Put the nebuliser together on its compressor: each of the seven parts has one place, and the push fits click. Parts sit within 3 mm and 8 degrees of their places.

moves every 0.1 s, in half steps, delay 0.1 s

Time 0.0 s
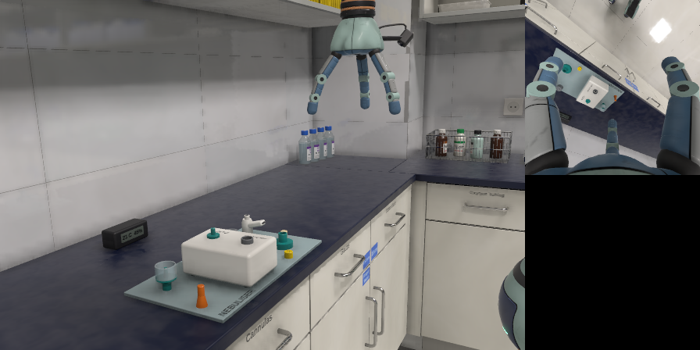C512 R542515464499600500461500408142t500418647i571541647m429541647e627443450

hold
B505502500
B516508500
B529515500
B535518500
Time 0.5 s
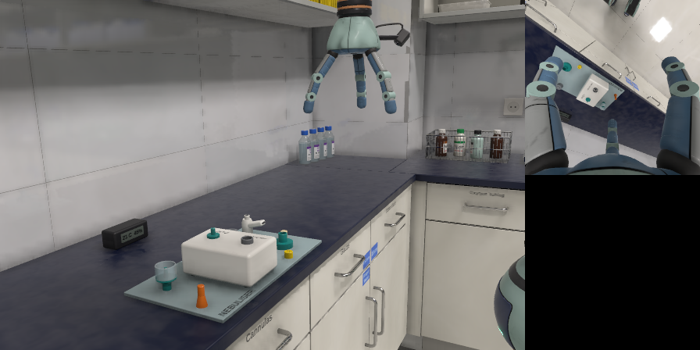C512 R538514464499600500461500408142t500418647i571541647m429541647e624443450

B531515500
B518509500
hold
hold
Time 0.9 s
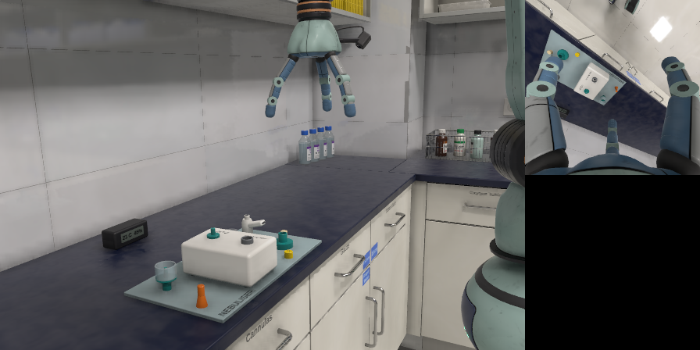C512 R523515463500600500461500408142t500418647i571541647m429541647e609443449

hold
hold
hold
hold
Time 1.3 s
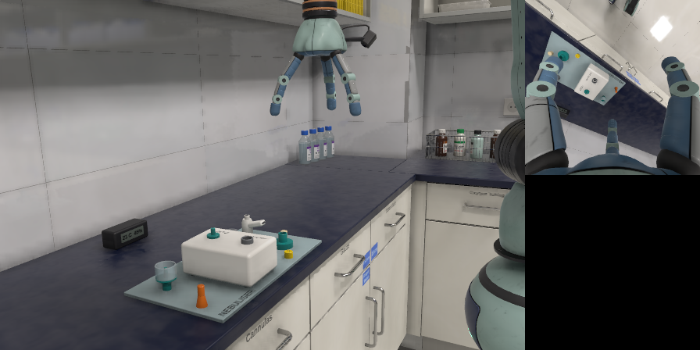C512 R525515463499600500461500408142t500418647i571541647m429541647e610443449

hold
R498508512t500507500i494497500m506497500
R493520527t500512500i490494500m510494500
R490536545500498500500t500511500i490494500m510494500
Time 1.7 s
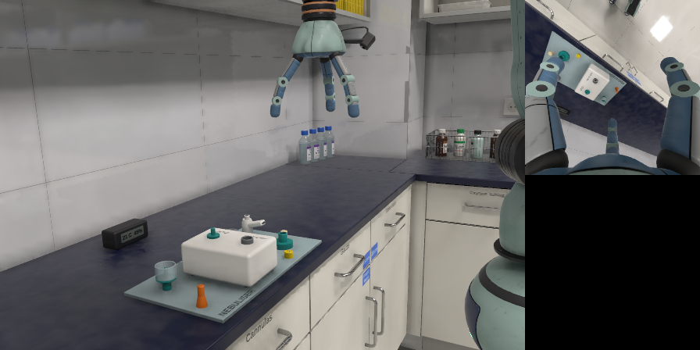C512 R525516465499600500461500408140t500422647i567539647m433539647e609443449

R487552561500496500500t500509499i491495499m509495499
R485564570500494500500t500506500i491495500m509495500
R485568572502492500500t500505500i490495500m510495500
R485568572502492500500t500505500i490494500m510494500
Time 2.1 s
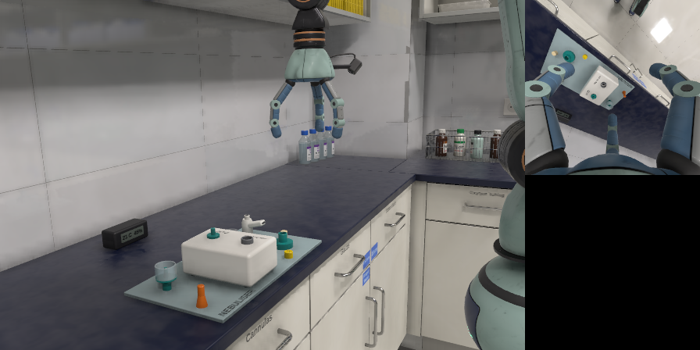C512 R522528478500600500464500407113t500434647i555532647m445532647e602444450

R485568572502490500500t500507500i490494500m510494500
R484570574502490500500t500508500i490494500m510494500
R484570574502490502500t500508500i490494500m510494500
R485570572502490502500t500508500i490494500m510494500
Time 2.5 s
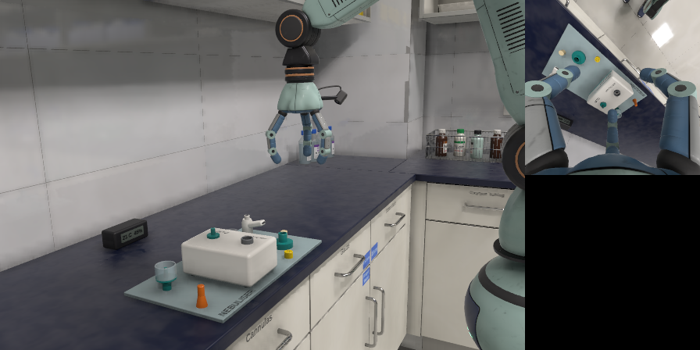C512 R518543494500600500471500404089t500442647i543525647m457525647e590447456

R485570572502490500500t500508500i490494500m510494500
R483572572502490500500t500509500i489494500m511494500
R483572572502490500500t500511500i489494500m511494500
R485574572502490500500t500512500i489494500m511494500
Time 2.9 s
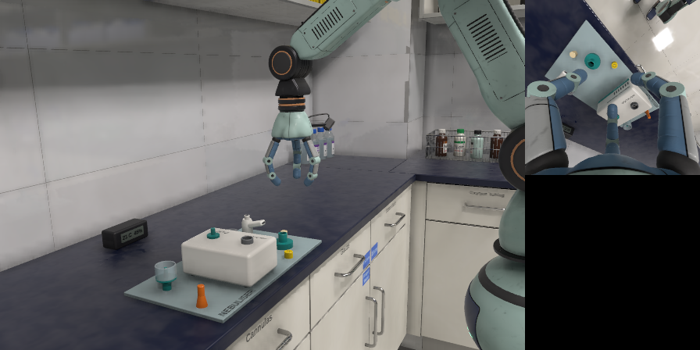C512 R515559510500600500479500402064t500453647i531518647m468518647e578453466

R485572572502492500500t500512500i491494500m510494500
R483572570502494500500t500512500i495497500m505497500
R484572568502494502500t500513500i496498500m504498500
R485566560502494502500t500503499i495497498m505497498
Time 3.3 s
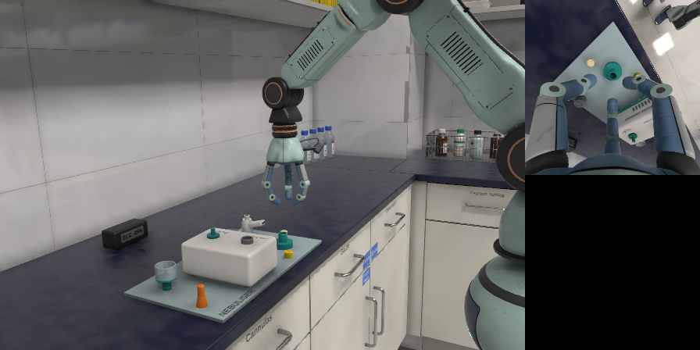C512 R512574526501600499484500401039t500468647i522513647m478513647e567463478

R488558553t500512495i482490491m517490491
R491548537t500504499i495497498m505497498
R494538523t500515495i486492492m514492492
R498528512t500498503i510506505m490505505
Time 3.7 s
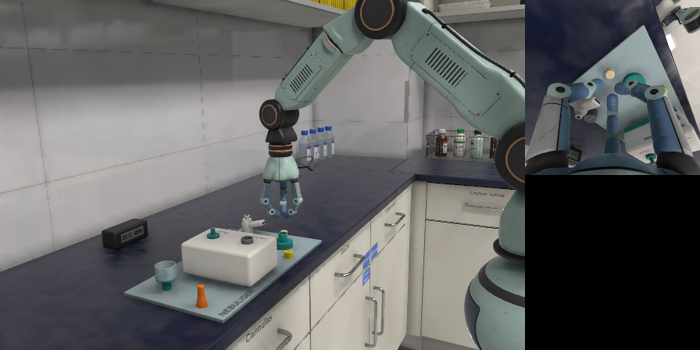C512 R510586536500600500486500401016t500477644i511506642m489507642e561473488

R500520502t500498502
R500510500
Rt500498501i505503502
hold
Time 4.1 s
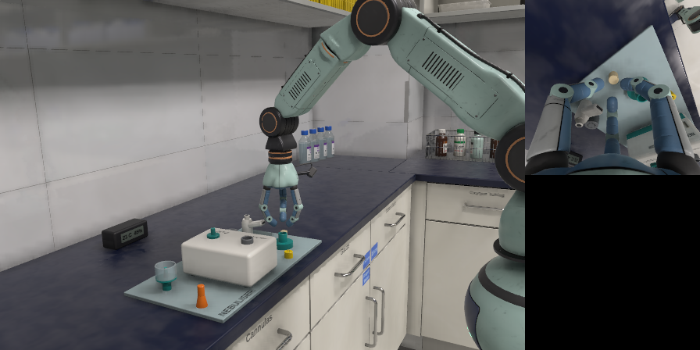C512 R510590537500600500486500401029t500477646i519511647m481511647e559475489

hold
R502512498
R506524499i499499500m501500500
R506528501t500504499i495497498m506497498
R502526500t500502500i498499500m502499500
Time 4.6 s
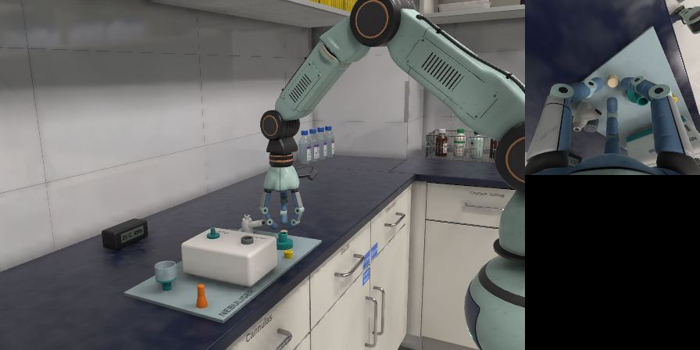C512 R510592537500600500486500401030t500476646i520512647m480511647e559476490

R500520500t500503499i496498498m504498498
R498514500t500499501i501501501m499501501
Rt500500501
R500502500
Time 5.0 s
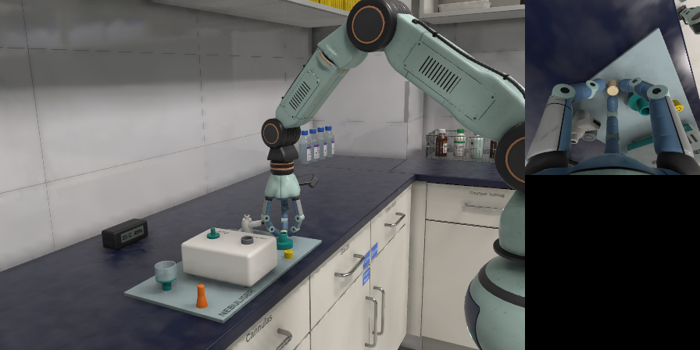C512 R510597537500600500486500401023t500479646i516510646m483509646e558478491

Rt500505500i496498500m504498500
Rt500506500i496497500
Rt500506500i496497500m505497500
Rt500506500i496497500m504497500
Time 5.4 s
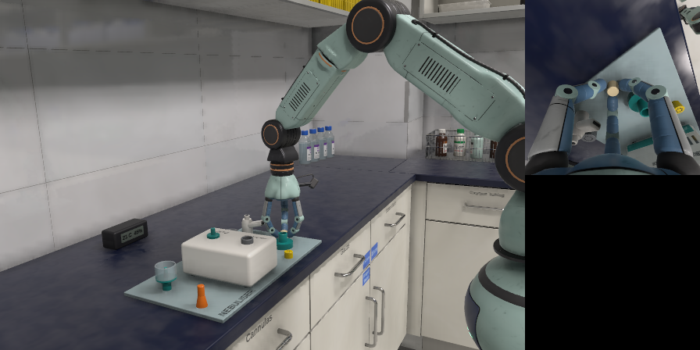C512 R510597537500600500486500401020t500482647i515509647m485509647e558479491

Rt500504500i495497500m504497500
Rt500502499i497498499m502499499
Rt500505497i494496496m506497496
Rt500507496i492495495m508496495
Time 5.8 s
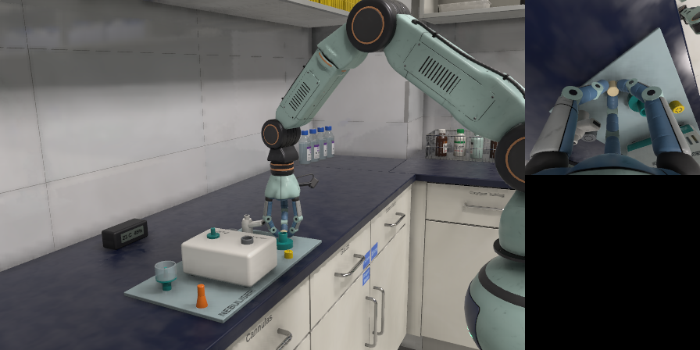C512 R510597537500600500486500401015t500485648i514508648m487508648e558479491

R500498500m507496496
R500484498t500506497i493496496
R499468494
R492450478
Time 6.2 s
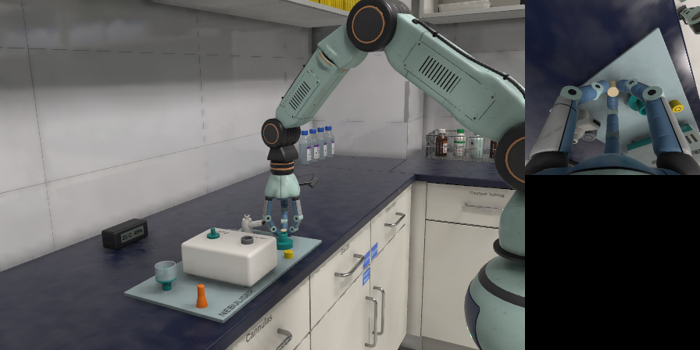C512 R510596537500600500486500401013t500486647i513508647m488507646e558478491

R484436456
R475436435
R470444421
R468454417
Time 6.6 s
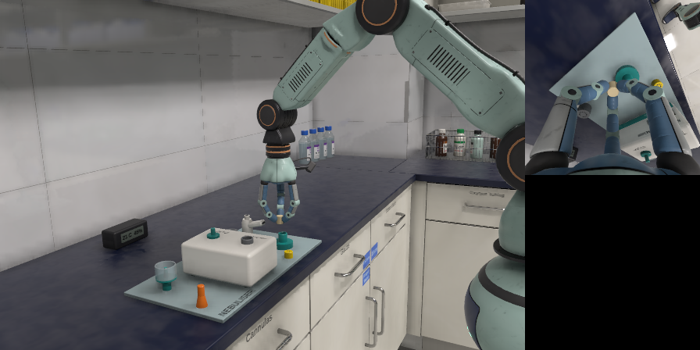C512 R507583528499600501486501401013t500486647i513508646m488507646e561470483

R465460410
R466464408
R466470408
R466474408
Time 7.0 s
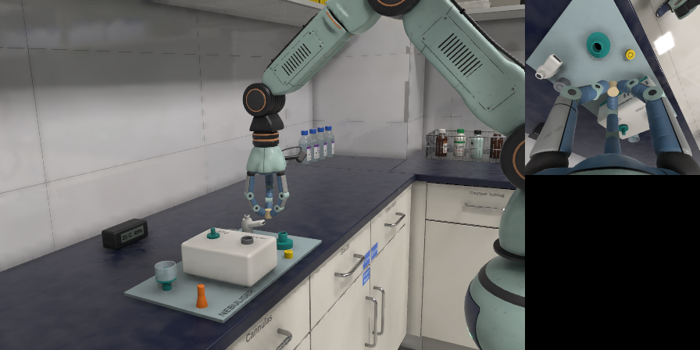C512 R500574509500600501486501401013t500486647i513509647m488507646e562464472

R466476408
R468482417i494494496m506497497
R474490430
R481502450
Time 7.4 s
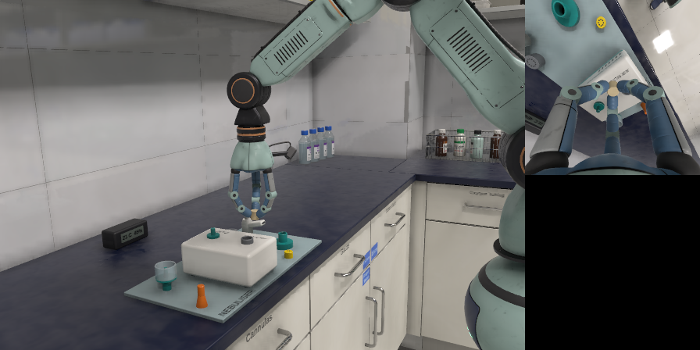C512 R492569489500600501486501401013t500486647i513509646m488507646e562462464

R486512465
R493516482
R499516496i492497497
R500510500
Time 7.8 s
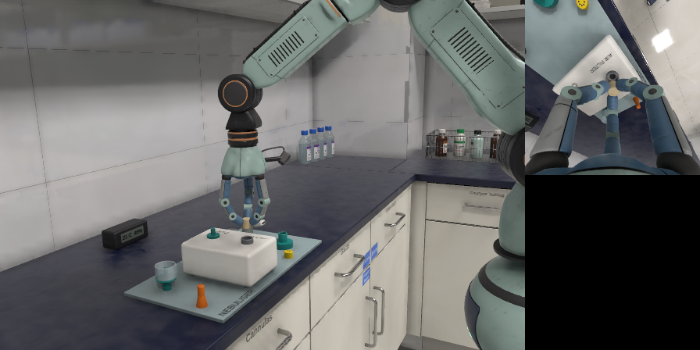C512 R489571481500600500486500401013t500487646i514506646m487507646e560462461

R500504500500500500500i491498497m507496497
hold
hold
R499510504
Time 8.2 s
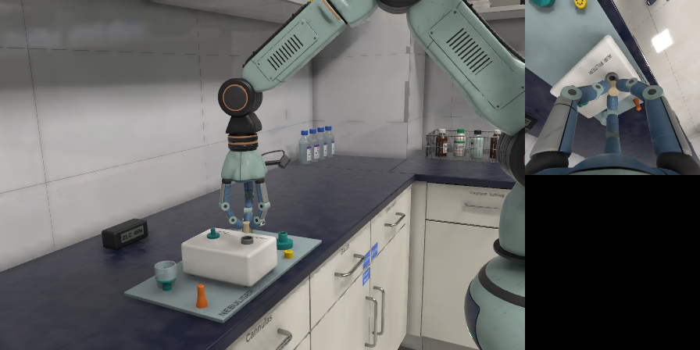C512 R489572481500600500486500401013t500487646i514507647m487507647e559463461

R499520506500500498500
R497520504
R498516500t500504498i491498496m508497496
R500512498
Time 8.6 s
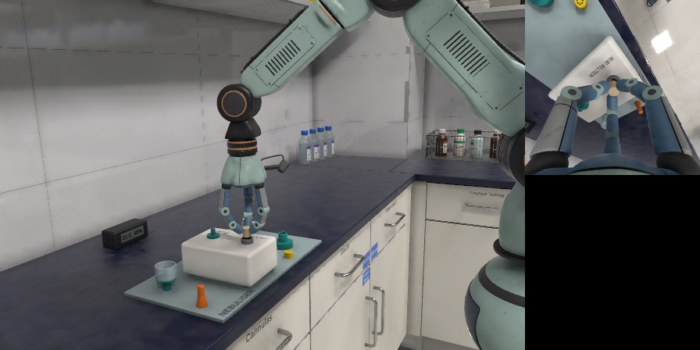C512 R489575482501600500486500401013t500487646i514507647m486507647e557465462

R502510500
R500508500
R500506500
hold
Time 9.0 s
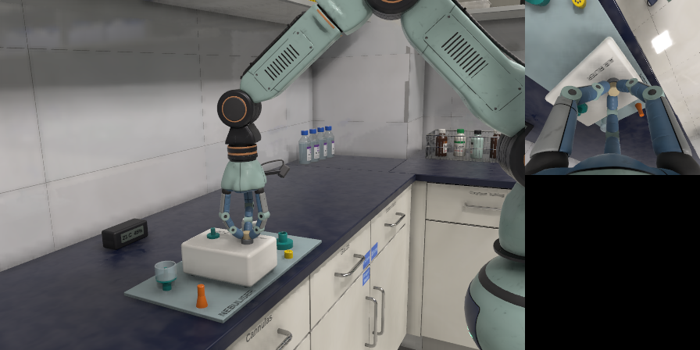C512 R489578481501600500486500401013t500487646i513507647m486507646e556465462

hold
hold
Rt500501499i495499498m504499498
Rt500499500i500499500m501500500
Rt500498500i502501500m498501500
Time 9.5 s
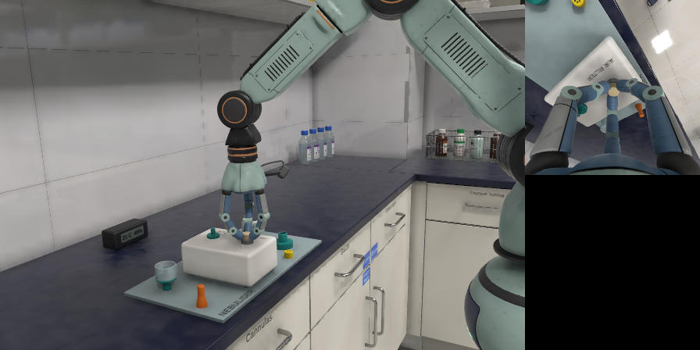C512 R489578481501600500486500401014t500487646i514507647m486508647e556466462

Rt500496500i504502500m497502500
Rm497502500
Rt500497500
Rt500498500
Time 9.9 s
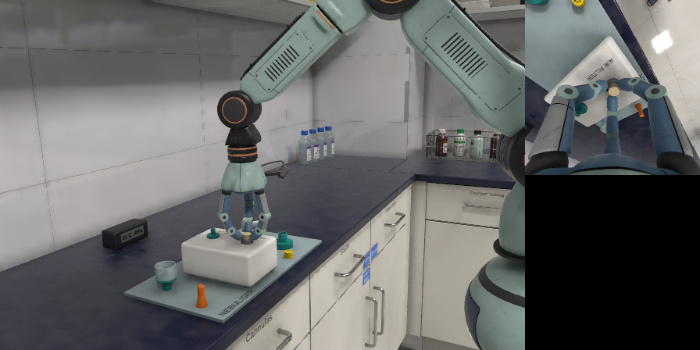C512 R489578481501600500486500401022t500482646i517509647m483510647e556466462

Rt500498501i500501500
R500492500t500496501i501502500m498501500
R500478500
R496470509t500488500i510506500m490506500
R493470525i509505500
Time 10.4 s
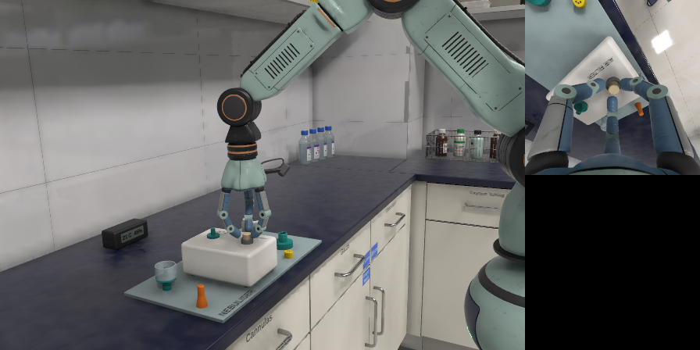C512 R489576481501600500486501401026t500479647i518511647m481510647e557465462

R489480549
R484494574m497502500
R479508592
R478516598
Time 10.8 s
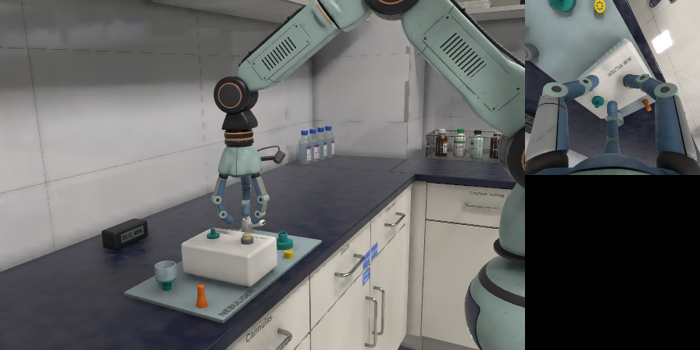C512 R487571492501600500486500401046t500469647i527515647m473515647e557466466

R480522598
R480526596
R479530596502500502500
R479532594
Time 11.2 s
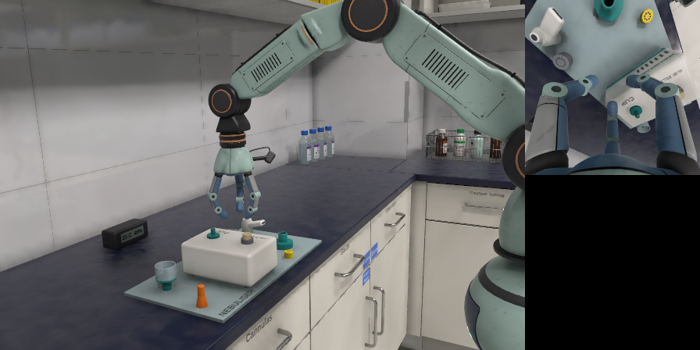C512 R482576513501600500486500401047t500468647i527516647m473516647e550476477

R482532586
R484532574
R487530559
R491530539
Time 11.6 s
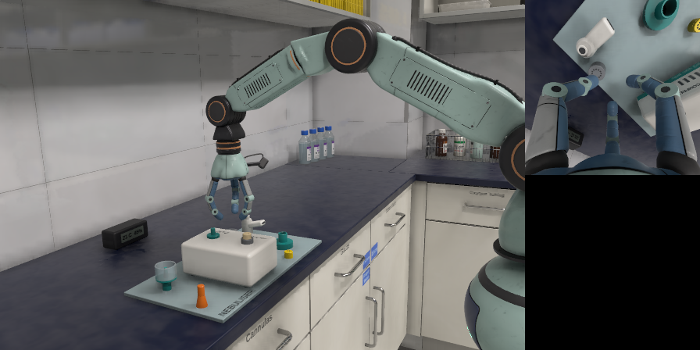C512 R478582532501600500486500401047t500468647i527516647m473516647e545490487

R494528521
R499522508
R500514502
R500506500
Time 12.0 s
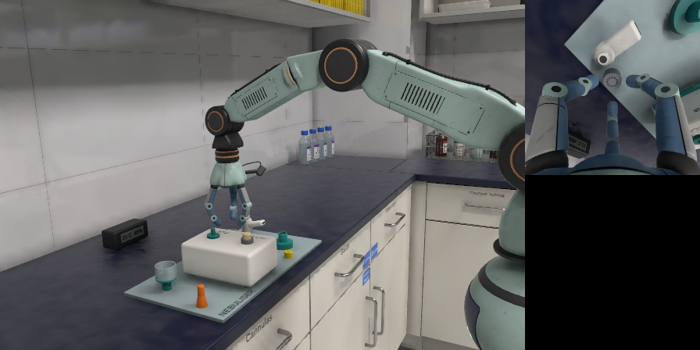C512 R477588538501600500486500401047t500468647i527516647m473516647e543497491

hold
hold
R498512500
R498526500t500501500i499499500m502499500
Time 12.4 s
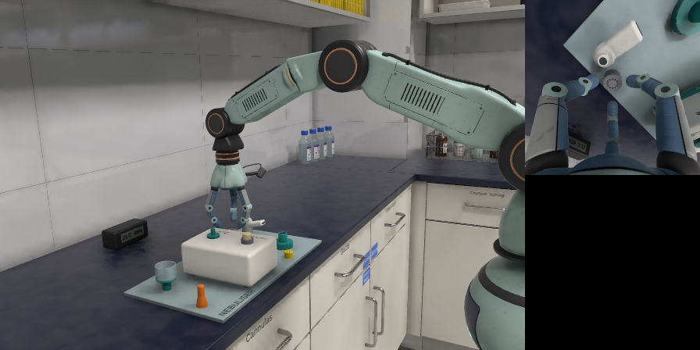C512 R477589538500600501486501401047t500468647i527516647m473516647e543497491

R498530500t500507498i491495497m509495497
R500528500t500501500i498499500m502499500
R500522500t500509498i489494496m511494496
R500514500t500503501i498499501m502499501
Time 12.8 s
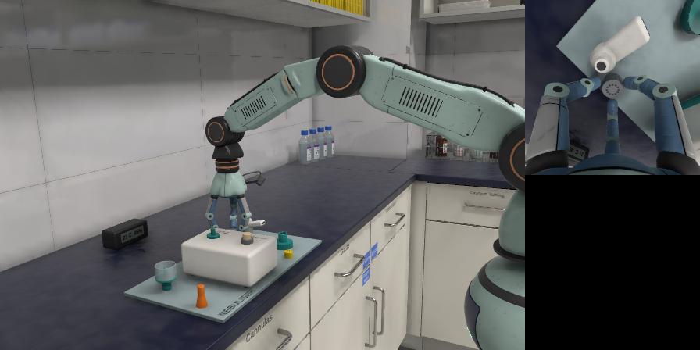C512 R477595538500600501486501401036t500472646i522513645m478513646e542500492

R500508500i498499501m502499501
Rt500502500i497498500m502498500
Rt500512495i485491492m515491492
Rt500521489i474485483m526485483
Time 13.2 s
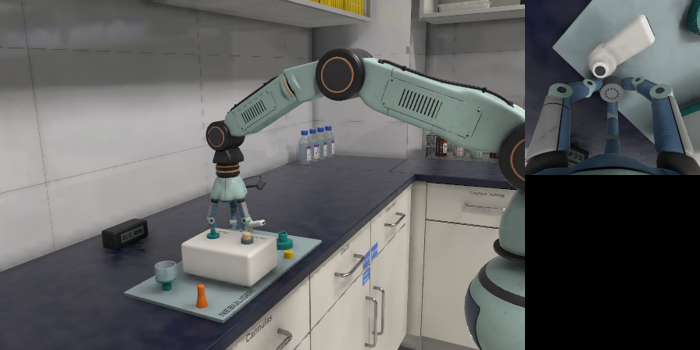C512 R477597538500600501486501401032t500475647i520512646m480512646e542501492

Rt500523487i473484481m527484481
R500496500t500522488i474485483m526485483
R500484498
R501468492500502500500t500521489m525484483
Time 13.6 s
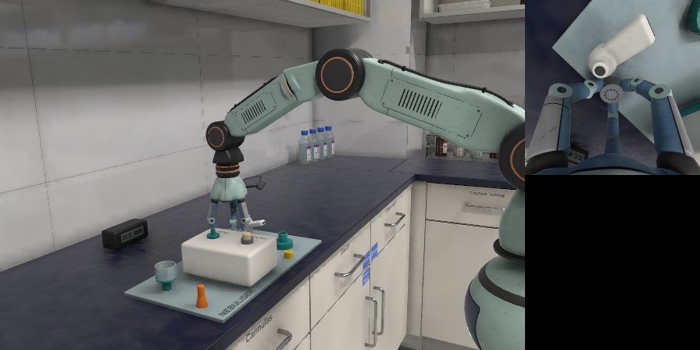C512 R477597538500600501486501401027t500477645i518510644m482511645e542501492

R505452470500514500500m525483483
R512442447500526500500
R515438428500538500500
R517442418498548500500
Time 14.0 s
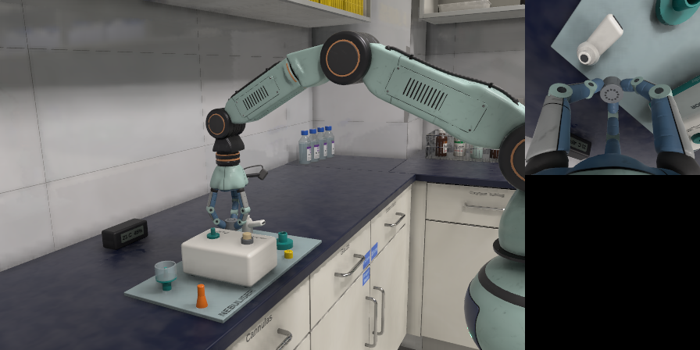C512 R478587532500600501476501403027t500477645i518511644m482511645e545491487

R518448414498554500500
R520452410498556498500
R521456408500556498500
R519458406500556498500
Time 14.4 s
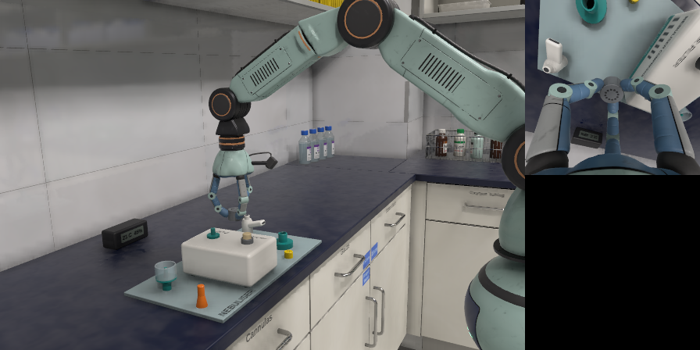C512 R482576513500600501441500419027t500477645i518511644m482511645e551476476

R519462406498552500500
R518468412498544500500
R519478420498530498500
R515486431498518498500
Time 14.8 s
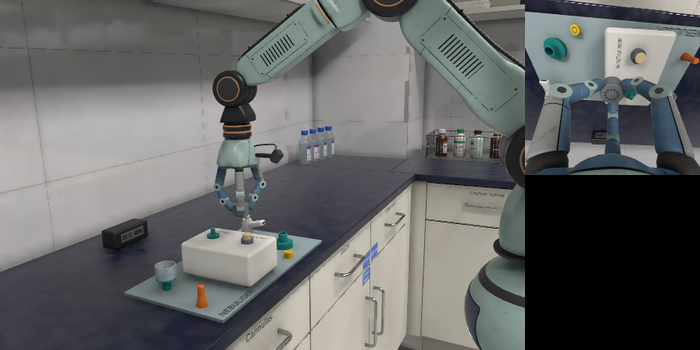C512 R486568493499600501415500448027t500477645i518511644m482511645e558465466

R509502451
R506514469
R503520484
R501518496
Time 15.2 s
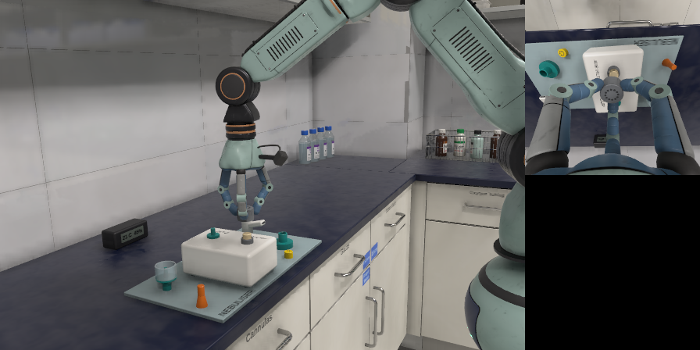C512 R488567481500600501411500455027t500477645i518511644m482511645e560462461

R500512500
hold
Ri475486484m524483484
hold
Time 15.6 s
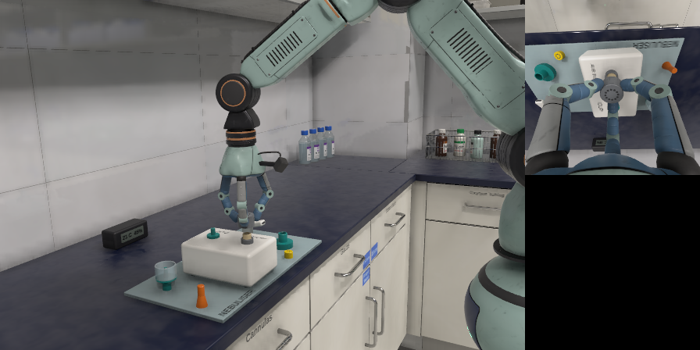C512 R488570481500600500411500454027t500477645i518511644m482511645e559463461

R500502502
R500512502
R500522500502500498500
R500526500
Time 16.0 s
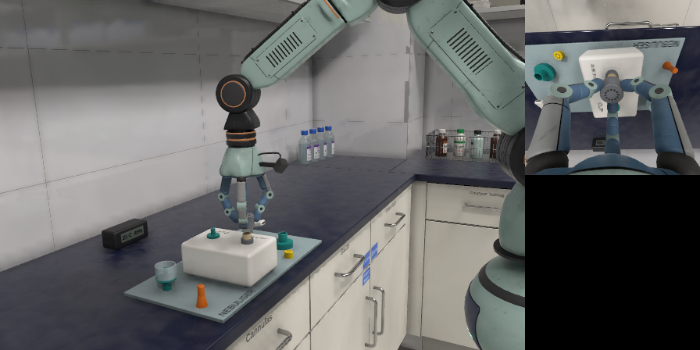C512 R488571481500600500411500454027t500477645i518511644m482511645e559463461

R500526500500500498500
R502522500
R500518500
R500516500
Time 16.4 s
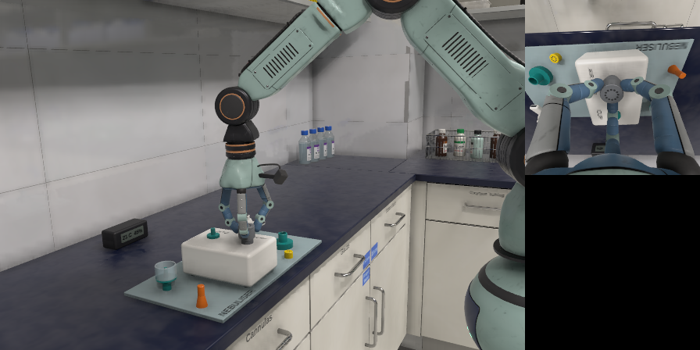C512 R488576481502600501411502454027t500477645i518511644m482511645e556465462

R500516500
R500516500
R500518500
R500518502
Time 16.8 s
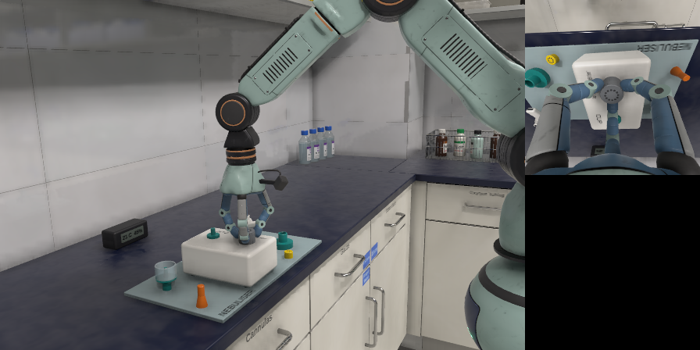C512 R488579481501600501411502454027t500477645i518511644m482511645e555466462

R500516502t500521490i475485484m526485483
hold
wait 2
R500506502
R500498502
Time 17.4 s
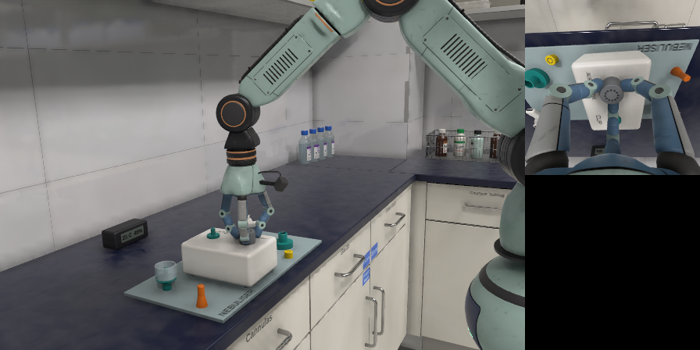C512 R488579481501600501411502455027t500477645i518510644m483511644e555467462

R500498502
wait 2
Rt500511495i486492493m514491493
R500502500t500499500i499500500m501500500
R500504500t500498500i501501500m499501500
R500500502t500499500
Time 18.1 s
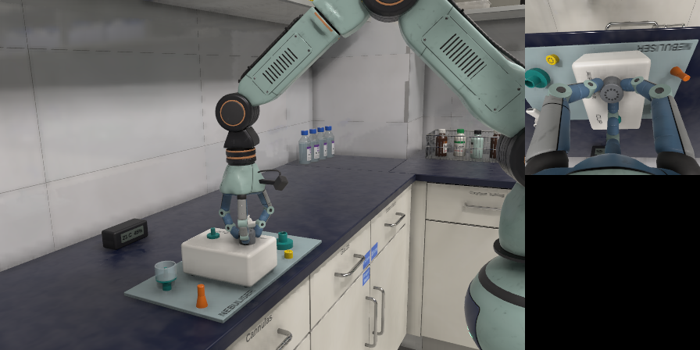C512 R488579481502600501411502455028t500476645i519511645m482512645e555466462

R500486502t500498500i501501500m498501500
R498468500500502500500t500499500m499500500
R492452497500506500500t500491501i509505501m491504501
R483448495500512500500i510505501m491504501
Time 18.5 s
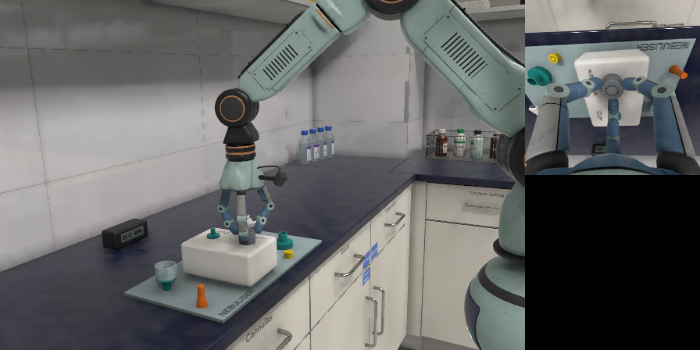C512 R488576481502600501411502455033t500474645i521512645m480513645e556465462

R458460486500526500500m491504501
R433480478500540500500
R413502474500552502500
R407518473500560502500t500499501m498501501
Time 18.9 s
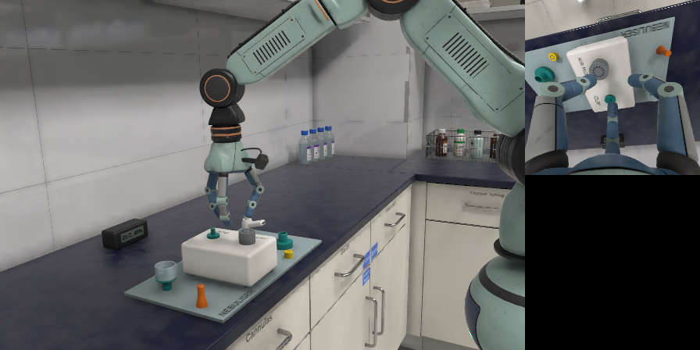C512 R479567478502600501404502473052t500466646i530517646m471517646e554467460

R410530471500562502500
R415536474502556502500
R425538476502544502500
R437538480499530504500
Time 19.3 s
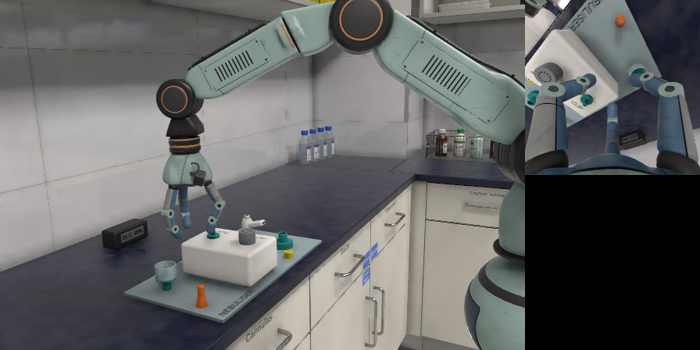C512 R460572473501600500401501517055t500465647i531517646m469518647e540482459

R454536485499516504500
R473532493
R488526498
R496520499
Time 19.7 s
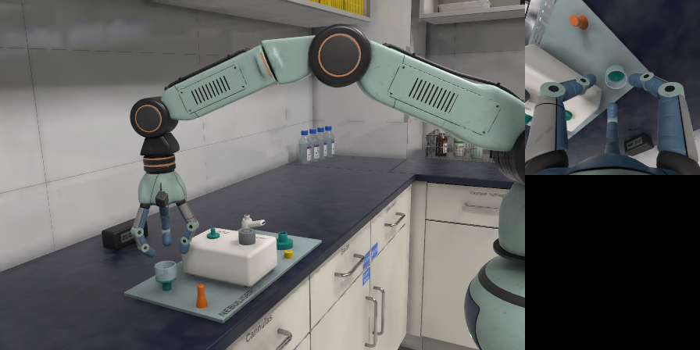C512 R449580469500600500405500532055t500465647i531517646m469518647e532495457

R500512500
hold
hold
hold
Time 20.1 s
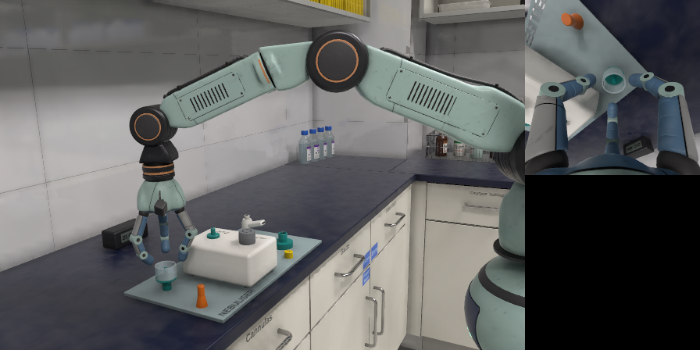C512 R449583469500600500405500531055t500465647i531517646m469518647e531496457

R498512500
R496526501t500501500m501499500
R496532501t500507498i493496499m508495498
R498528502t500502500i498499501m502499500
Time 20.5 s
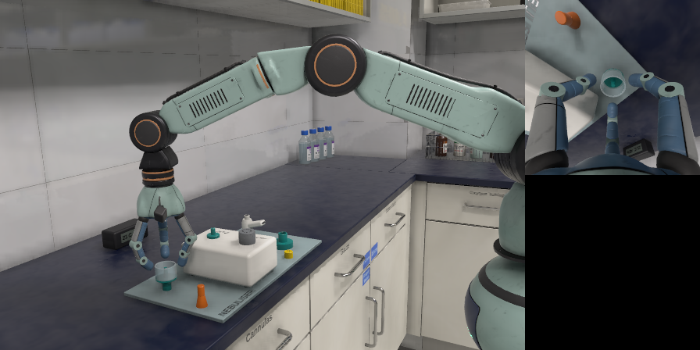C512 R448586469500600500405500531054t500465647i530517646m470517647e530498457

R500522500t500509498i491495498m510494497
R500514500t500498501i501501501m498501501
hold
Ri504503501
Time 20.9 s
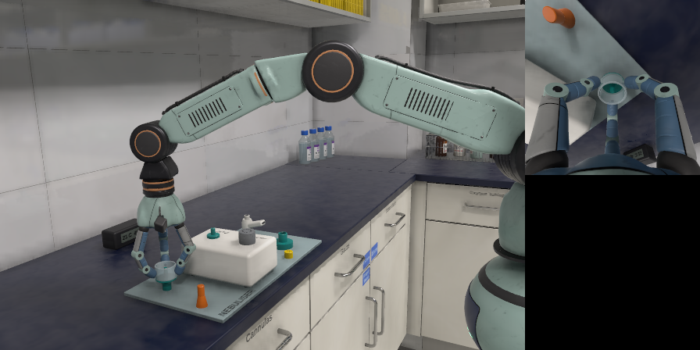C512 R448591469500600500405500531042t500470646i525515646m475514646e529500458

Rt500505500i496498500m504498500
Rt500506500i496498500m504498500
Rt500506500m505498500
Rt500505500i496498500m504498500
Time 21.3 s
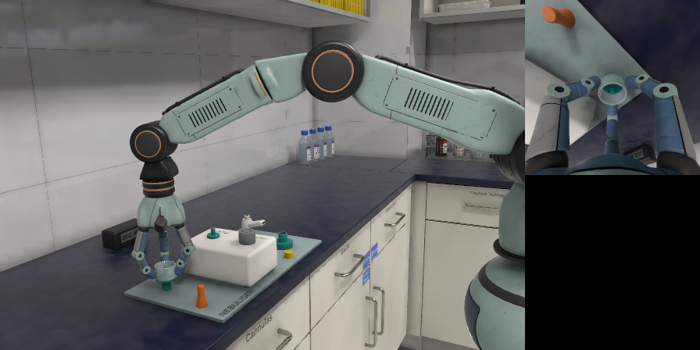C512 R448591469500600500405500531040t500472647i525514647m476514647e529500458

R500498500t500502499i499499499m501499499
R500484500t500509496i488493495m511493495
R502466500t500517492i479487489m521487489
R505440505500506500500t500522490i473484485m527484485
R512420512500514498500m526485485
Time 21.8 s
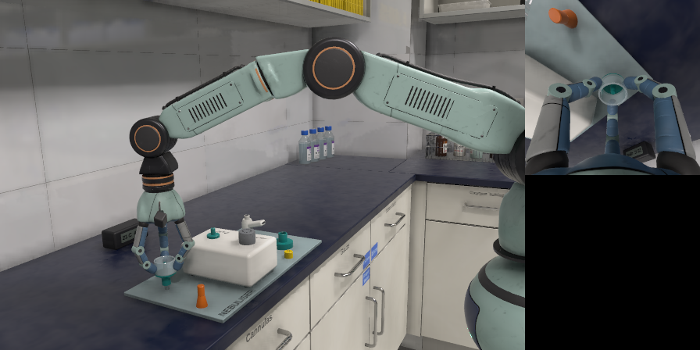C512 R448587470500600500405499531036t500475646i523514646m477513646e530498458

R526412527500522498500
R540414540500528500500
R552426552500530500500
R558442559500528500500
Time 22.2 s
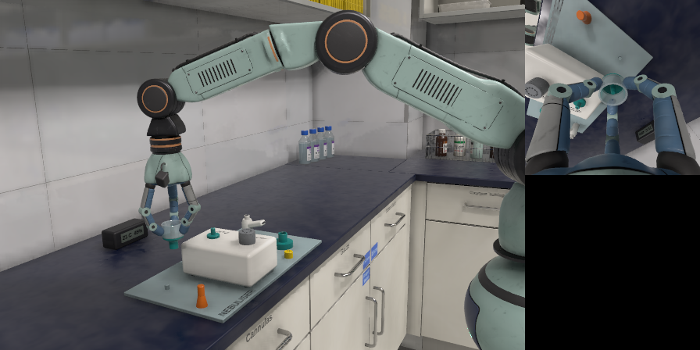C512 R454569475500600500411499546035t500475646i523513646m478513646e537487460

R558460559500524498500
R553478552500518498500
R541496542
R527510529
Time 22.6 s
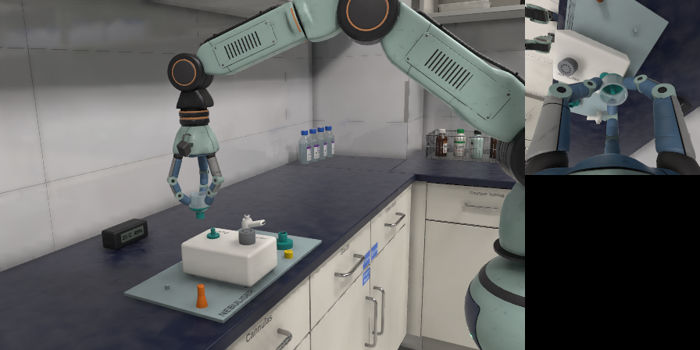C512 R466559487500600500421499561035t500475646i523513646m478513646e547475464

R514518515
R503518505
R500512500
hold
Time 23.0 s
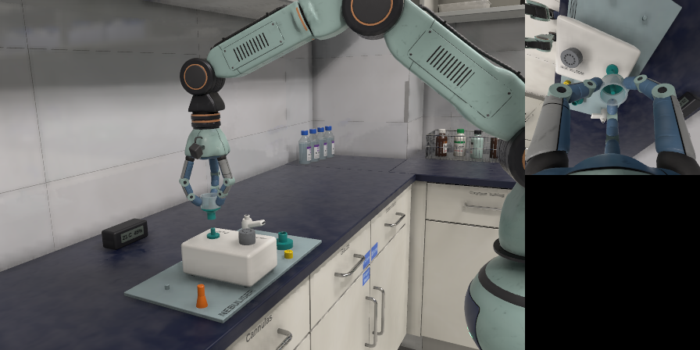C512 R470562491500600500421500561035t500475646i523513646m478513646e549474466

hold
hold
R502512500
R504524503498500500500
R502526502
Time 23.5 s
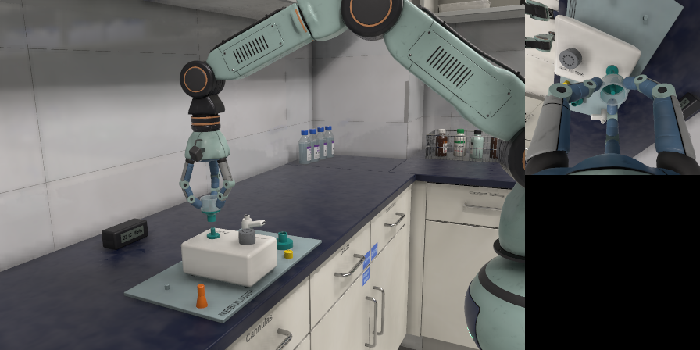C512 R470564491500600501421500561035t500475646i523513646m478513646e548474466

R500522500
R500520498
R500520500
R500518500t500520491i474486486m526486486
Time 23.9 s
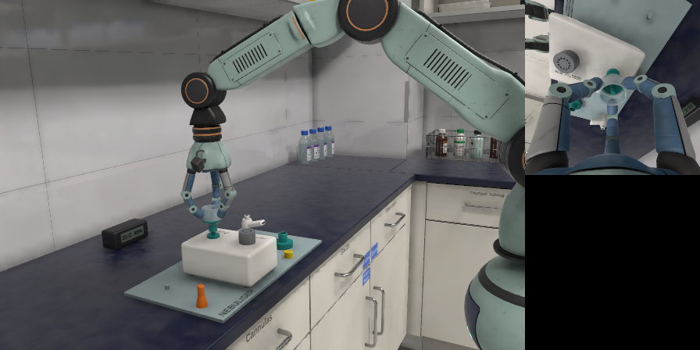C512 R471569491500600500421500561035t500475646i523513646m478513646e547476467

R500514500
hold
R500510500500500500500
hold
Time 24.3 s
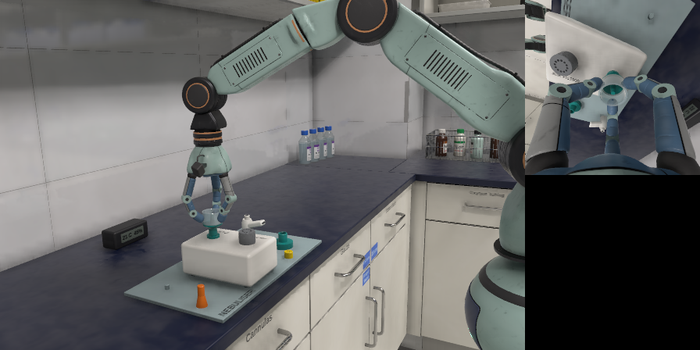C512 R471571491500600500421500561035t500475646i523513646m478513646e547476467

hold
hold
R500504500
R500498500
R500496500
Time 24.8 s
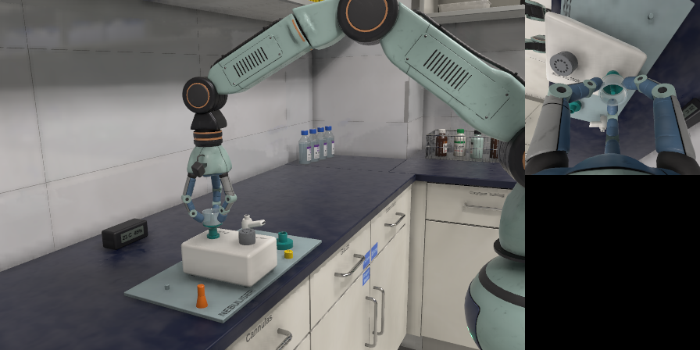C512 R471571491500600500421500561035t500475646i523513646m478513646e547476467

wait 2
R500500500t500510496i486493494m514493494
R500502500t500501500i499500500m501500500
Rt500498500i502501500m498501500
Rt500496500i503502500m497502500
hold
Ri502501500m498501500
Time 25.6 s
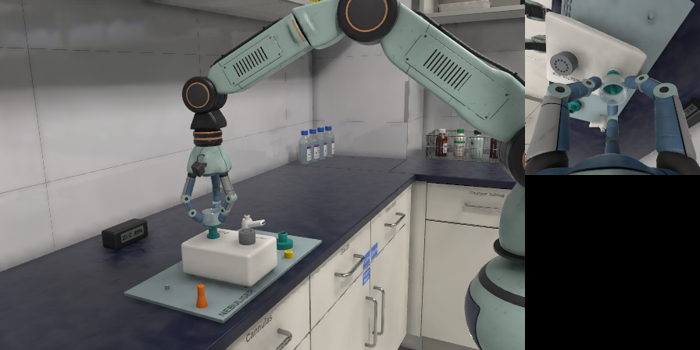C512 R471571491500600500421500561040t500473646i525515646m476514646e547476467

Rt500498500
R500498500t500496500i503501500m497502500
R500482500m497502500
R498466498t500506500i495497500m504497500
R498456487t500503500i498499500m502499500
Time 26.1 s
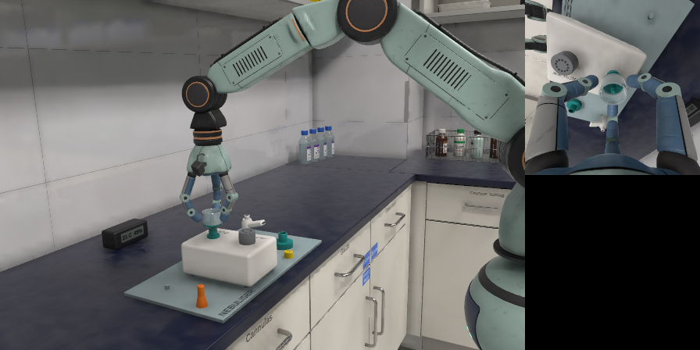C512 R470569491500600500421500561048t500468646i528516646m472516646e547475467

R499452473t500508498i489494497m511494497
R498466443t500504500i496498500m503498500
R496482412m502498501
R494504397t500502502i499500502m501499502
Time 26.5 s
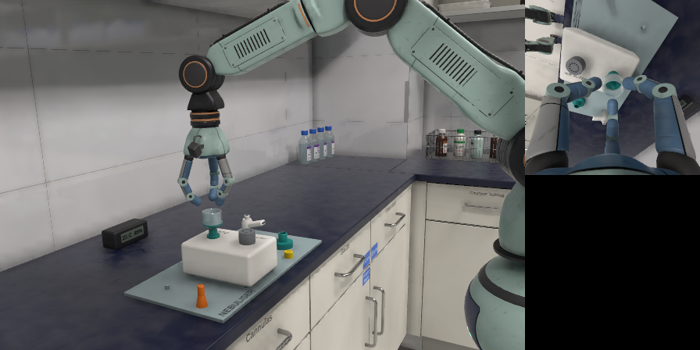C512 R470560485500600500421500561033t500475645i521512645m479512645e550472463

R494520397t500503501i497499501m503499501
R495542404t500503499i496498499m504498499
R496556412500500500500t500512495i485491493m515492493
R496568430t500505498i495497498m506496498
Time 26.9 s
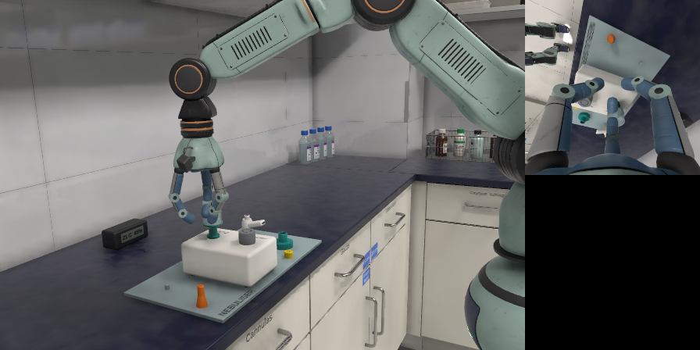C512 R469565462500600500421500562028t500478647i519511646m481511647e549471454

R498574453t500509497i489493495m511493495
R499568473t500494503i507504504m493504504
R500556490
R501540496
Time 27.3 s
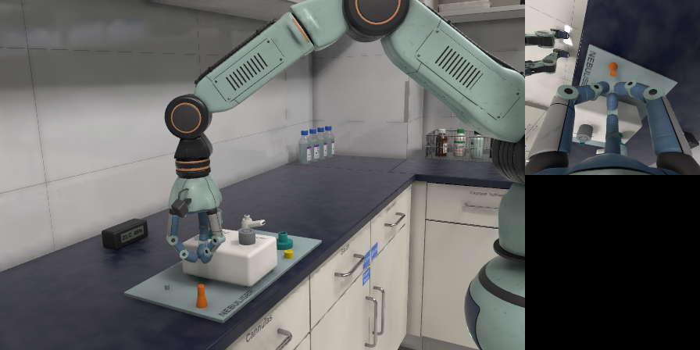C512 R468580451500600500421500562008t500486644i510506643m490505643e544476450

R500524500
R500510500
hold
hold
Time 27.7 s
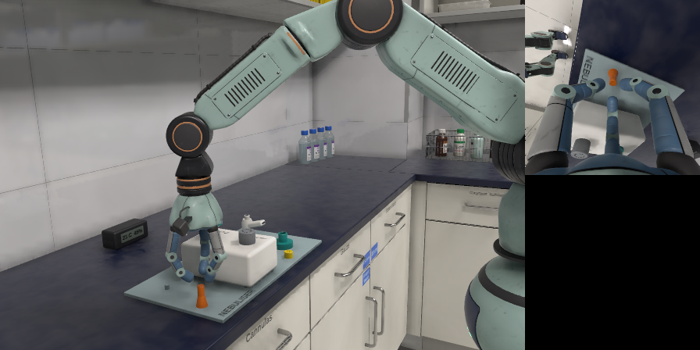C512 R468586451500600500421500561025t500479647i518510647m482510647e542478449

R500520500t500501500i499500500m501499500
R500538502t500504499i495497498m505497498
R500534502t500501500i499500500m501500500
R500516500t500503499i496497498m504497498
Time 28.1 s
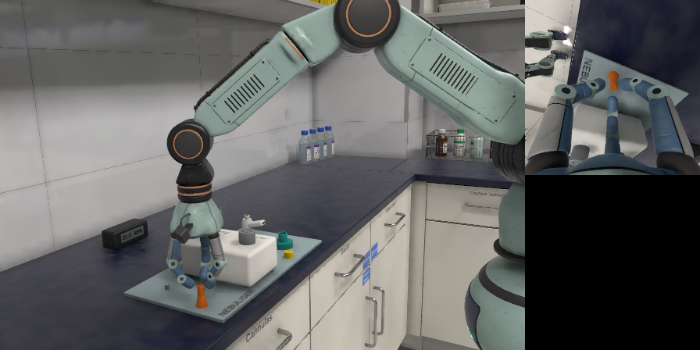C512 R468590451500600500421500561023t500480646i517510646m483510647e540480450

R500506500t500499500i501500500m499500500
R500502500t500503499i497498499m504498499
Rt500506498i493496497m507496497
Rt500503501i498499501m502499501
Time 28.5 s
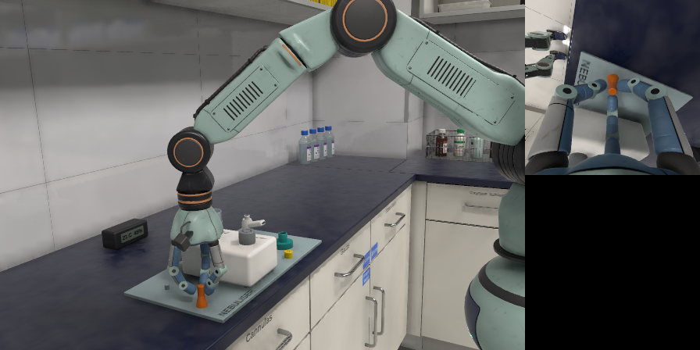C512 R468592451500600500421500561019t500482646i515508645m485508645e539481450

Rt500502501i499500502m501499502
Rt500498500i502501501m498501501
Rt500504498i495497498m505497498
Rt500508497i490494495m510495495
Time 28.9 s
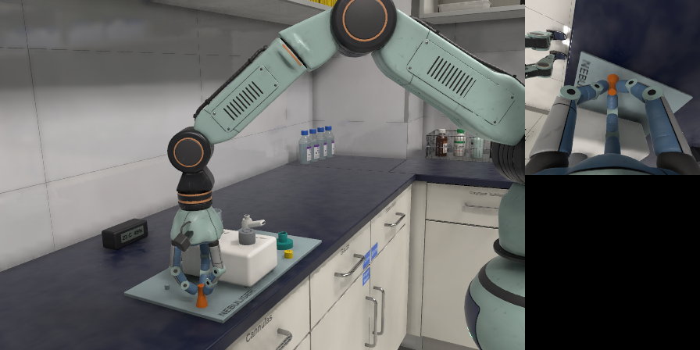C512 R468592451500600500421500561013t500485646i513507646m488507646e539481450

Rt500502501i498499501m503499501
Rt500499500i499500500m501500500
Rt500502498i495497497m504497497
Rt500506496i490494494m509494494
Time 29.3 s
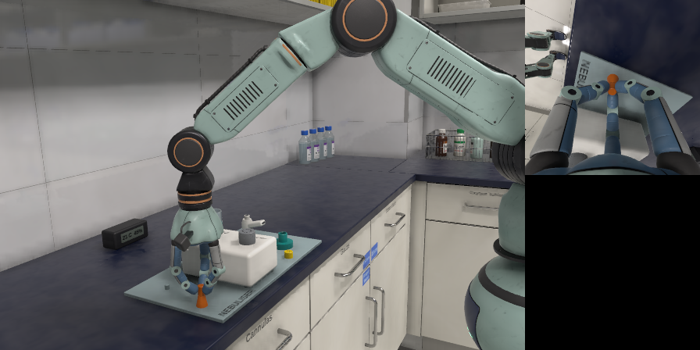C512 R468592451500600500421500561010t500486646i512507647m490506647e539481450

Ri491495495m508495495
R500498500
R500486502
R499470504
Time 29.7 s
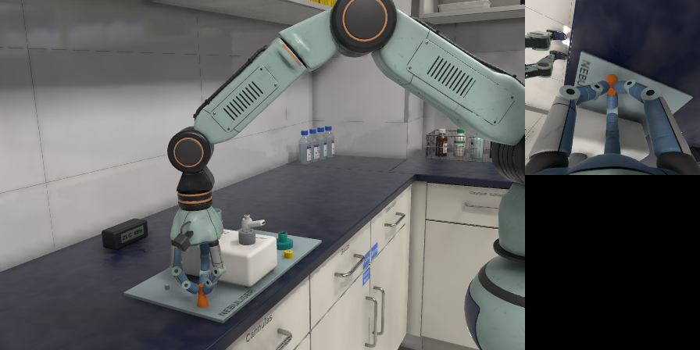C512 R468592451500600500421500561008t500486645i510506645m490505645e539481450

R501450516
R502432533
R503424549
R501424559
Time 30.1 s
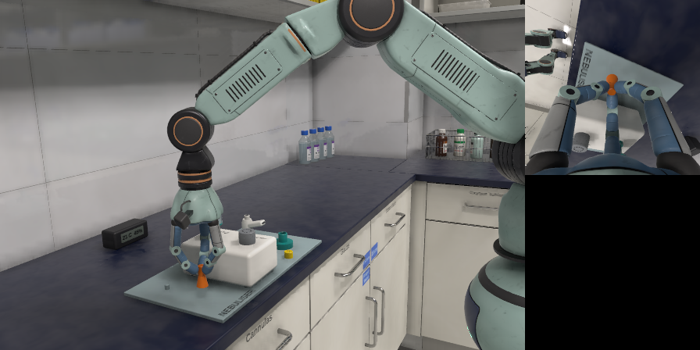C512 R468582455500600500421500561008t500486645i510506645m490505645e543476451

R503426564
R502428565
R504430568
R503434572
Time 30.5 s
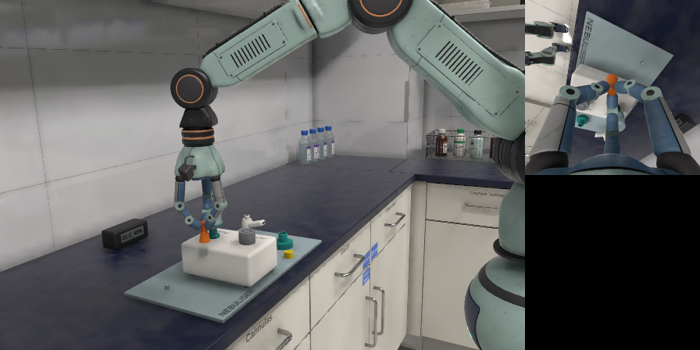C512 R469565468500600500421500561008t500486645i510506645m490505645e549471456

R503442572
R504454566
R504468558
R502482547
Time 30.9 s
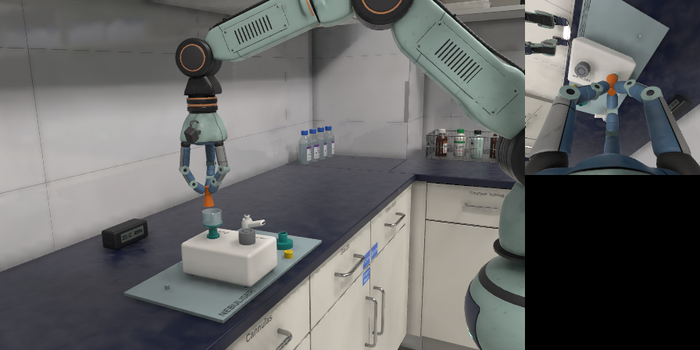C512 R470552483500600500421500561008t500486645i510506645m490505645e551470462

R500506533
R501524518
R501524508
R502518502
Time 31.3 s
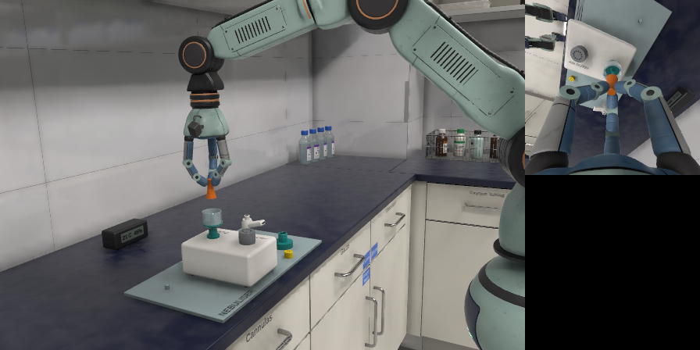C512 R470553491500600500421500561008t500486645i510506645m490505645e551471465

hold
hold
hold
R498512500500500498500
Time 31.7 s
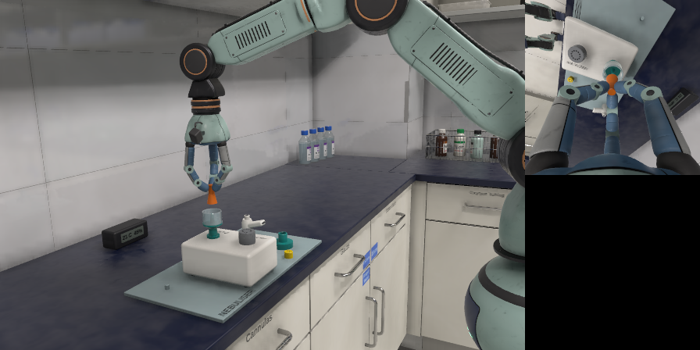C512 R471555492500600500421500561008t500486645i510506645m490505645e550472466

R496522501498500498500
R496526501
R500524500
R502524498
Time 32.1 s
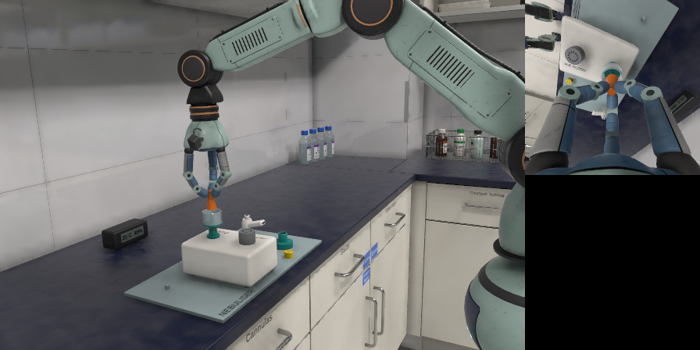C512 R470559492501600500421501561008t500486645i510506645m490505645e549474466

R500522500
R500520500
R500518500
R500514500
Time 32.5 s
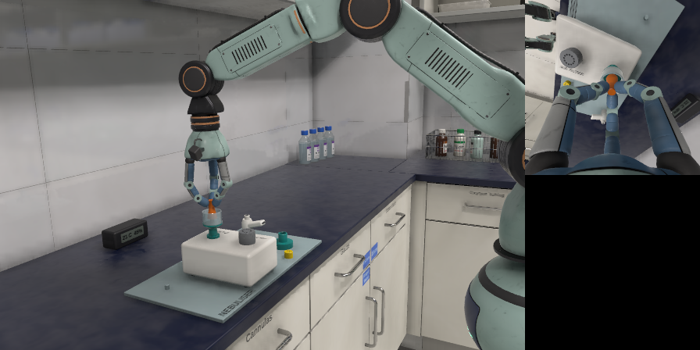C512 R470564492501600500421501561008t500486645i510506645m490505645e548475466

R500510500
hold
hold
Rt500504498i494496496m505496497
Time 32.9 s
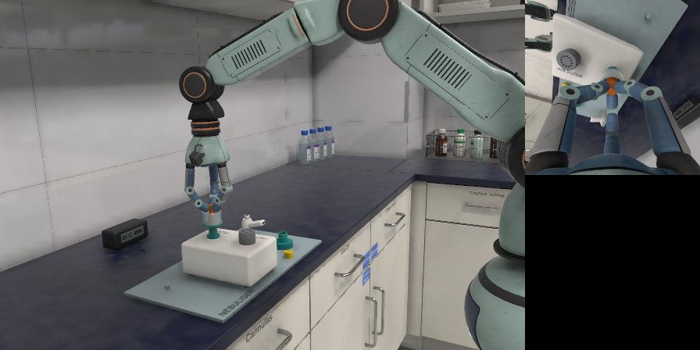C512 R470566492501600500421501561008t500486645i510506645m490505645e547475467

Rt500501499i498499499m502499499
R500498500t500499500i501501500m499501500
R500486500t500497500i503502500m497502500
R502472502t500499500i501500500m499501500
R509462508t500498500i502501500m498501500
R521462518t500492501i508505501m492505501
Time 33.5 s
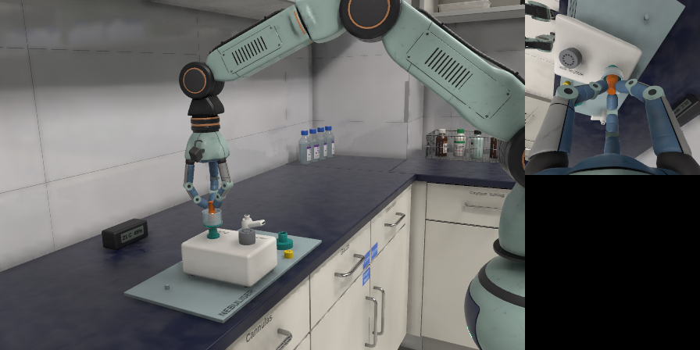C512 R470563492501600500421501561013t500484645i512507645m488506645e548474466

R543478534i509506501m491506501
R562500550m492505501
R569520557t500497501
R573534558
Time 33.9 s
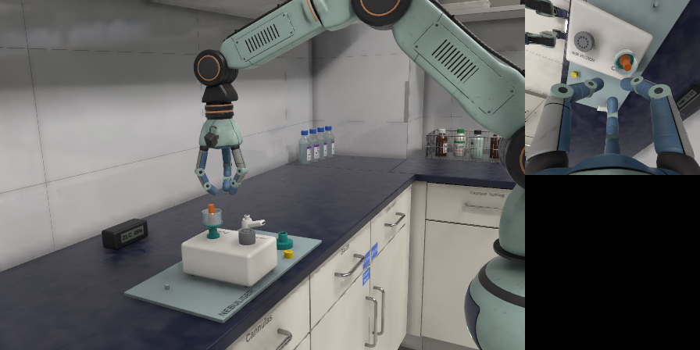C512 R479558499501600500421501561030t500476646i520512646m480511646e555469468

R573544558502500500500
R569548555
R566552553
R562554550
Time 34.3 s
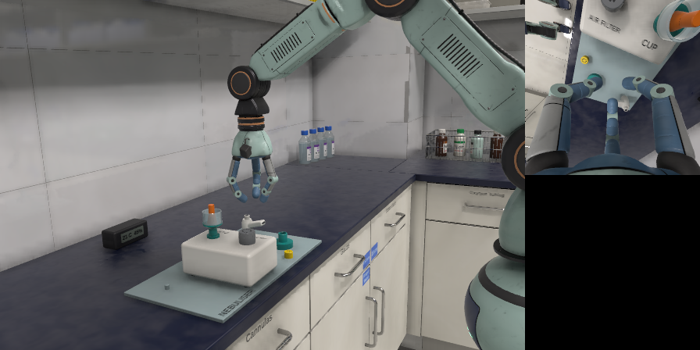C512 R495567511500600500421500561034t500475647i521512646m479512646e561465473

R555554545
R544552537
R530546524
R518540513
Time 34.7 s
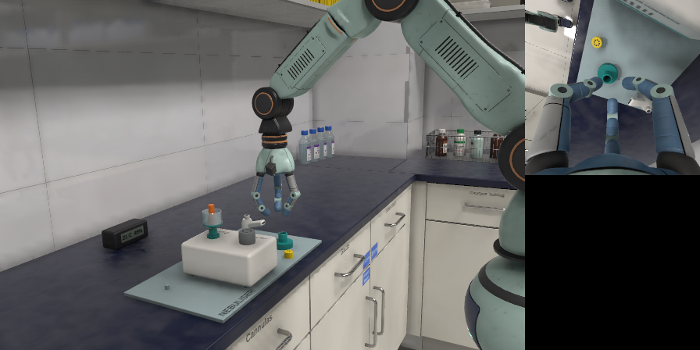C512 R507579521500600500421500561034t500475647i521512646m479512647e563466479

R507530505
R502522500
R500510500
hold
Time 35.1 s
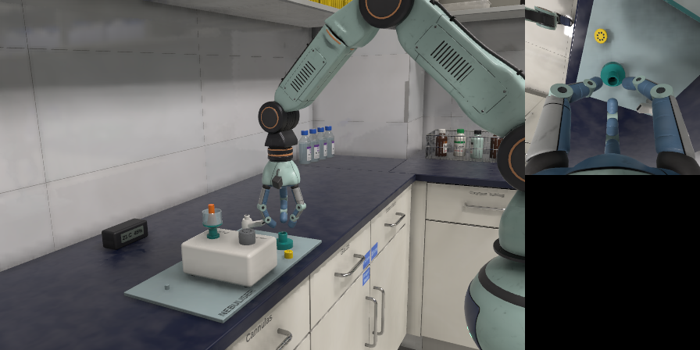C512 R509586523500600500421500561034t500475647i521512646m479512646e561469481

hold
R500512500
R498526500t500501500m501500500
R498532500t500506498i493496498m507496498
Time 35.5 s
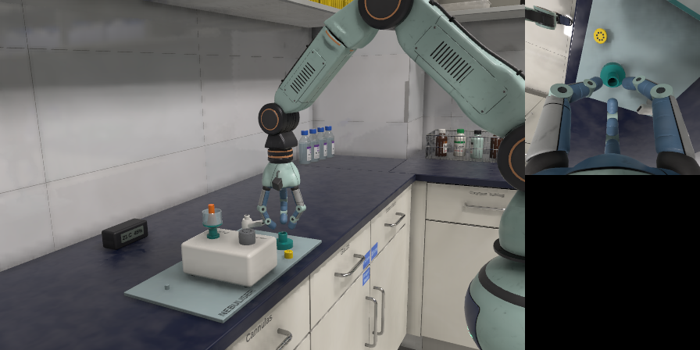C512 R509587523500600500421500561034t500475647i521513646m479512647e561469482

R500530500t500501500i499500500m501500500
R500522498t500508497i491495496m509495496
R500514498t500499501i502501501m498501501
R500508500
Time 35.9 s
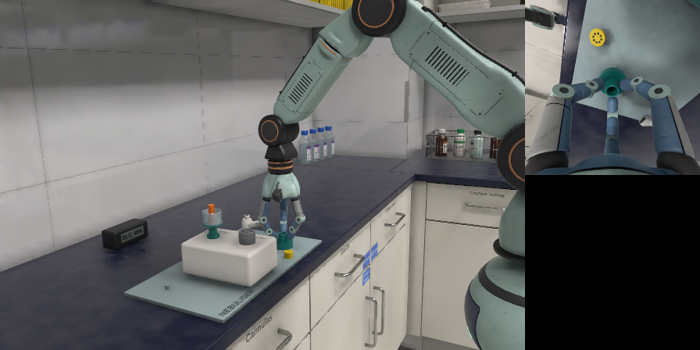C512 R509594523500600500421500561026t500479646i518511645m482511645e558472483

hold
hold
Rt500505500i496498500m504498500
hold
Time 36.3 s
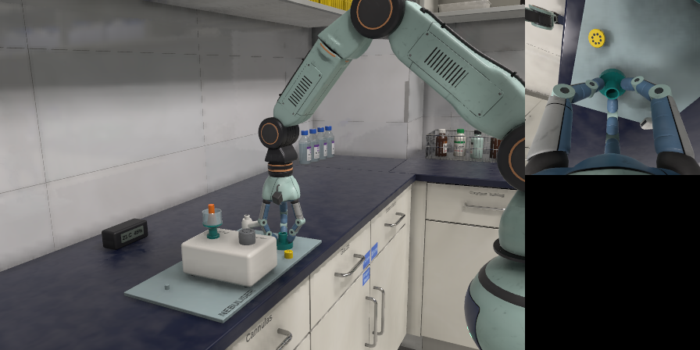C512 R509595523500600500421500561029t500478647i520511646m481511646e558473483

Rt500506500m504497500
Rt500505500i496497500m504497500
Rt500505500i496497500m504497500
Rt500504498i497498498m504498498
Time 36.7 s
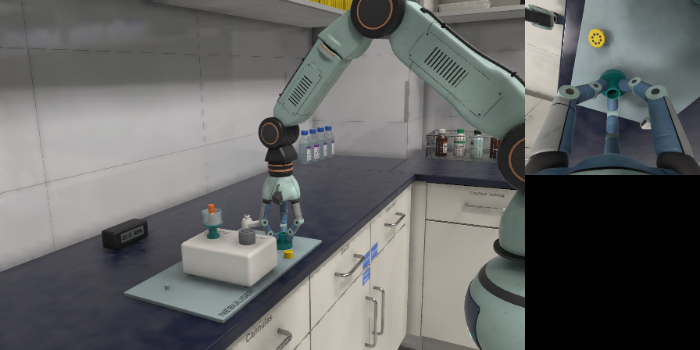C512 R509595523500600500421500561019t500483647i516509647m484509647e558473483

R500500500t500511494i488493492m513493492
Rt500517490i479488486m521488486
R500498500t500519489i477487485m523486484
R498486498
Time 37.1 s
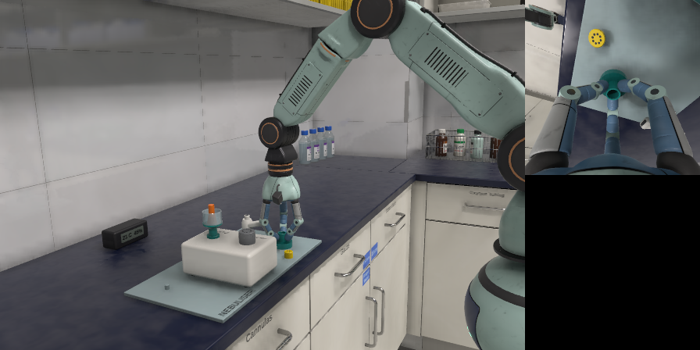C512 R509594523500600500421500561016t500485646i515509646m486509646e558473483

R493472493
R477456482
R461442470
R450430460
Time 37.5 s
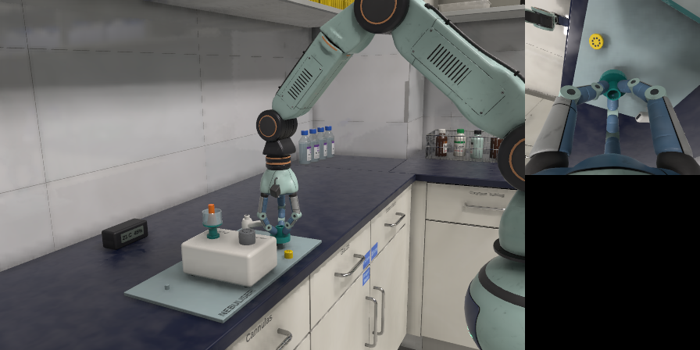C512 R507589521500600501421500561015t500486646i514509645m487508646e559470481

R445426453
R442424451
R442428453
R440428452
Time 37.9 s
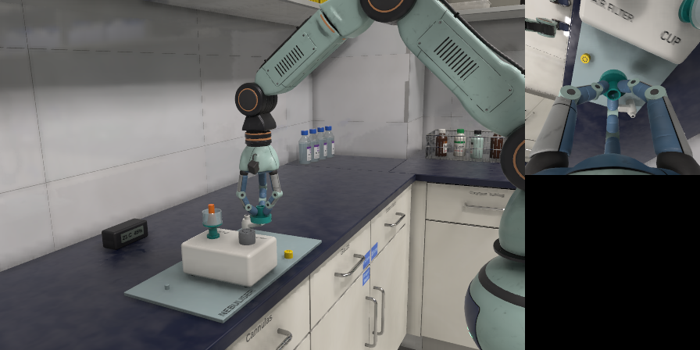C512 R495573511500600501421500561015t500486646i514509645m487508646e559467474

R438430450
R438434450
R440442452
R447456458
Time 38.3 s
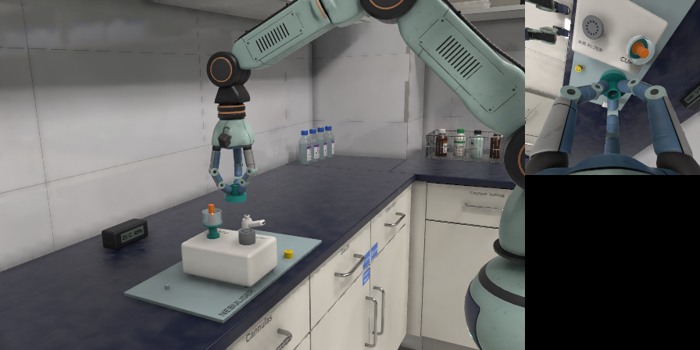C512 R481557500500600501421500561015t500486646i514509645m487508646e557467468

R454470463
R468494474
R481514484
R491524492
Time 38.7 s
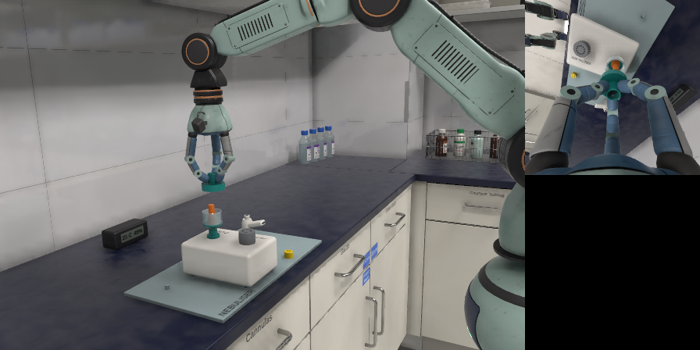C512 R472550492501600500421500562015t500486646i514509645m487508646e552471466

R498520498
R500512500
hold
hold
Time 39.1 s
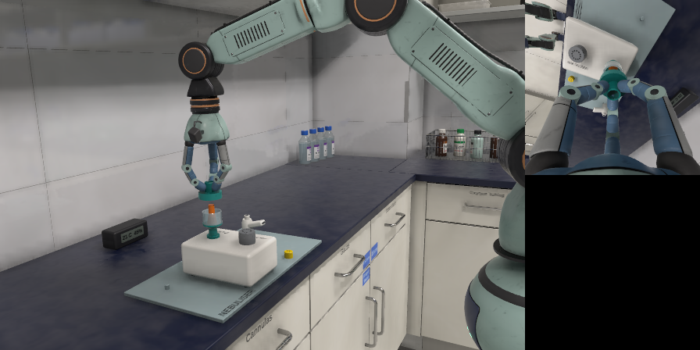C512 R470554491500600500421500561015t500486646i514509645m487508646e550472466

hold
R502512500
R502524500500500498500
R500530500
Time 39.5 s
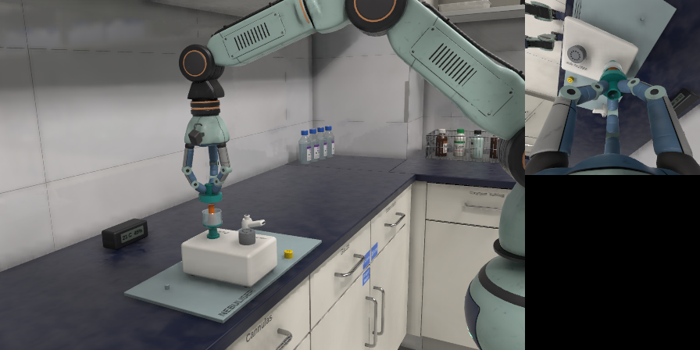C512 R471556491501600500421500561015t500486646i514509645m487508646e550472466

R500528500
R500522500
R500518500
R500516500
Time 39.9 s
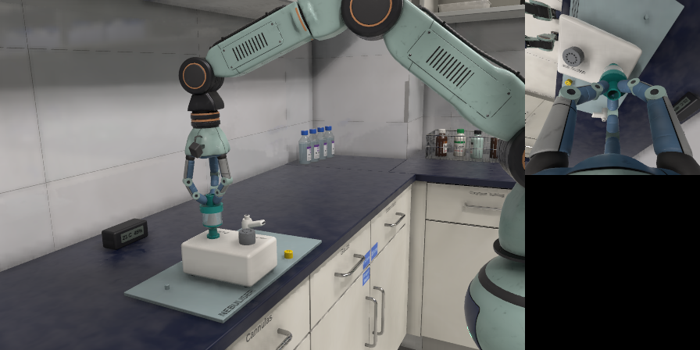C512 R471562492501600500421501561015t500486646i514509645m487508646e548474466

R500516500
R500514500
R500512500
R500512502
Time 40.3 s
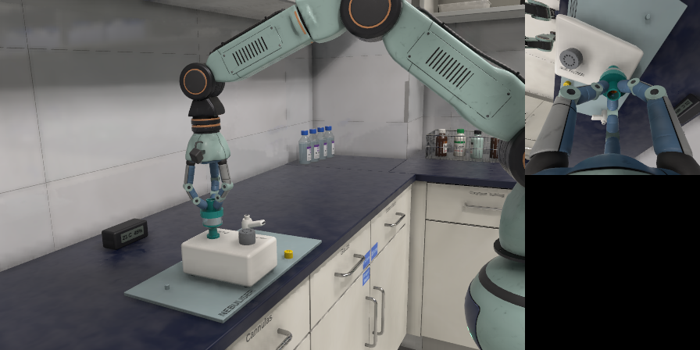C512 R471564491501600500421501561015t500486646i514509645m487508645e548475466

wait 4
R500504502
R500496502
hold
hold
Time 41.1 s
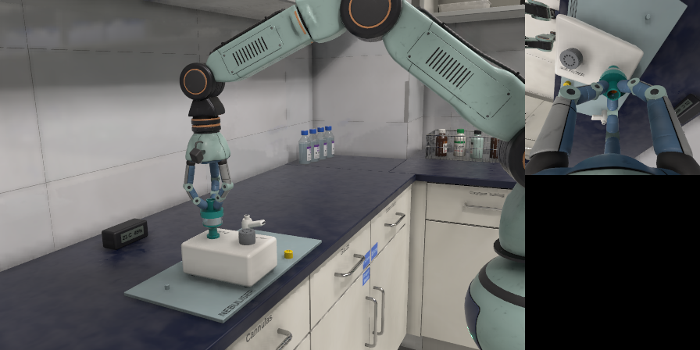C512 R471564491501600500421501561015t500486646i514508645m487508645e548474466

hold
R500500500t500509496i488494494m511493494
R500502500t500499500i499500500m501500500
Rt500498500i502501500m498501500
Rt500496500i503502500m497502500
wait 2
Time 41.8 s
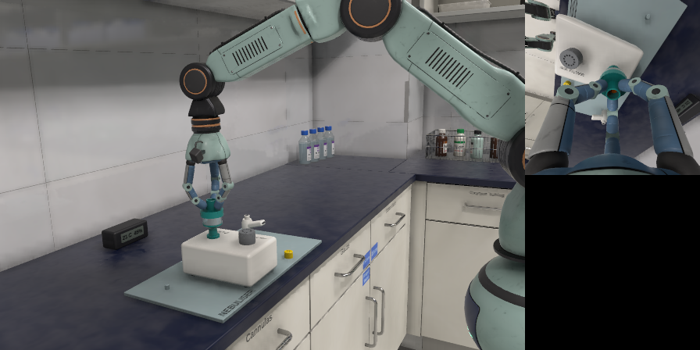C512 R471564491501600500421501561020t500483646i516510646m485509646e548474466

Rt500498500
R500498500t500496500i502501500m497502500
R500482500t500496500i503501500
R500466502t500499501i500500501m499500501
R502460511t500501500
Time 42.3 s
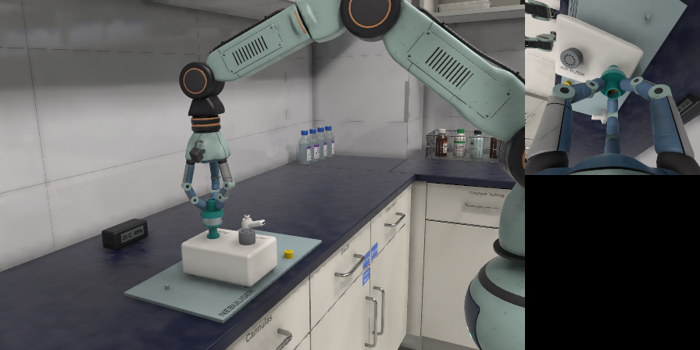C512 R471563491501600500421501561028t500478646i519511646m482511646e548474466

R506466523i499499501
R515482552
R524502578
R528518592
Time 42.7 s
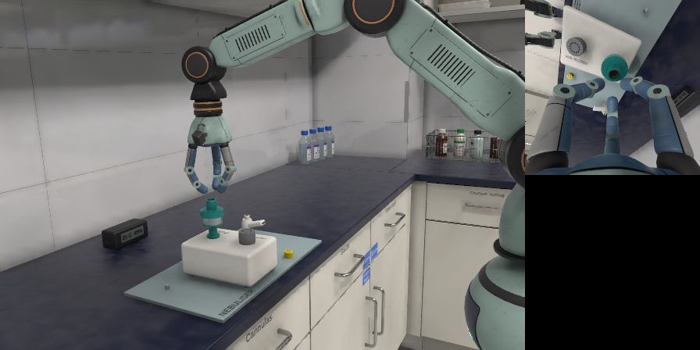C512 R472556497501600500421501561027t500479646i519511647m482511647e550473468

R529528599500500502500
R529536599
R529540595
R528544594
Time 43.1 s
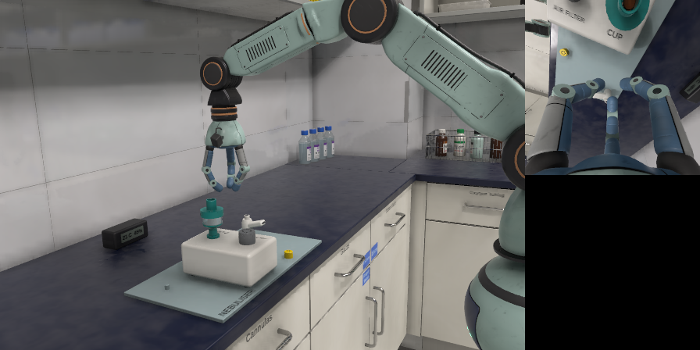C512 R479562518500600500421500561026t500479646i519510647m482510647e551476478

R526546590
R524548580
R520546569
R514542547502500502500
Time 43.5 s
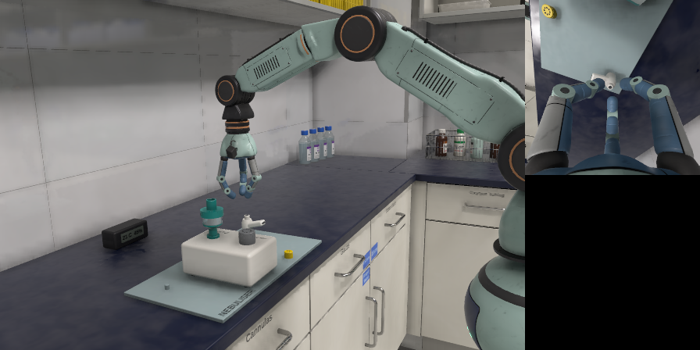C512 R485572538501600500421501561026t500479646i519510647m482510647e551484488

R509540528
R504532513
R501522504
R500512500
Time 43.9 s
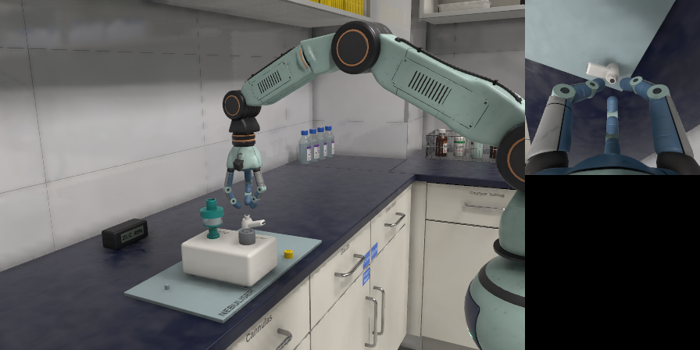C512 R487580545500600500421500561026t500479646i519510647m482510647e550489493

hold
R500500500
hold
R500502500i499500499m501500499
R500518498t500503499i495497498m505497498
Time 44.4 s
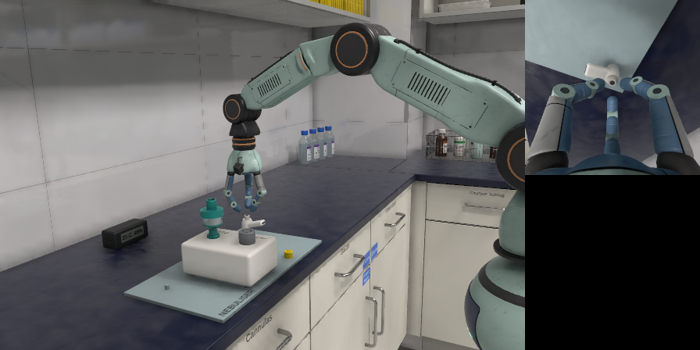C512 R487582545500600500421499561026t500479646i519510647m482510647e550489493

R500532498t500502500i498499500m502499500
R500528500t500502499i497498499m503498499
R500518500t500503501i498499501m502499501
Rt500503501i497498501m503498501
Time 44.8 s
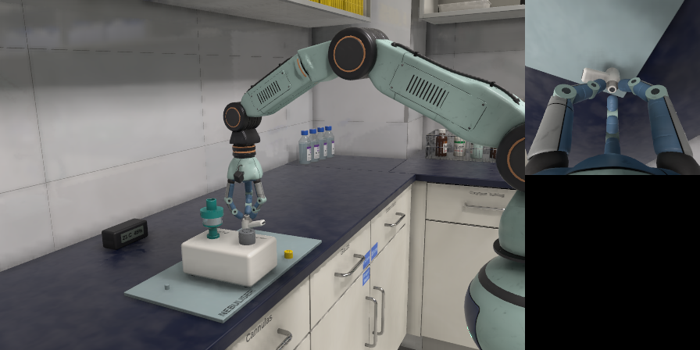C512 R487587545500600500421499561020t500481646i515509646m485509646e549491494

Rt500503501i497498501
R500500500t500505500i496498500m504498500
Rt500505500i495497500m505497500
Rt500505500i495497500m505497500
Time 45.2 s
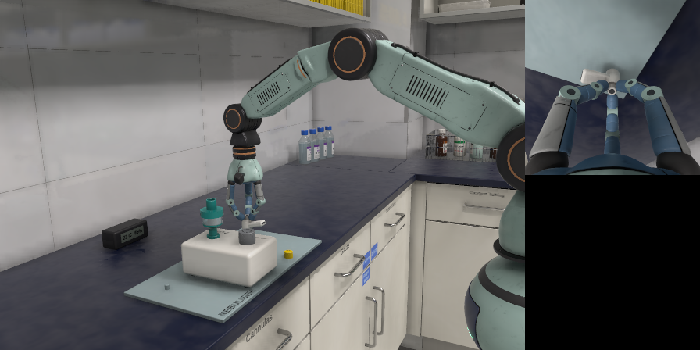C512 R487587545500600500421499561012t500485647i512507647m488507647e549492494

Rt500502499i497498498m503498498
Rt500505497i492496495m507496495
Rt500508495i489494492m511493492
Rt500509495i488494493
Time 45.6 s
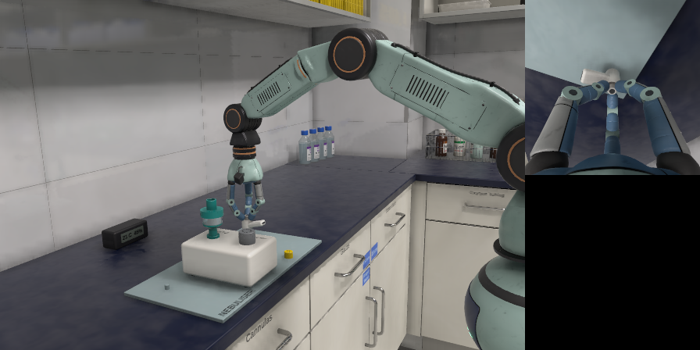C512 R487587545500600500421499561010t500486647i511506647m489507647e549492494

R500498500
R500484500t500508496i489494494m512494494
R498468498
R497456483500492498500
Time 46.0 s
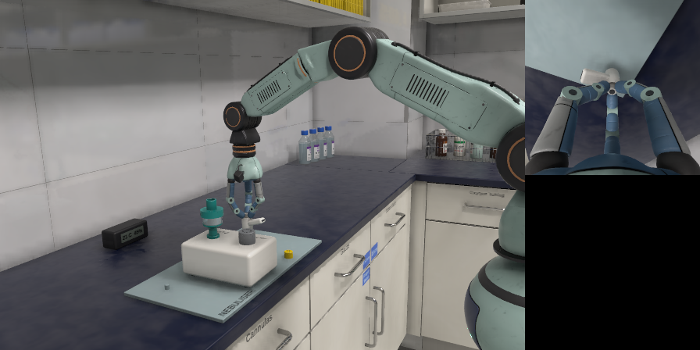C512 R487585545499600500421499561009t500487646i511506647m489506647e549491494

R490448468500480498500
R483438448500458500500
R480434433498438500500
R478434429498428500500
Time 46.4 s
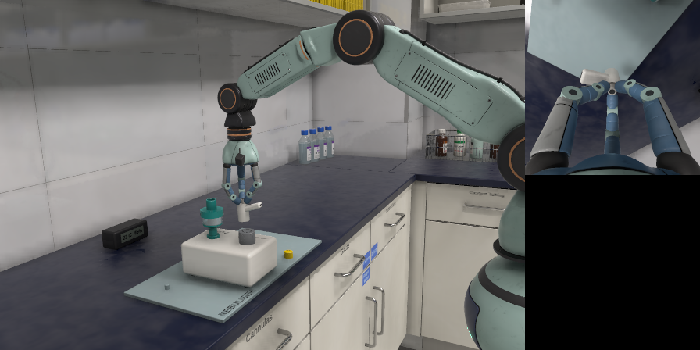C512 R484573537500600501409499541009t500487646i511506647m489506647e550484489

R478438433500424500500
R479444435500424500500
R479448435498424500500
R480448433498424498500
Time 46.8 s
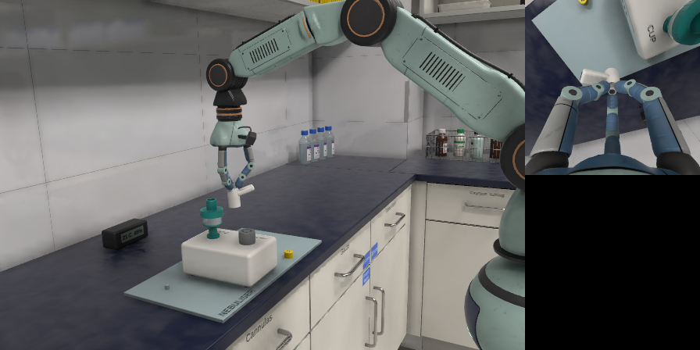C512 R479560522499600501401500485009t500487646i511506647m489506647e552476480

R480448431500426498500
R477446427498428500500
R476444422498432500500
R477452427500448500500
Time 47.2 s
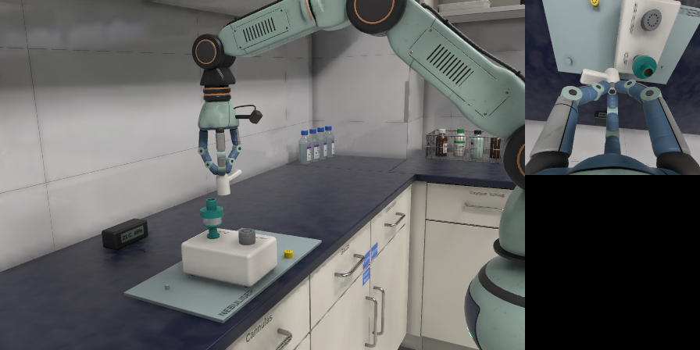C512 R475548506500600500424500435009t500487646i511506647m489506647e553472472

R479464435500466500500
R485484450498484500500
R490502466
R495514483
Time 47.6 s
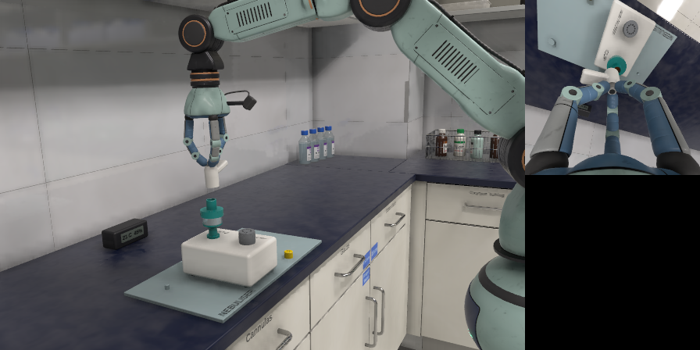C512 R471542493500600501441500420009t500487646i511506647m489506647e552470466

R499516496
R500510500
hold
hold
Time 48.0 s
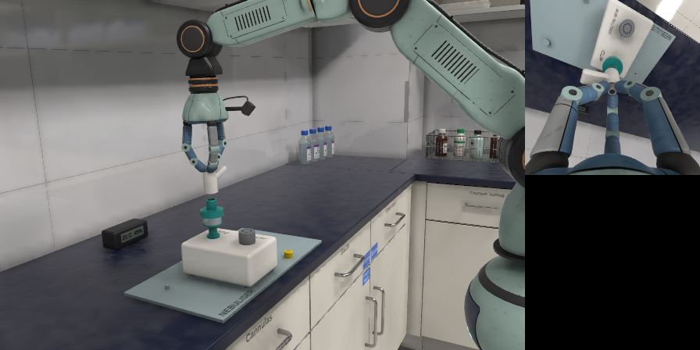C512 R470544491500600500440500420009t500487646i511506647m489506647e552470465

R500512500497500504500
R502524500495500507500
R502526500
R500520500
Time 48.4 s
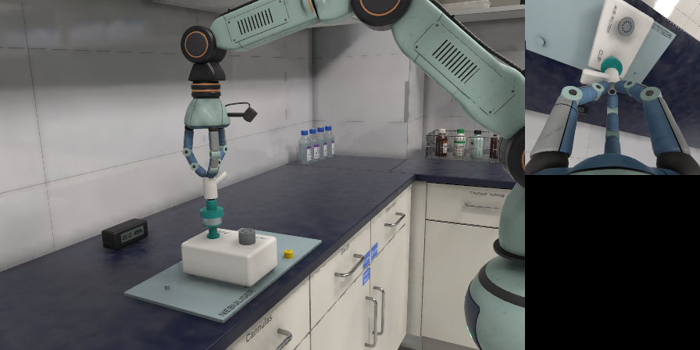C512 R470548491497600498440497420009t500487646i511506647m489506647e552470466

R500518498
R500520500
R500520500
R500522500
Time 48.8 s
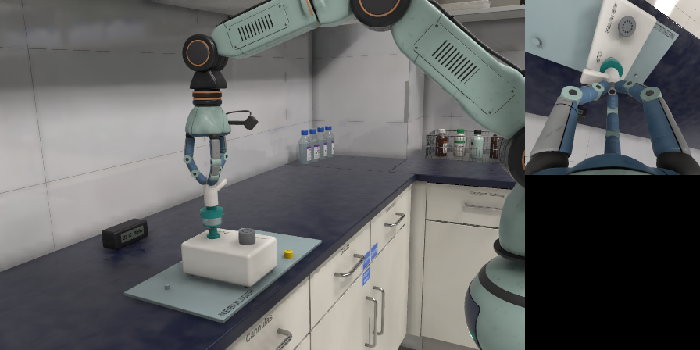C512 R470551491497600498441496420009t500487646i511506647m489506647e552470466

R500522500
R500524502500500500500
Rt500507497m512494493
R500516500
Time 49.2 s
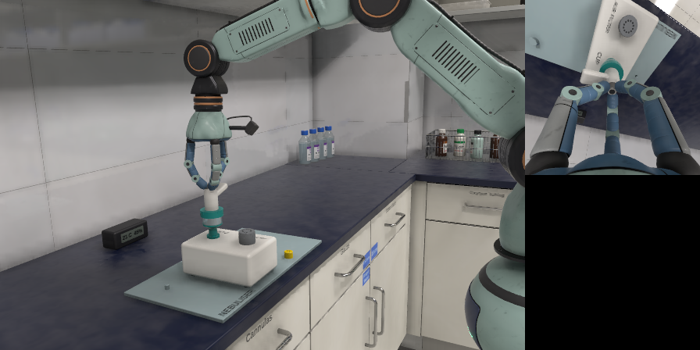C512 R470553491496600498441496420009t500487646i511506646m489506647e552470466

hold
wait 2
R498508502
R498500502
hold
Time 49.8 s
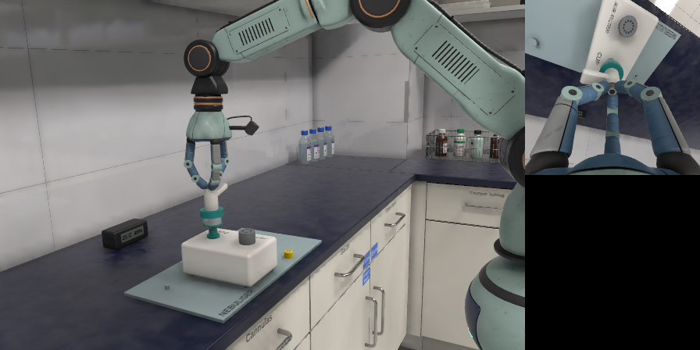C512 R470553491496600498441496420009t500487646i511506646m489507646e552470466

R500498500
Rt500508496m511493494
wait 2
R498502500t500504498i494497497m506497497
R498504500t500500501i499500500m500500499
Rt500498500i502501500m498501500
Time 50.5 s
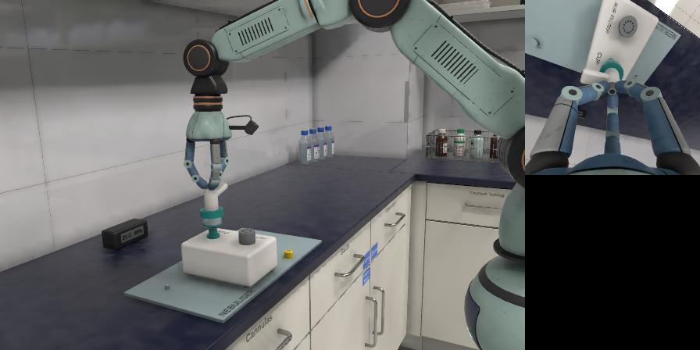C512 R470553491497600498441496420009t500487646i511506647m489506647e552470466

Rt500496500i504502500m496502500
hold
hold
Rt500498500i501501500
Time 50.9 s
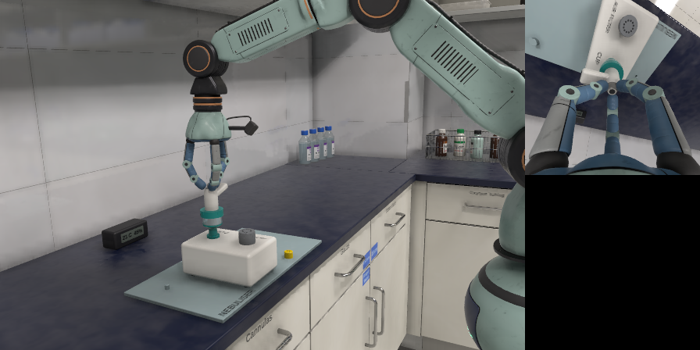C512 R470554491497600498441496420016t500484646i514508646m486508647e552471466

R502498500t500496500i503502500m498502500
R500484500t500496500
R502468500t500494500i505503500m495503500
R513458504i505503500m495503500
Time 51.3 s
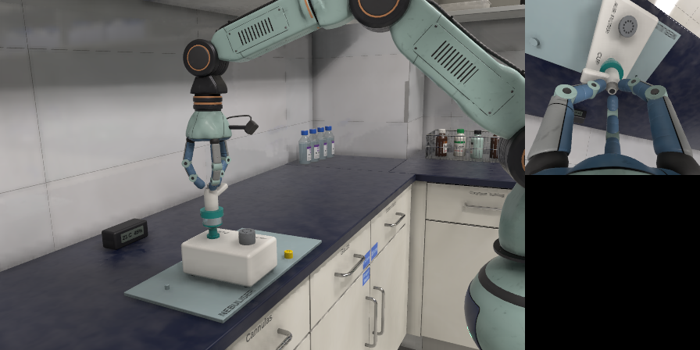C512 R470552491497600498441496420022t500480646i516509646m484510647e552470466

R528458511
R551474520
R573498525500500498500m499500500
R582522527
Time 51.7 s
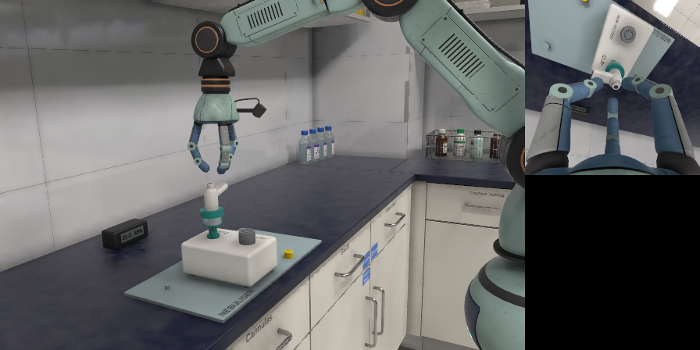C512 R477545493496600498441496420032t500476646i521512646m479512647e558465466

R582542529502500498500
R577556526503500496500
R571564523
R563570522
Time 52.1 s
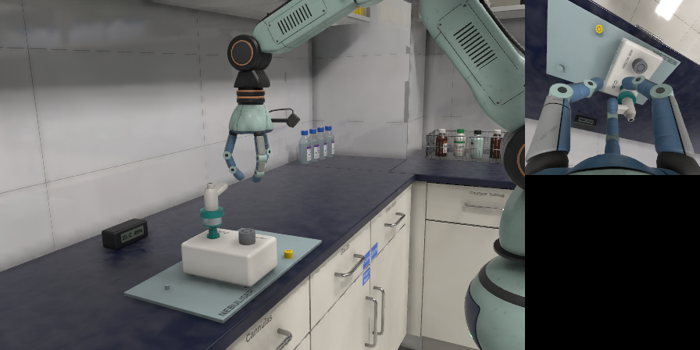C512 R494553499498600499441498420032t500476646i521512647m479512647e568458466

R557576521503500496500
R550584517
R540588513
R527582509
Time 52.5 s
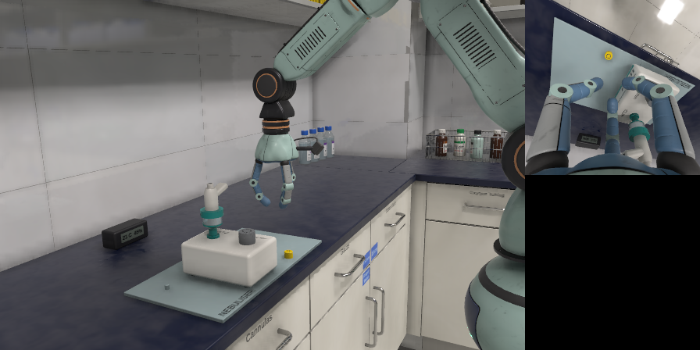C512 R507570504499600500441499419032t500476646i521512647m479512647e569458469

R517576505
R510564502
R504550501
R502534500
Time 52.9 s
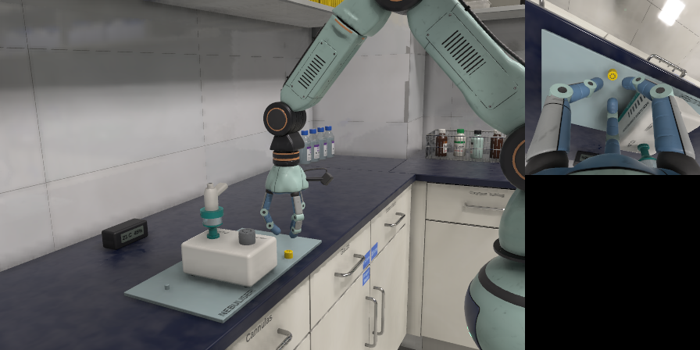C512 R511587505500600500441500420032t500476646i521512647m479512647e563463473

R500520500
R500508500
hold
R500500500
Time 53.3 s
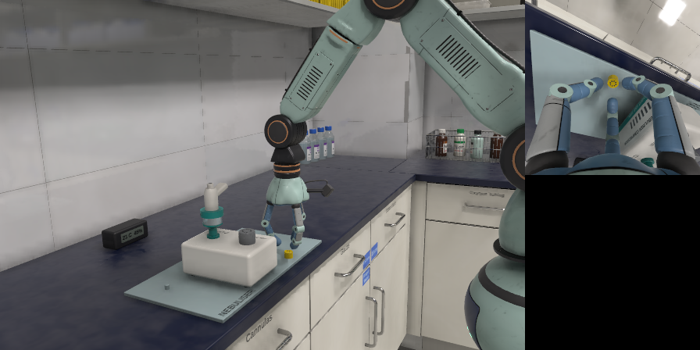C512 R512592505500600500441500420032t500476646i521512647m479512647e561466474

hold
R500504500
R498520500t500503499i495497498m505497498
R498536500500500498500t500502500i498499500m502499500
R498530500t500502500i496498499m504498499
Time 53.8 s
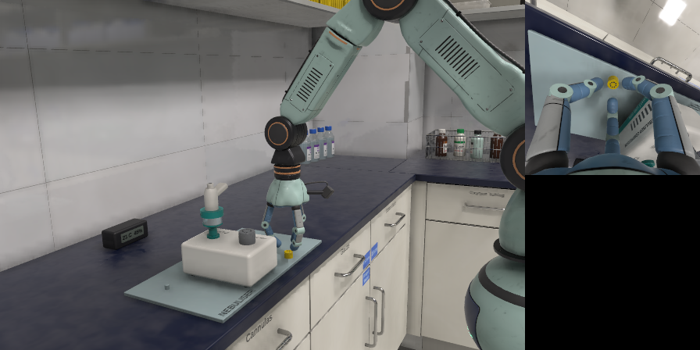C512 R512594505500600500441500420031t500476646i521512646m480512646e560467475

R498516500t500498501i502501501m499501501
R500506498t500502499i497498499m503498499
Rt500500501i501500501m499500501
Rt500501500
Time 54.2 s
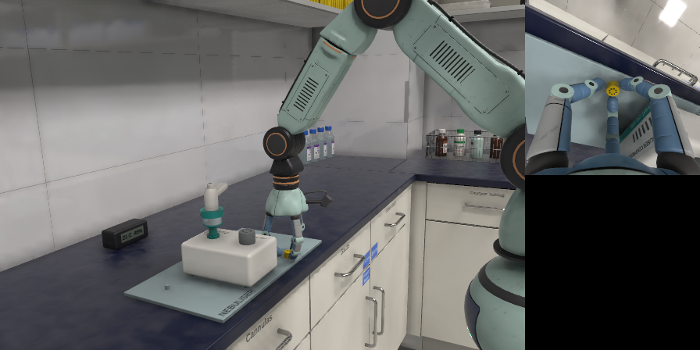C512 R511598505500600500441500420027t500477646i519511646m482511646e558469476

Rt500503501i497499501m503498501
Rt500505500i496498500
Rt500505500i495498500m505497500
Rt500505500i495497500m505497500
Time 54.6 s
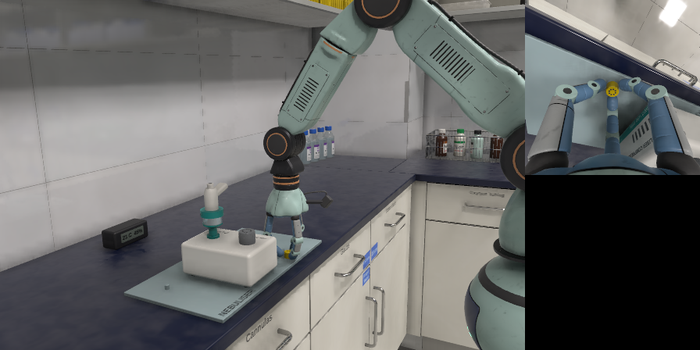C512 R511598505500600500441500420020t500482647i516509647m485509647e558469476

Rt500505500i496497500m505497500
Rt500502499i497498498m504498498
Rt500505497i493496496m507496495
Rm507496495
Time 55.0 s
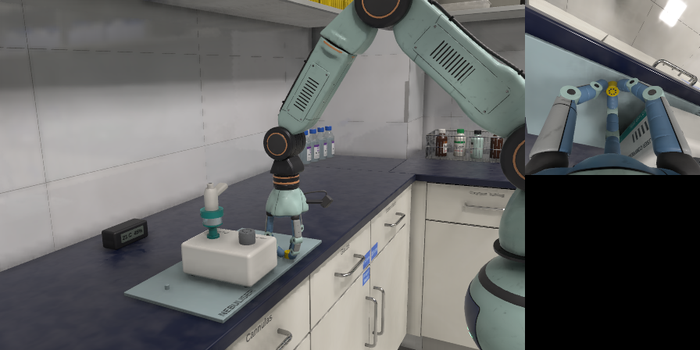C512 R511598505500600500441500420016t500483647i514508647m486508648e558469476

R500498500
R500486500i494497497
R500468500
R496444499
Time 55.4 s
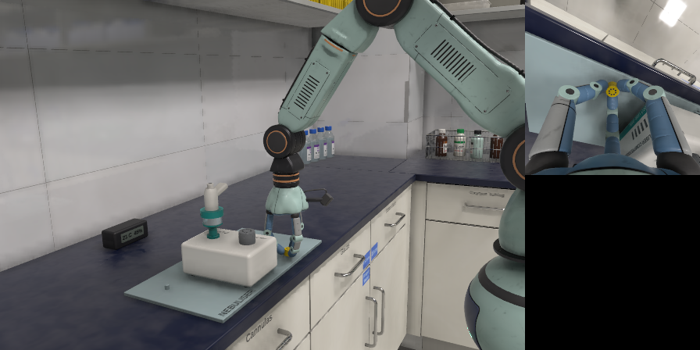C512 R511596505500600500441500420015t500484646i514508647m487507646e558468476

R492424499
R485412495
R477406492m505497498
R467408490
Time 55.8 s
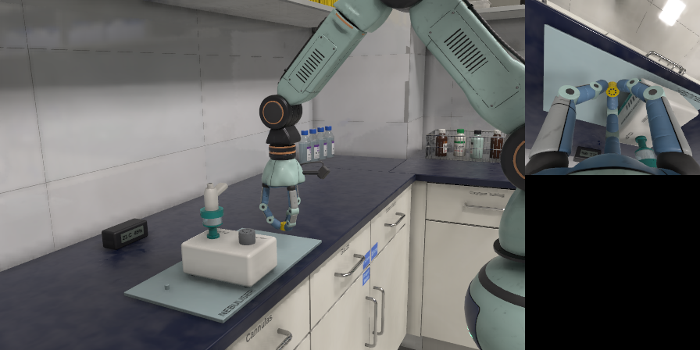C512 R509579504500600501441500420015t500484646i514508647m487507646e565462471

R460410487
R450416483
R442424481
R433430478
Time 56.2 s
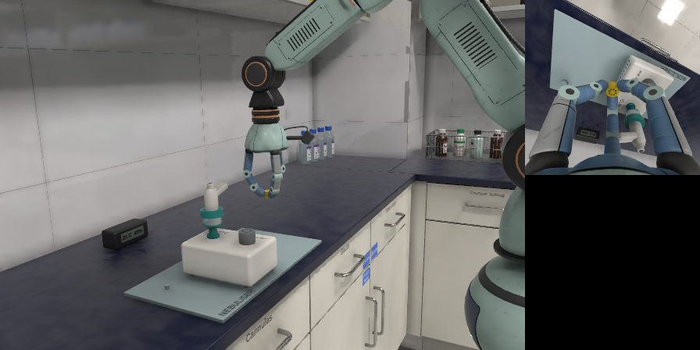C512 R499559501500600501441501420015t500484646i514508647m487507647e568458467

R427438475
R423448474
R421458474
R427472477
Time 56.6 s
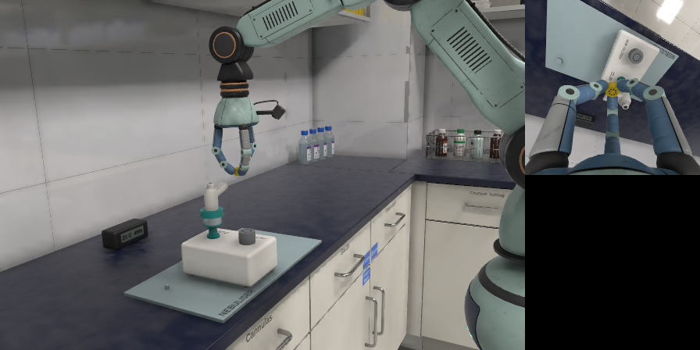C512 R484546496501600500441501420015t500484646i514508647m487507647e562462465

R437484478
R452500483
R469512490
R485518495
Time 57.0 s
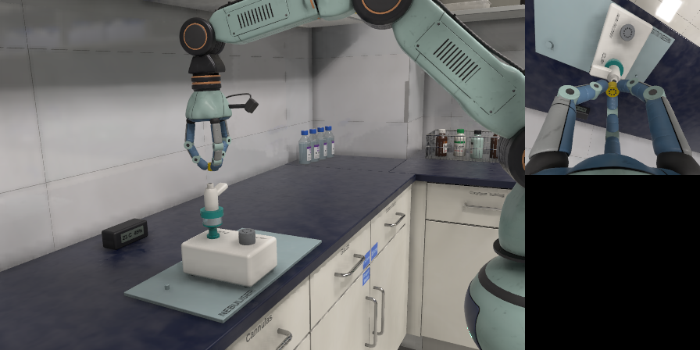C512 R471544492501600500441501420015t500484646i514508647m487507647e553469465

R496516499
R500510500
hold
hold
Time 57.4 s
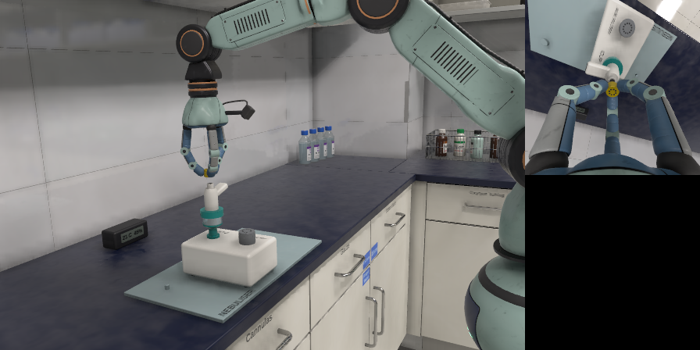C512 R470546491500600500441500420015t500484646i514508647m487507647e551471465

hold
R500510502497500495500
R502522502494500489500
R500528502
R498524500
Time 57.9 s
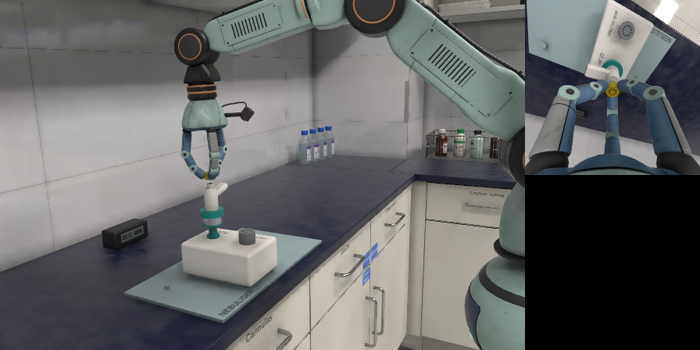C512 R470549491504600498441501420015t500484646i514508647m487507647e549474466

R500514498
hold
hold
hold
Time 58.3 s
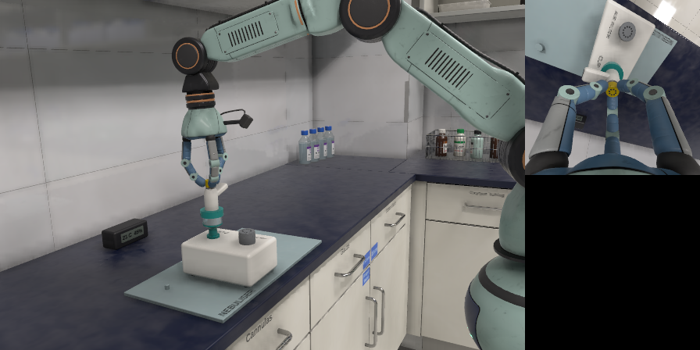C512 R470552491505600497441501420015t500484646i514508647m487507647e548475467

R500502500t500508497i489493494m511494495
R500506500t500513493i483490489m517491490
R500512500t500514493i481489488m518490489
R500516500
R500516502i482490489
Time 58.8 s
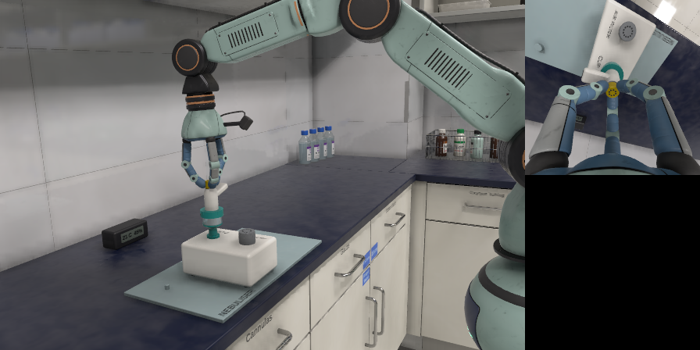C512 R470553491505600498441501420013t500485646i513507646m488507646e548475467

hold
hold
R500514500
hold
hold
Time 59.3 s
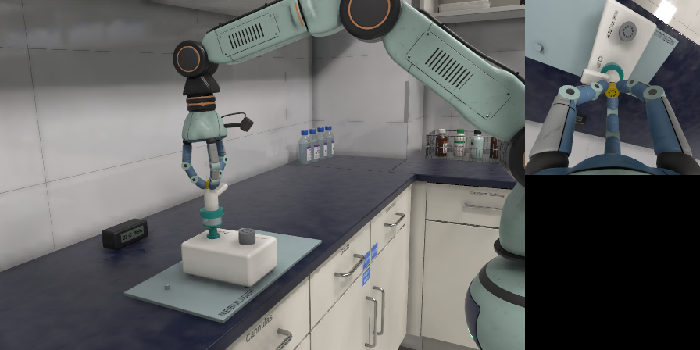C512 R470553491505600498441501420013t500485646i513507645m488507646e548475467

R498504502
R498496502
R500496502
hold
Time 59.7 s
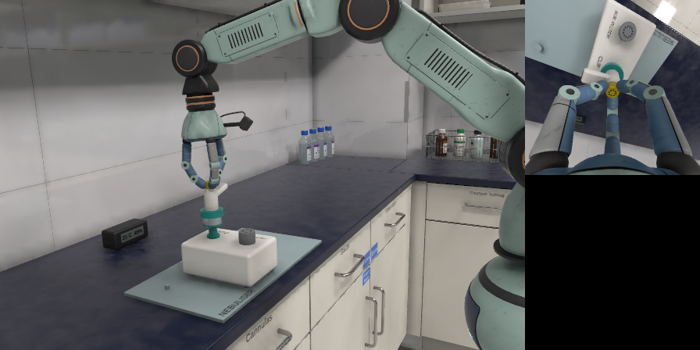C512 R470553491505600497441501420013t500485646i513507646m488507646e548475467

hold
R500500500t500510495i486493493m513492493
R500502500t500504499i495497498m505497498
Rt500499500i501500500m499501500
Rt500497500i503501500m497502500
Rt500496500i503502500
hold
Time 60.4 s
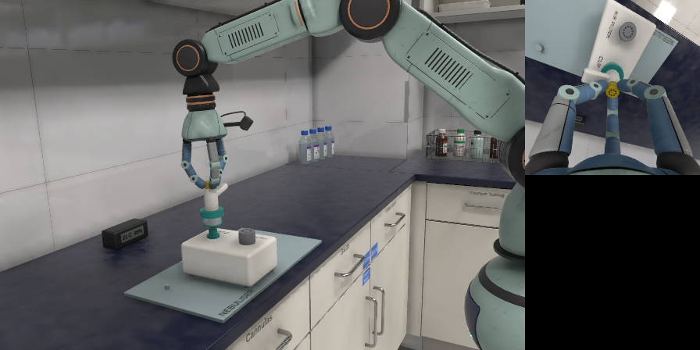C512 R470553491505600497441501420017t500483646i515508646m486508646e548475467

Rt500499500
R500498500t500495500i504503500m494503500
R498482500t500483500i515509500m484509500
R500462500t500482500i515509500m484509500
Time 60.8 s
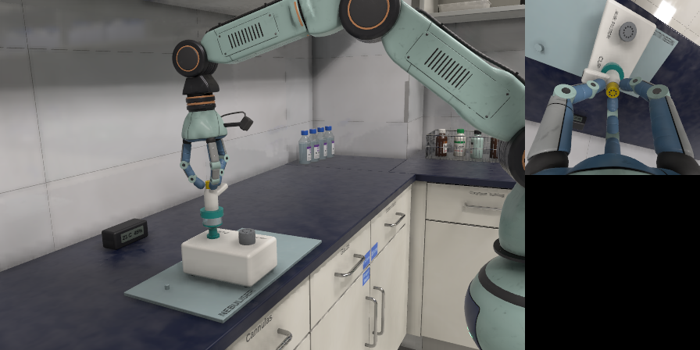C512 R470553491505600497441501420026t500478646i518511646m482510646e548475467

R502440498
R507424497i506503500
R520418493m497502500
R534422490
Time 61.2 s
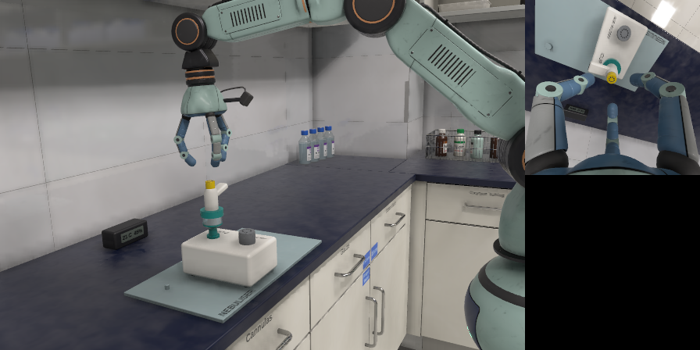C512 R471538491505600498441501420058t500462646i532519646m468518646e550473466

R550436485
R559454480
R559470480
R550486485
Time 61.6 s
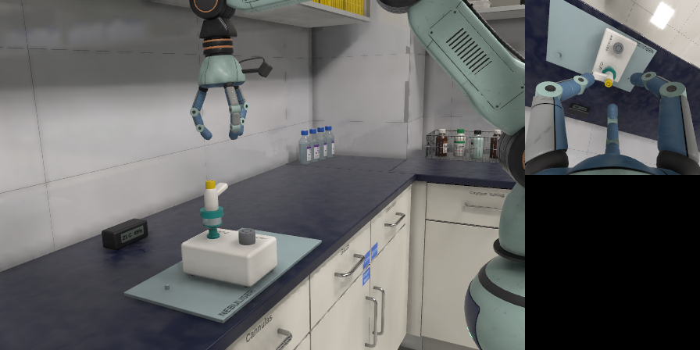C512 R482526487505600498441501420060t500462646i533519646m467519646e560463463

R532496490
R520498493
R509500497
hold
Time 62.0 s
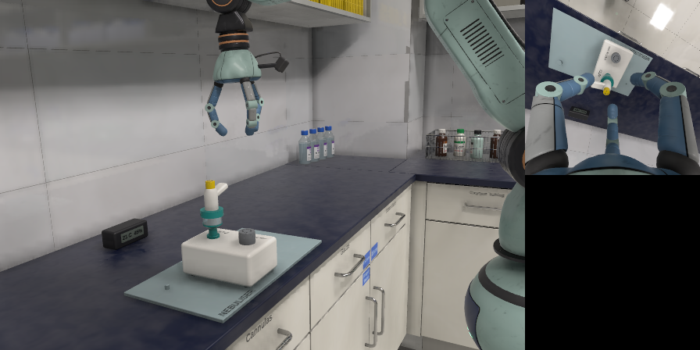C512 R489525485505600498441501420060t500462646i533519646m467519646e568457460

hold
R500500500
hold
hold
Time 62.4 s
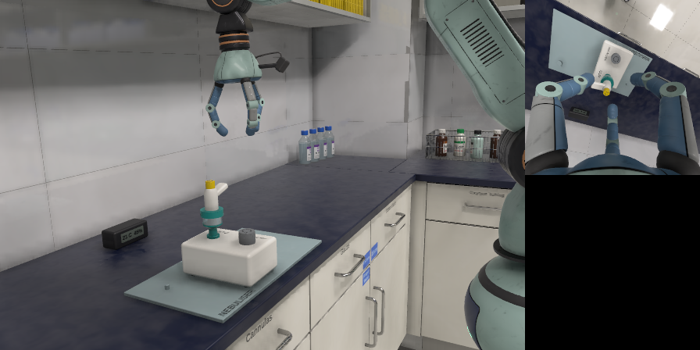C512 R489525485505600498441501420060t500462646i533519646m467519646e568457460

hold
hold
hold
hold
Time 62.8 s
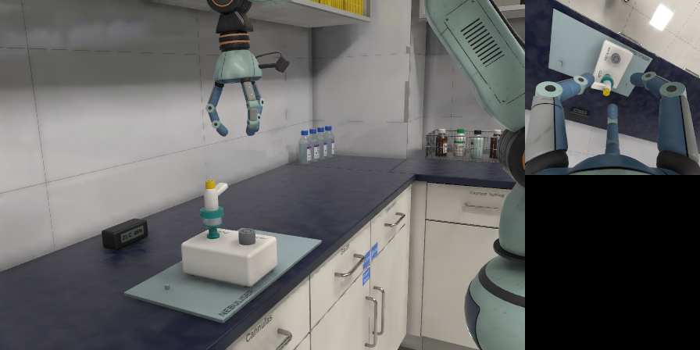C512 R489525485505600497441501420060t500462646i533519646m467519646e568457460

done
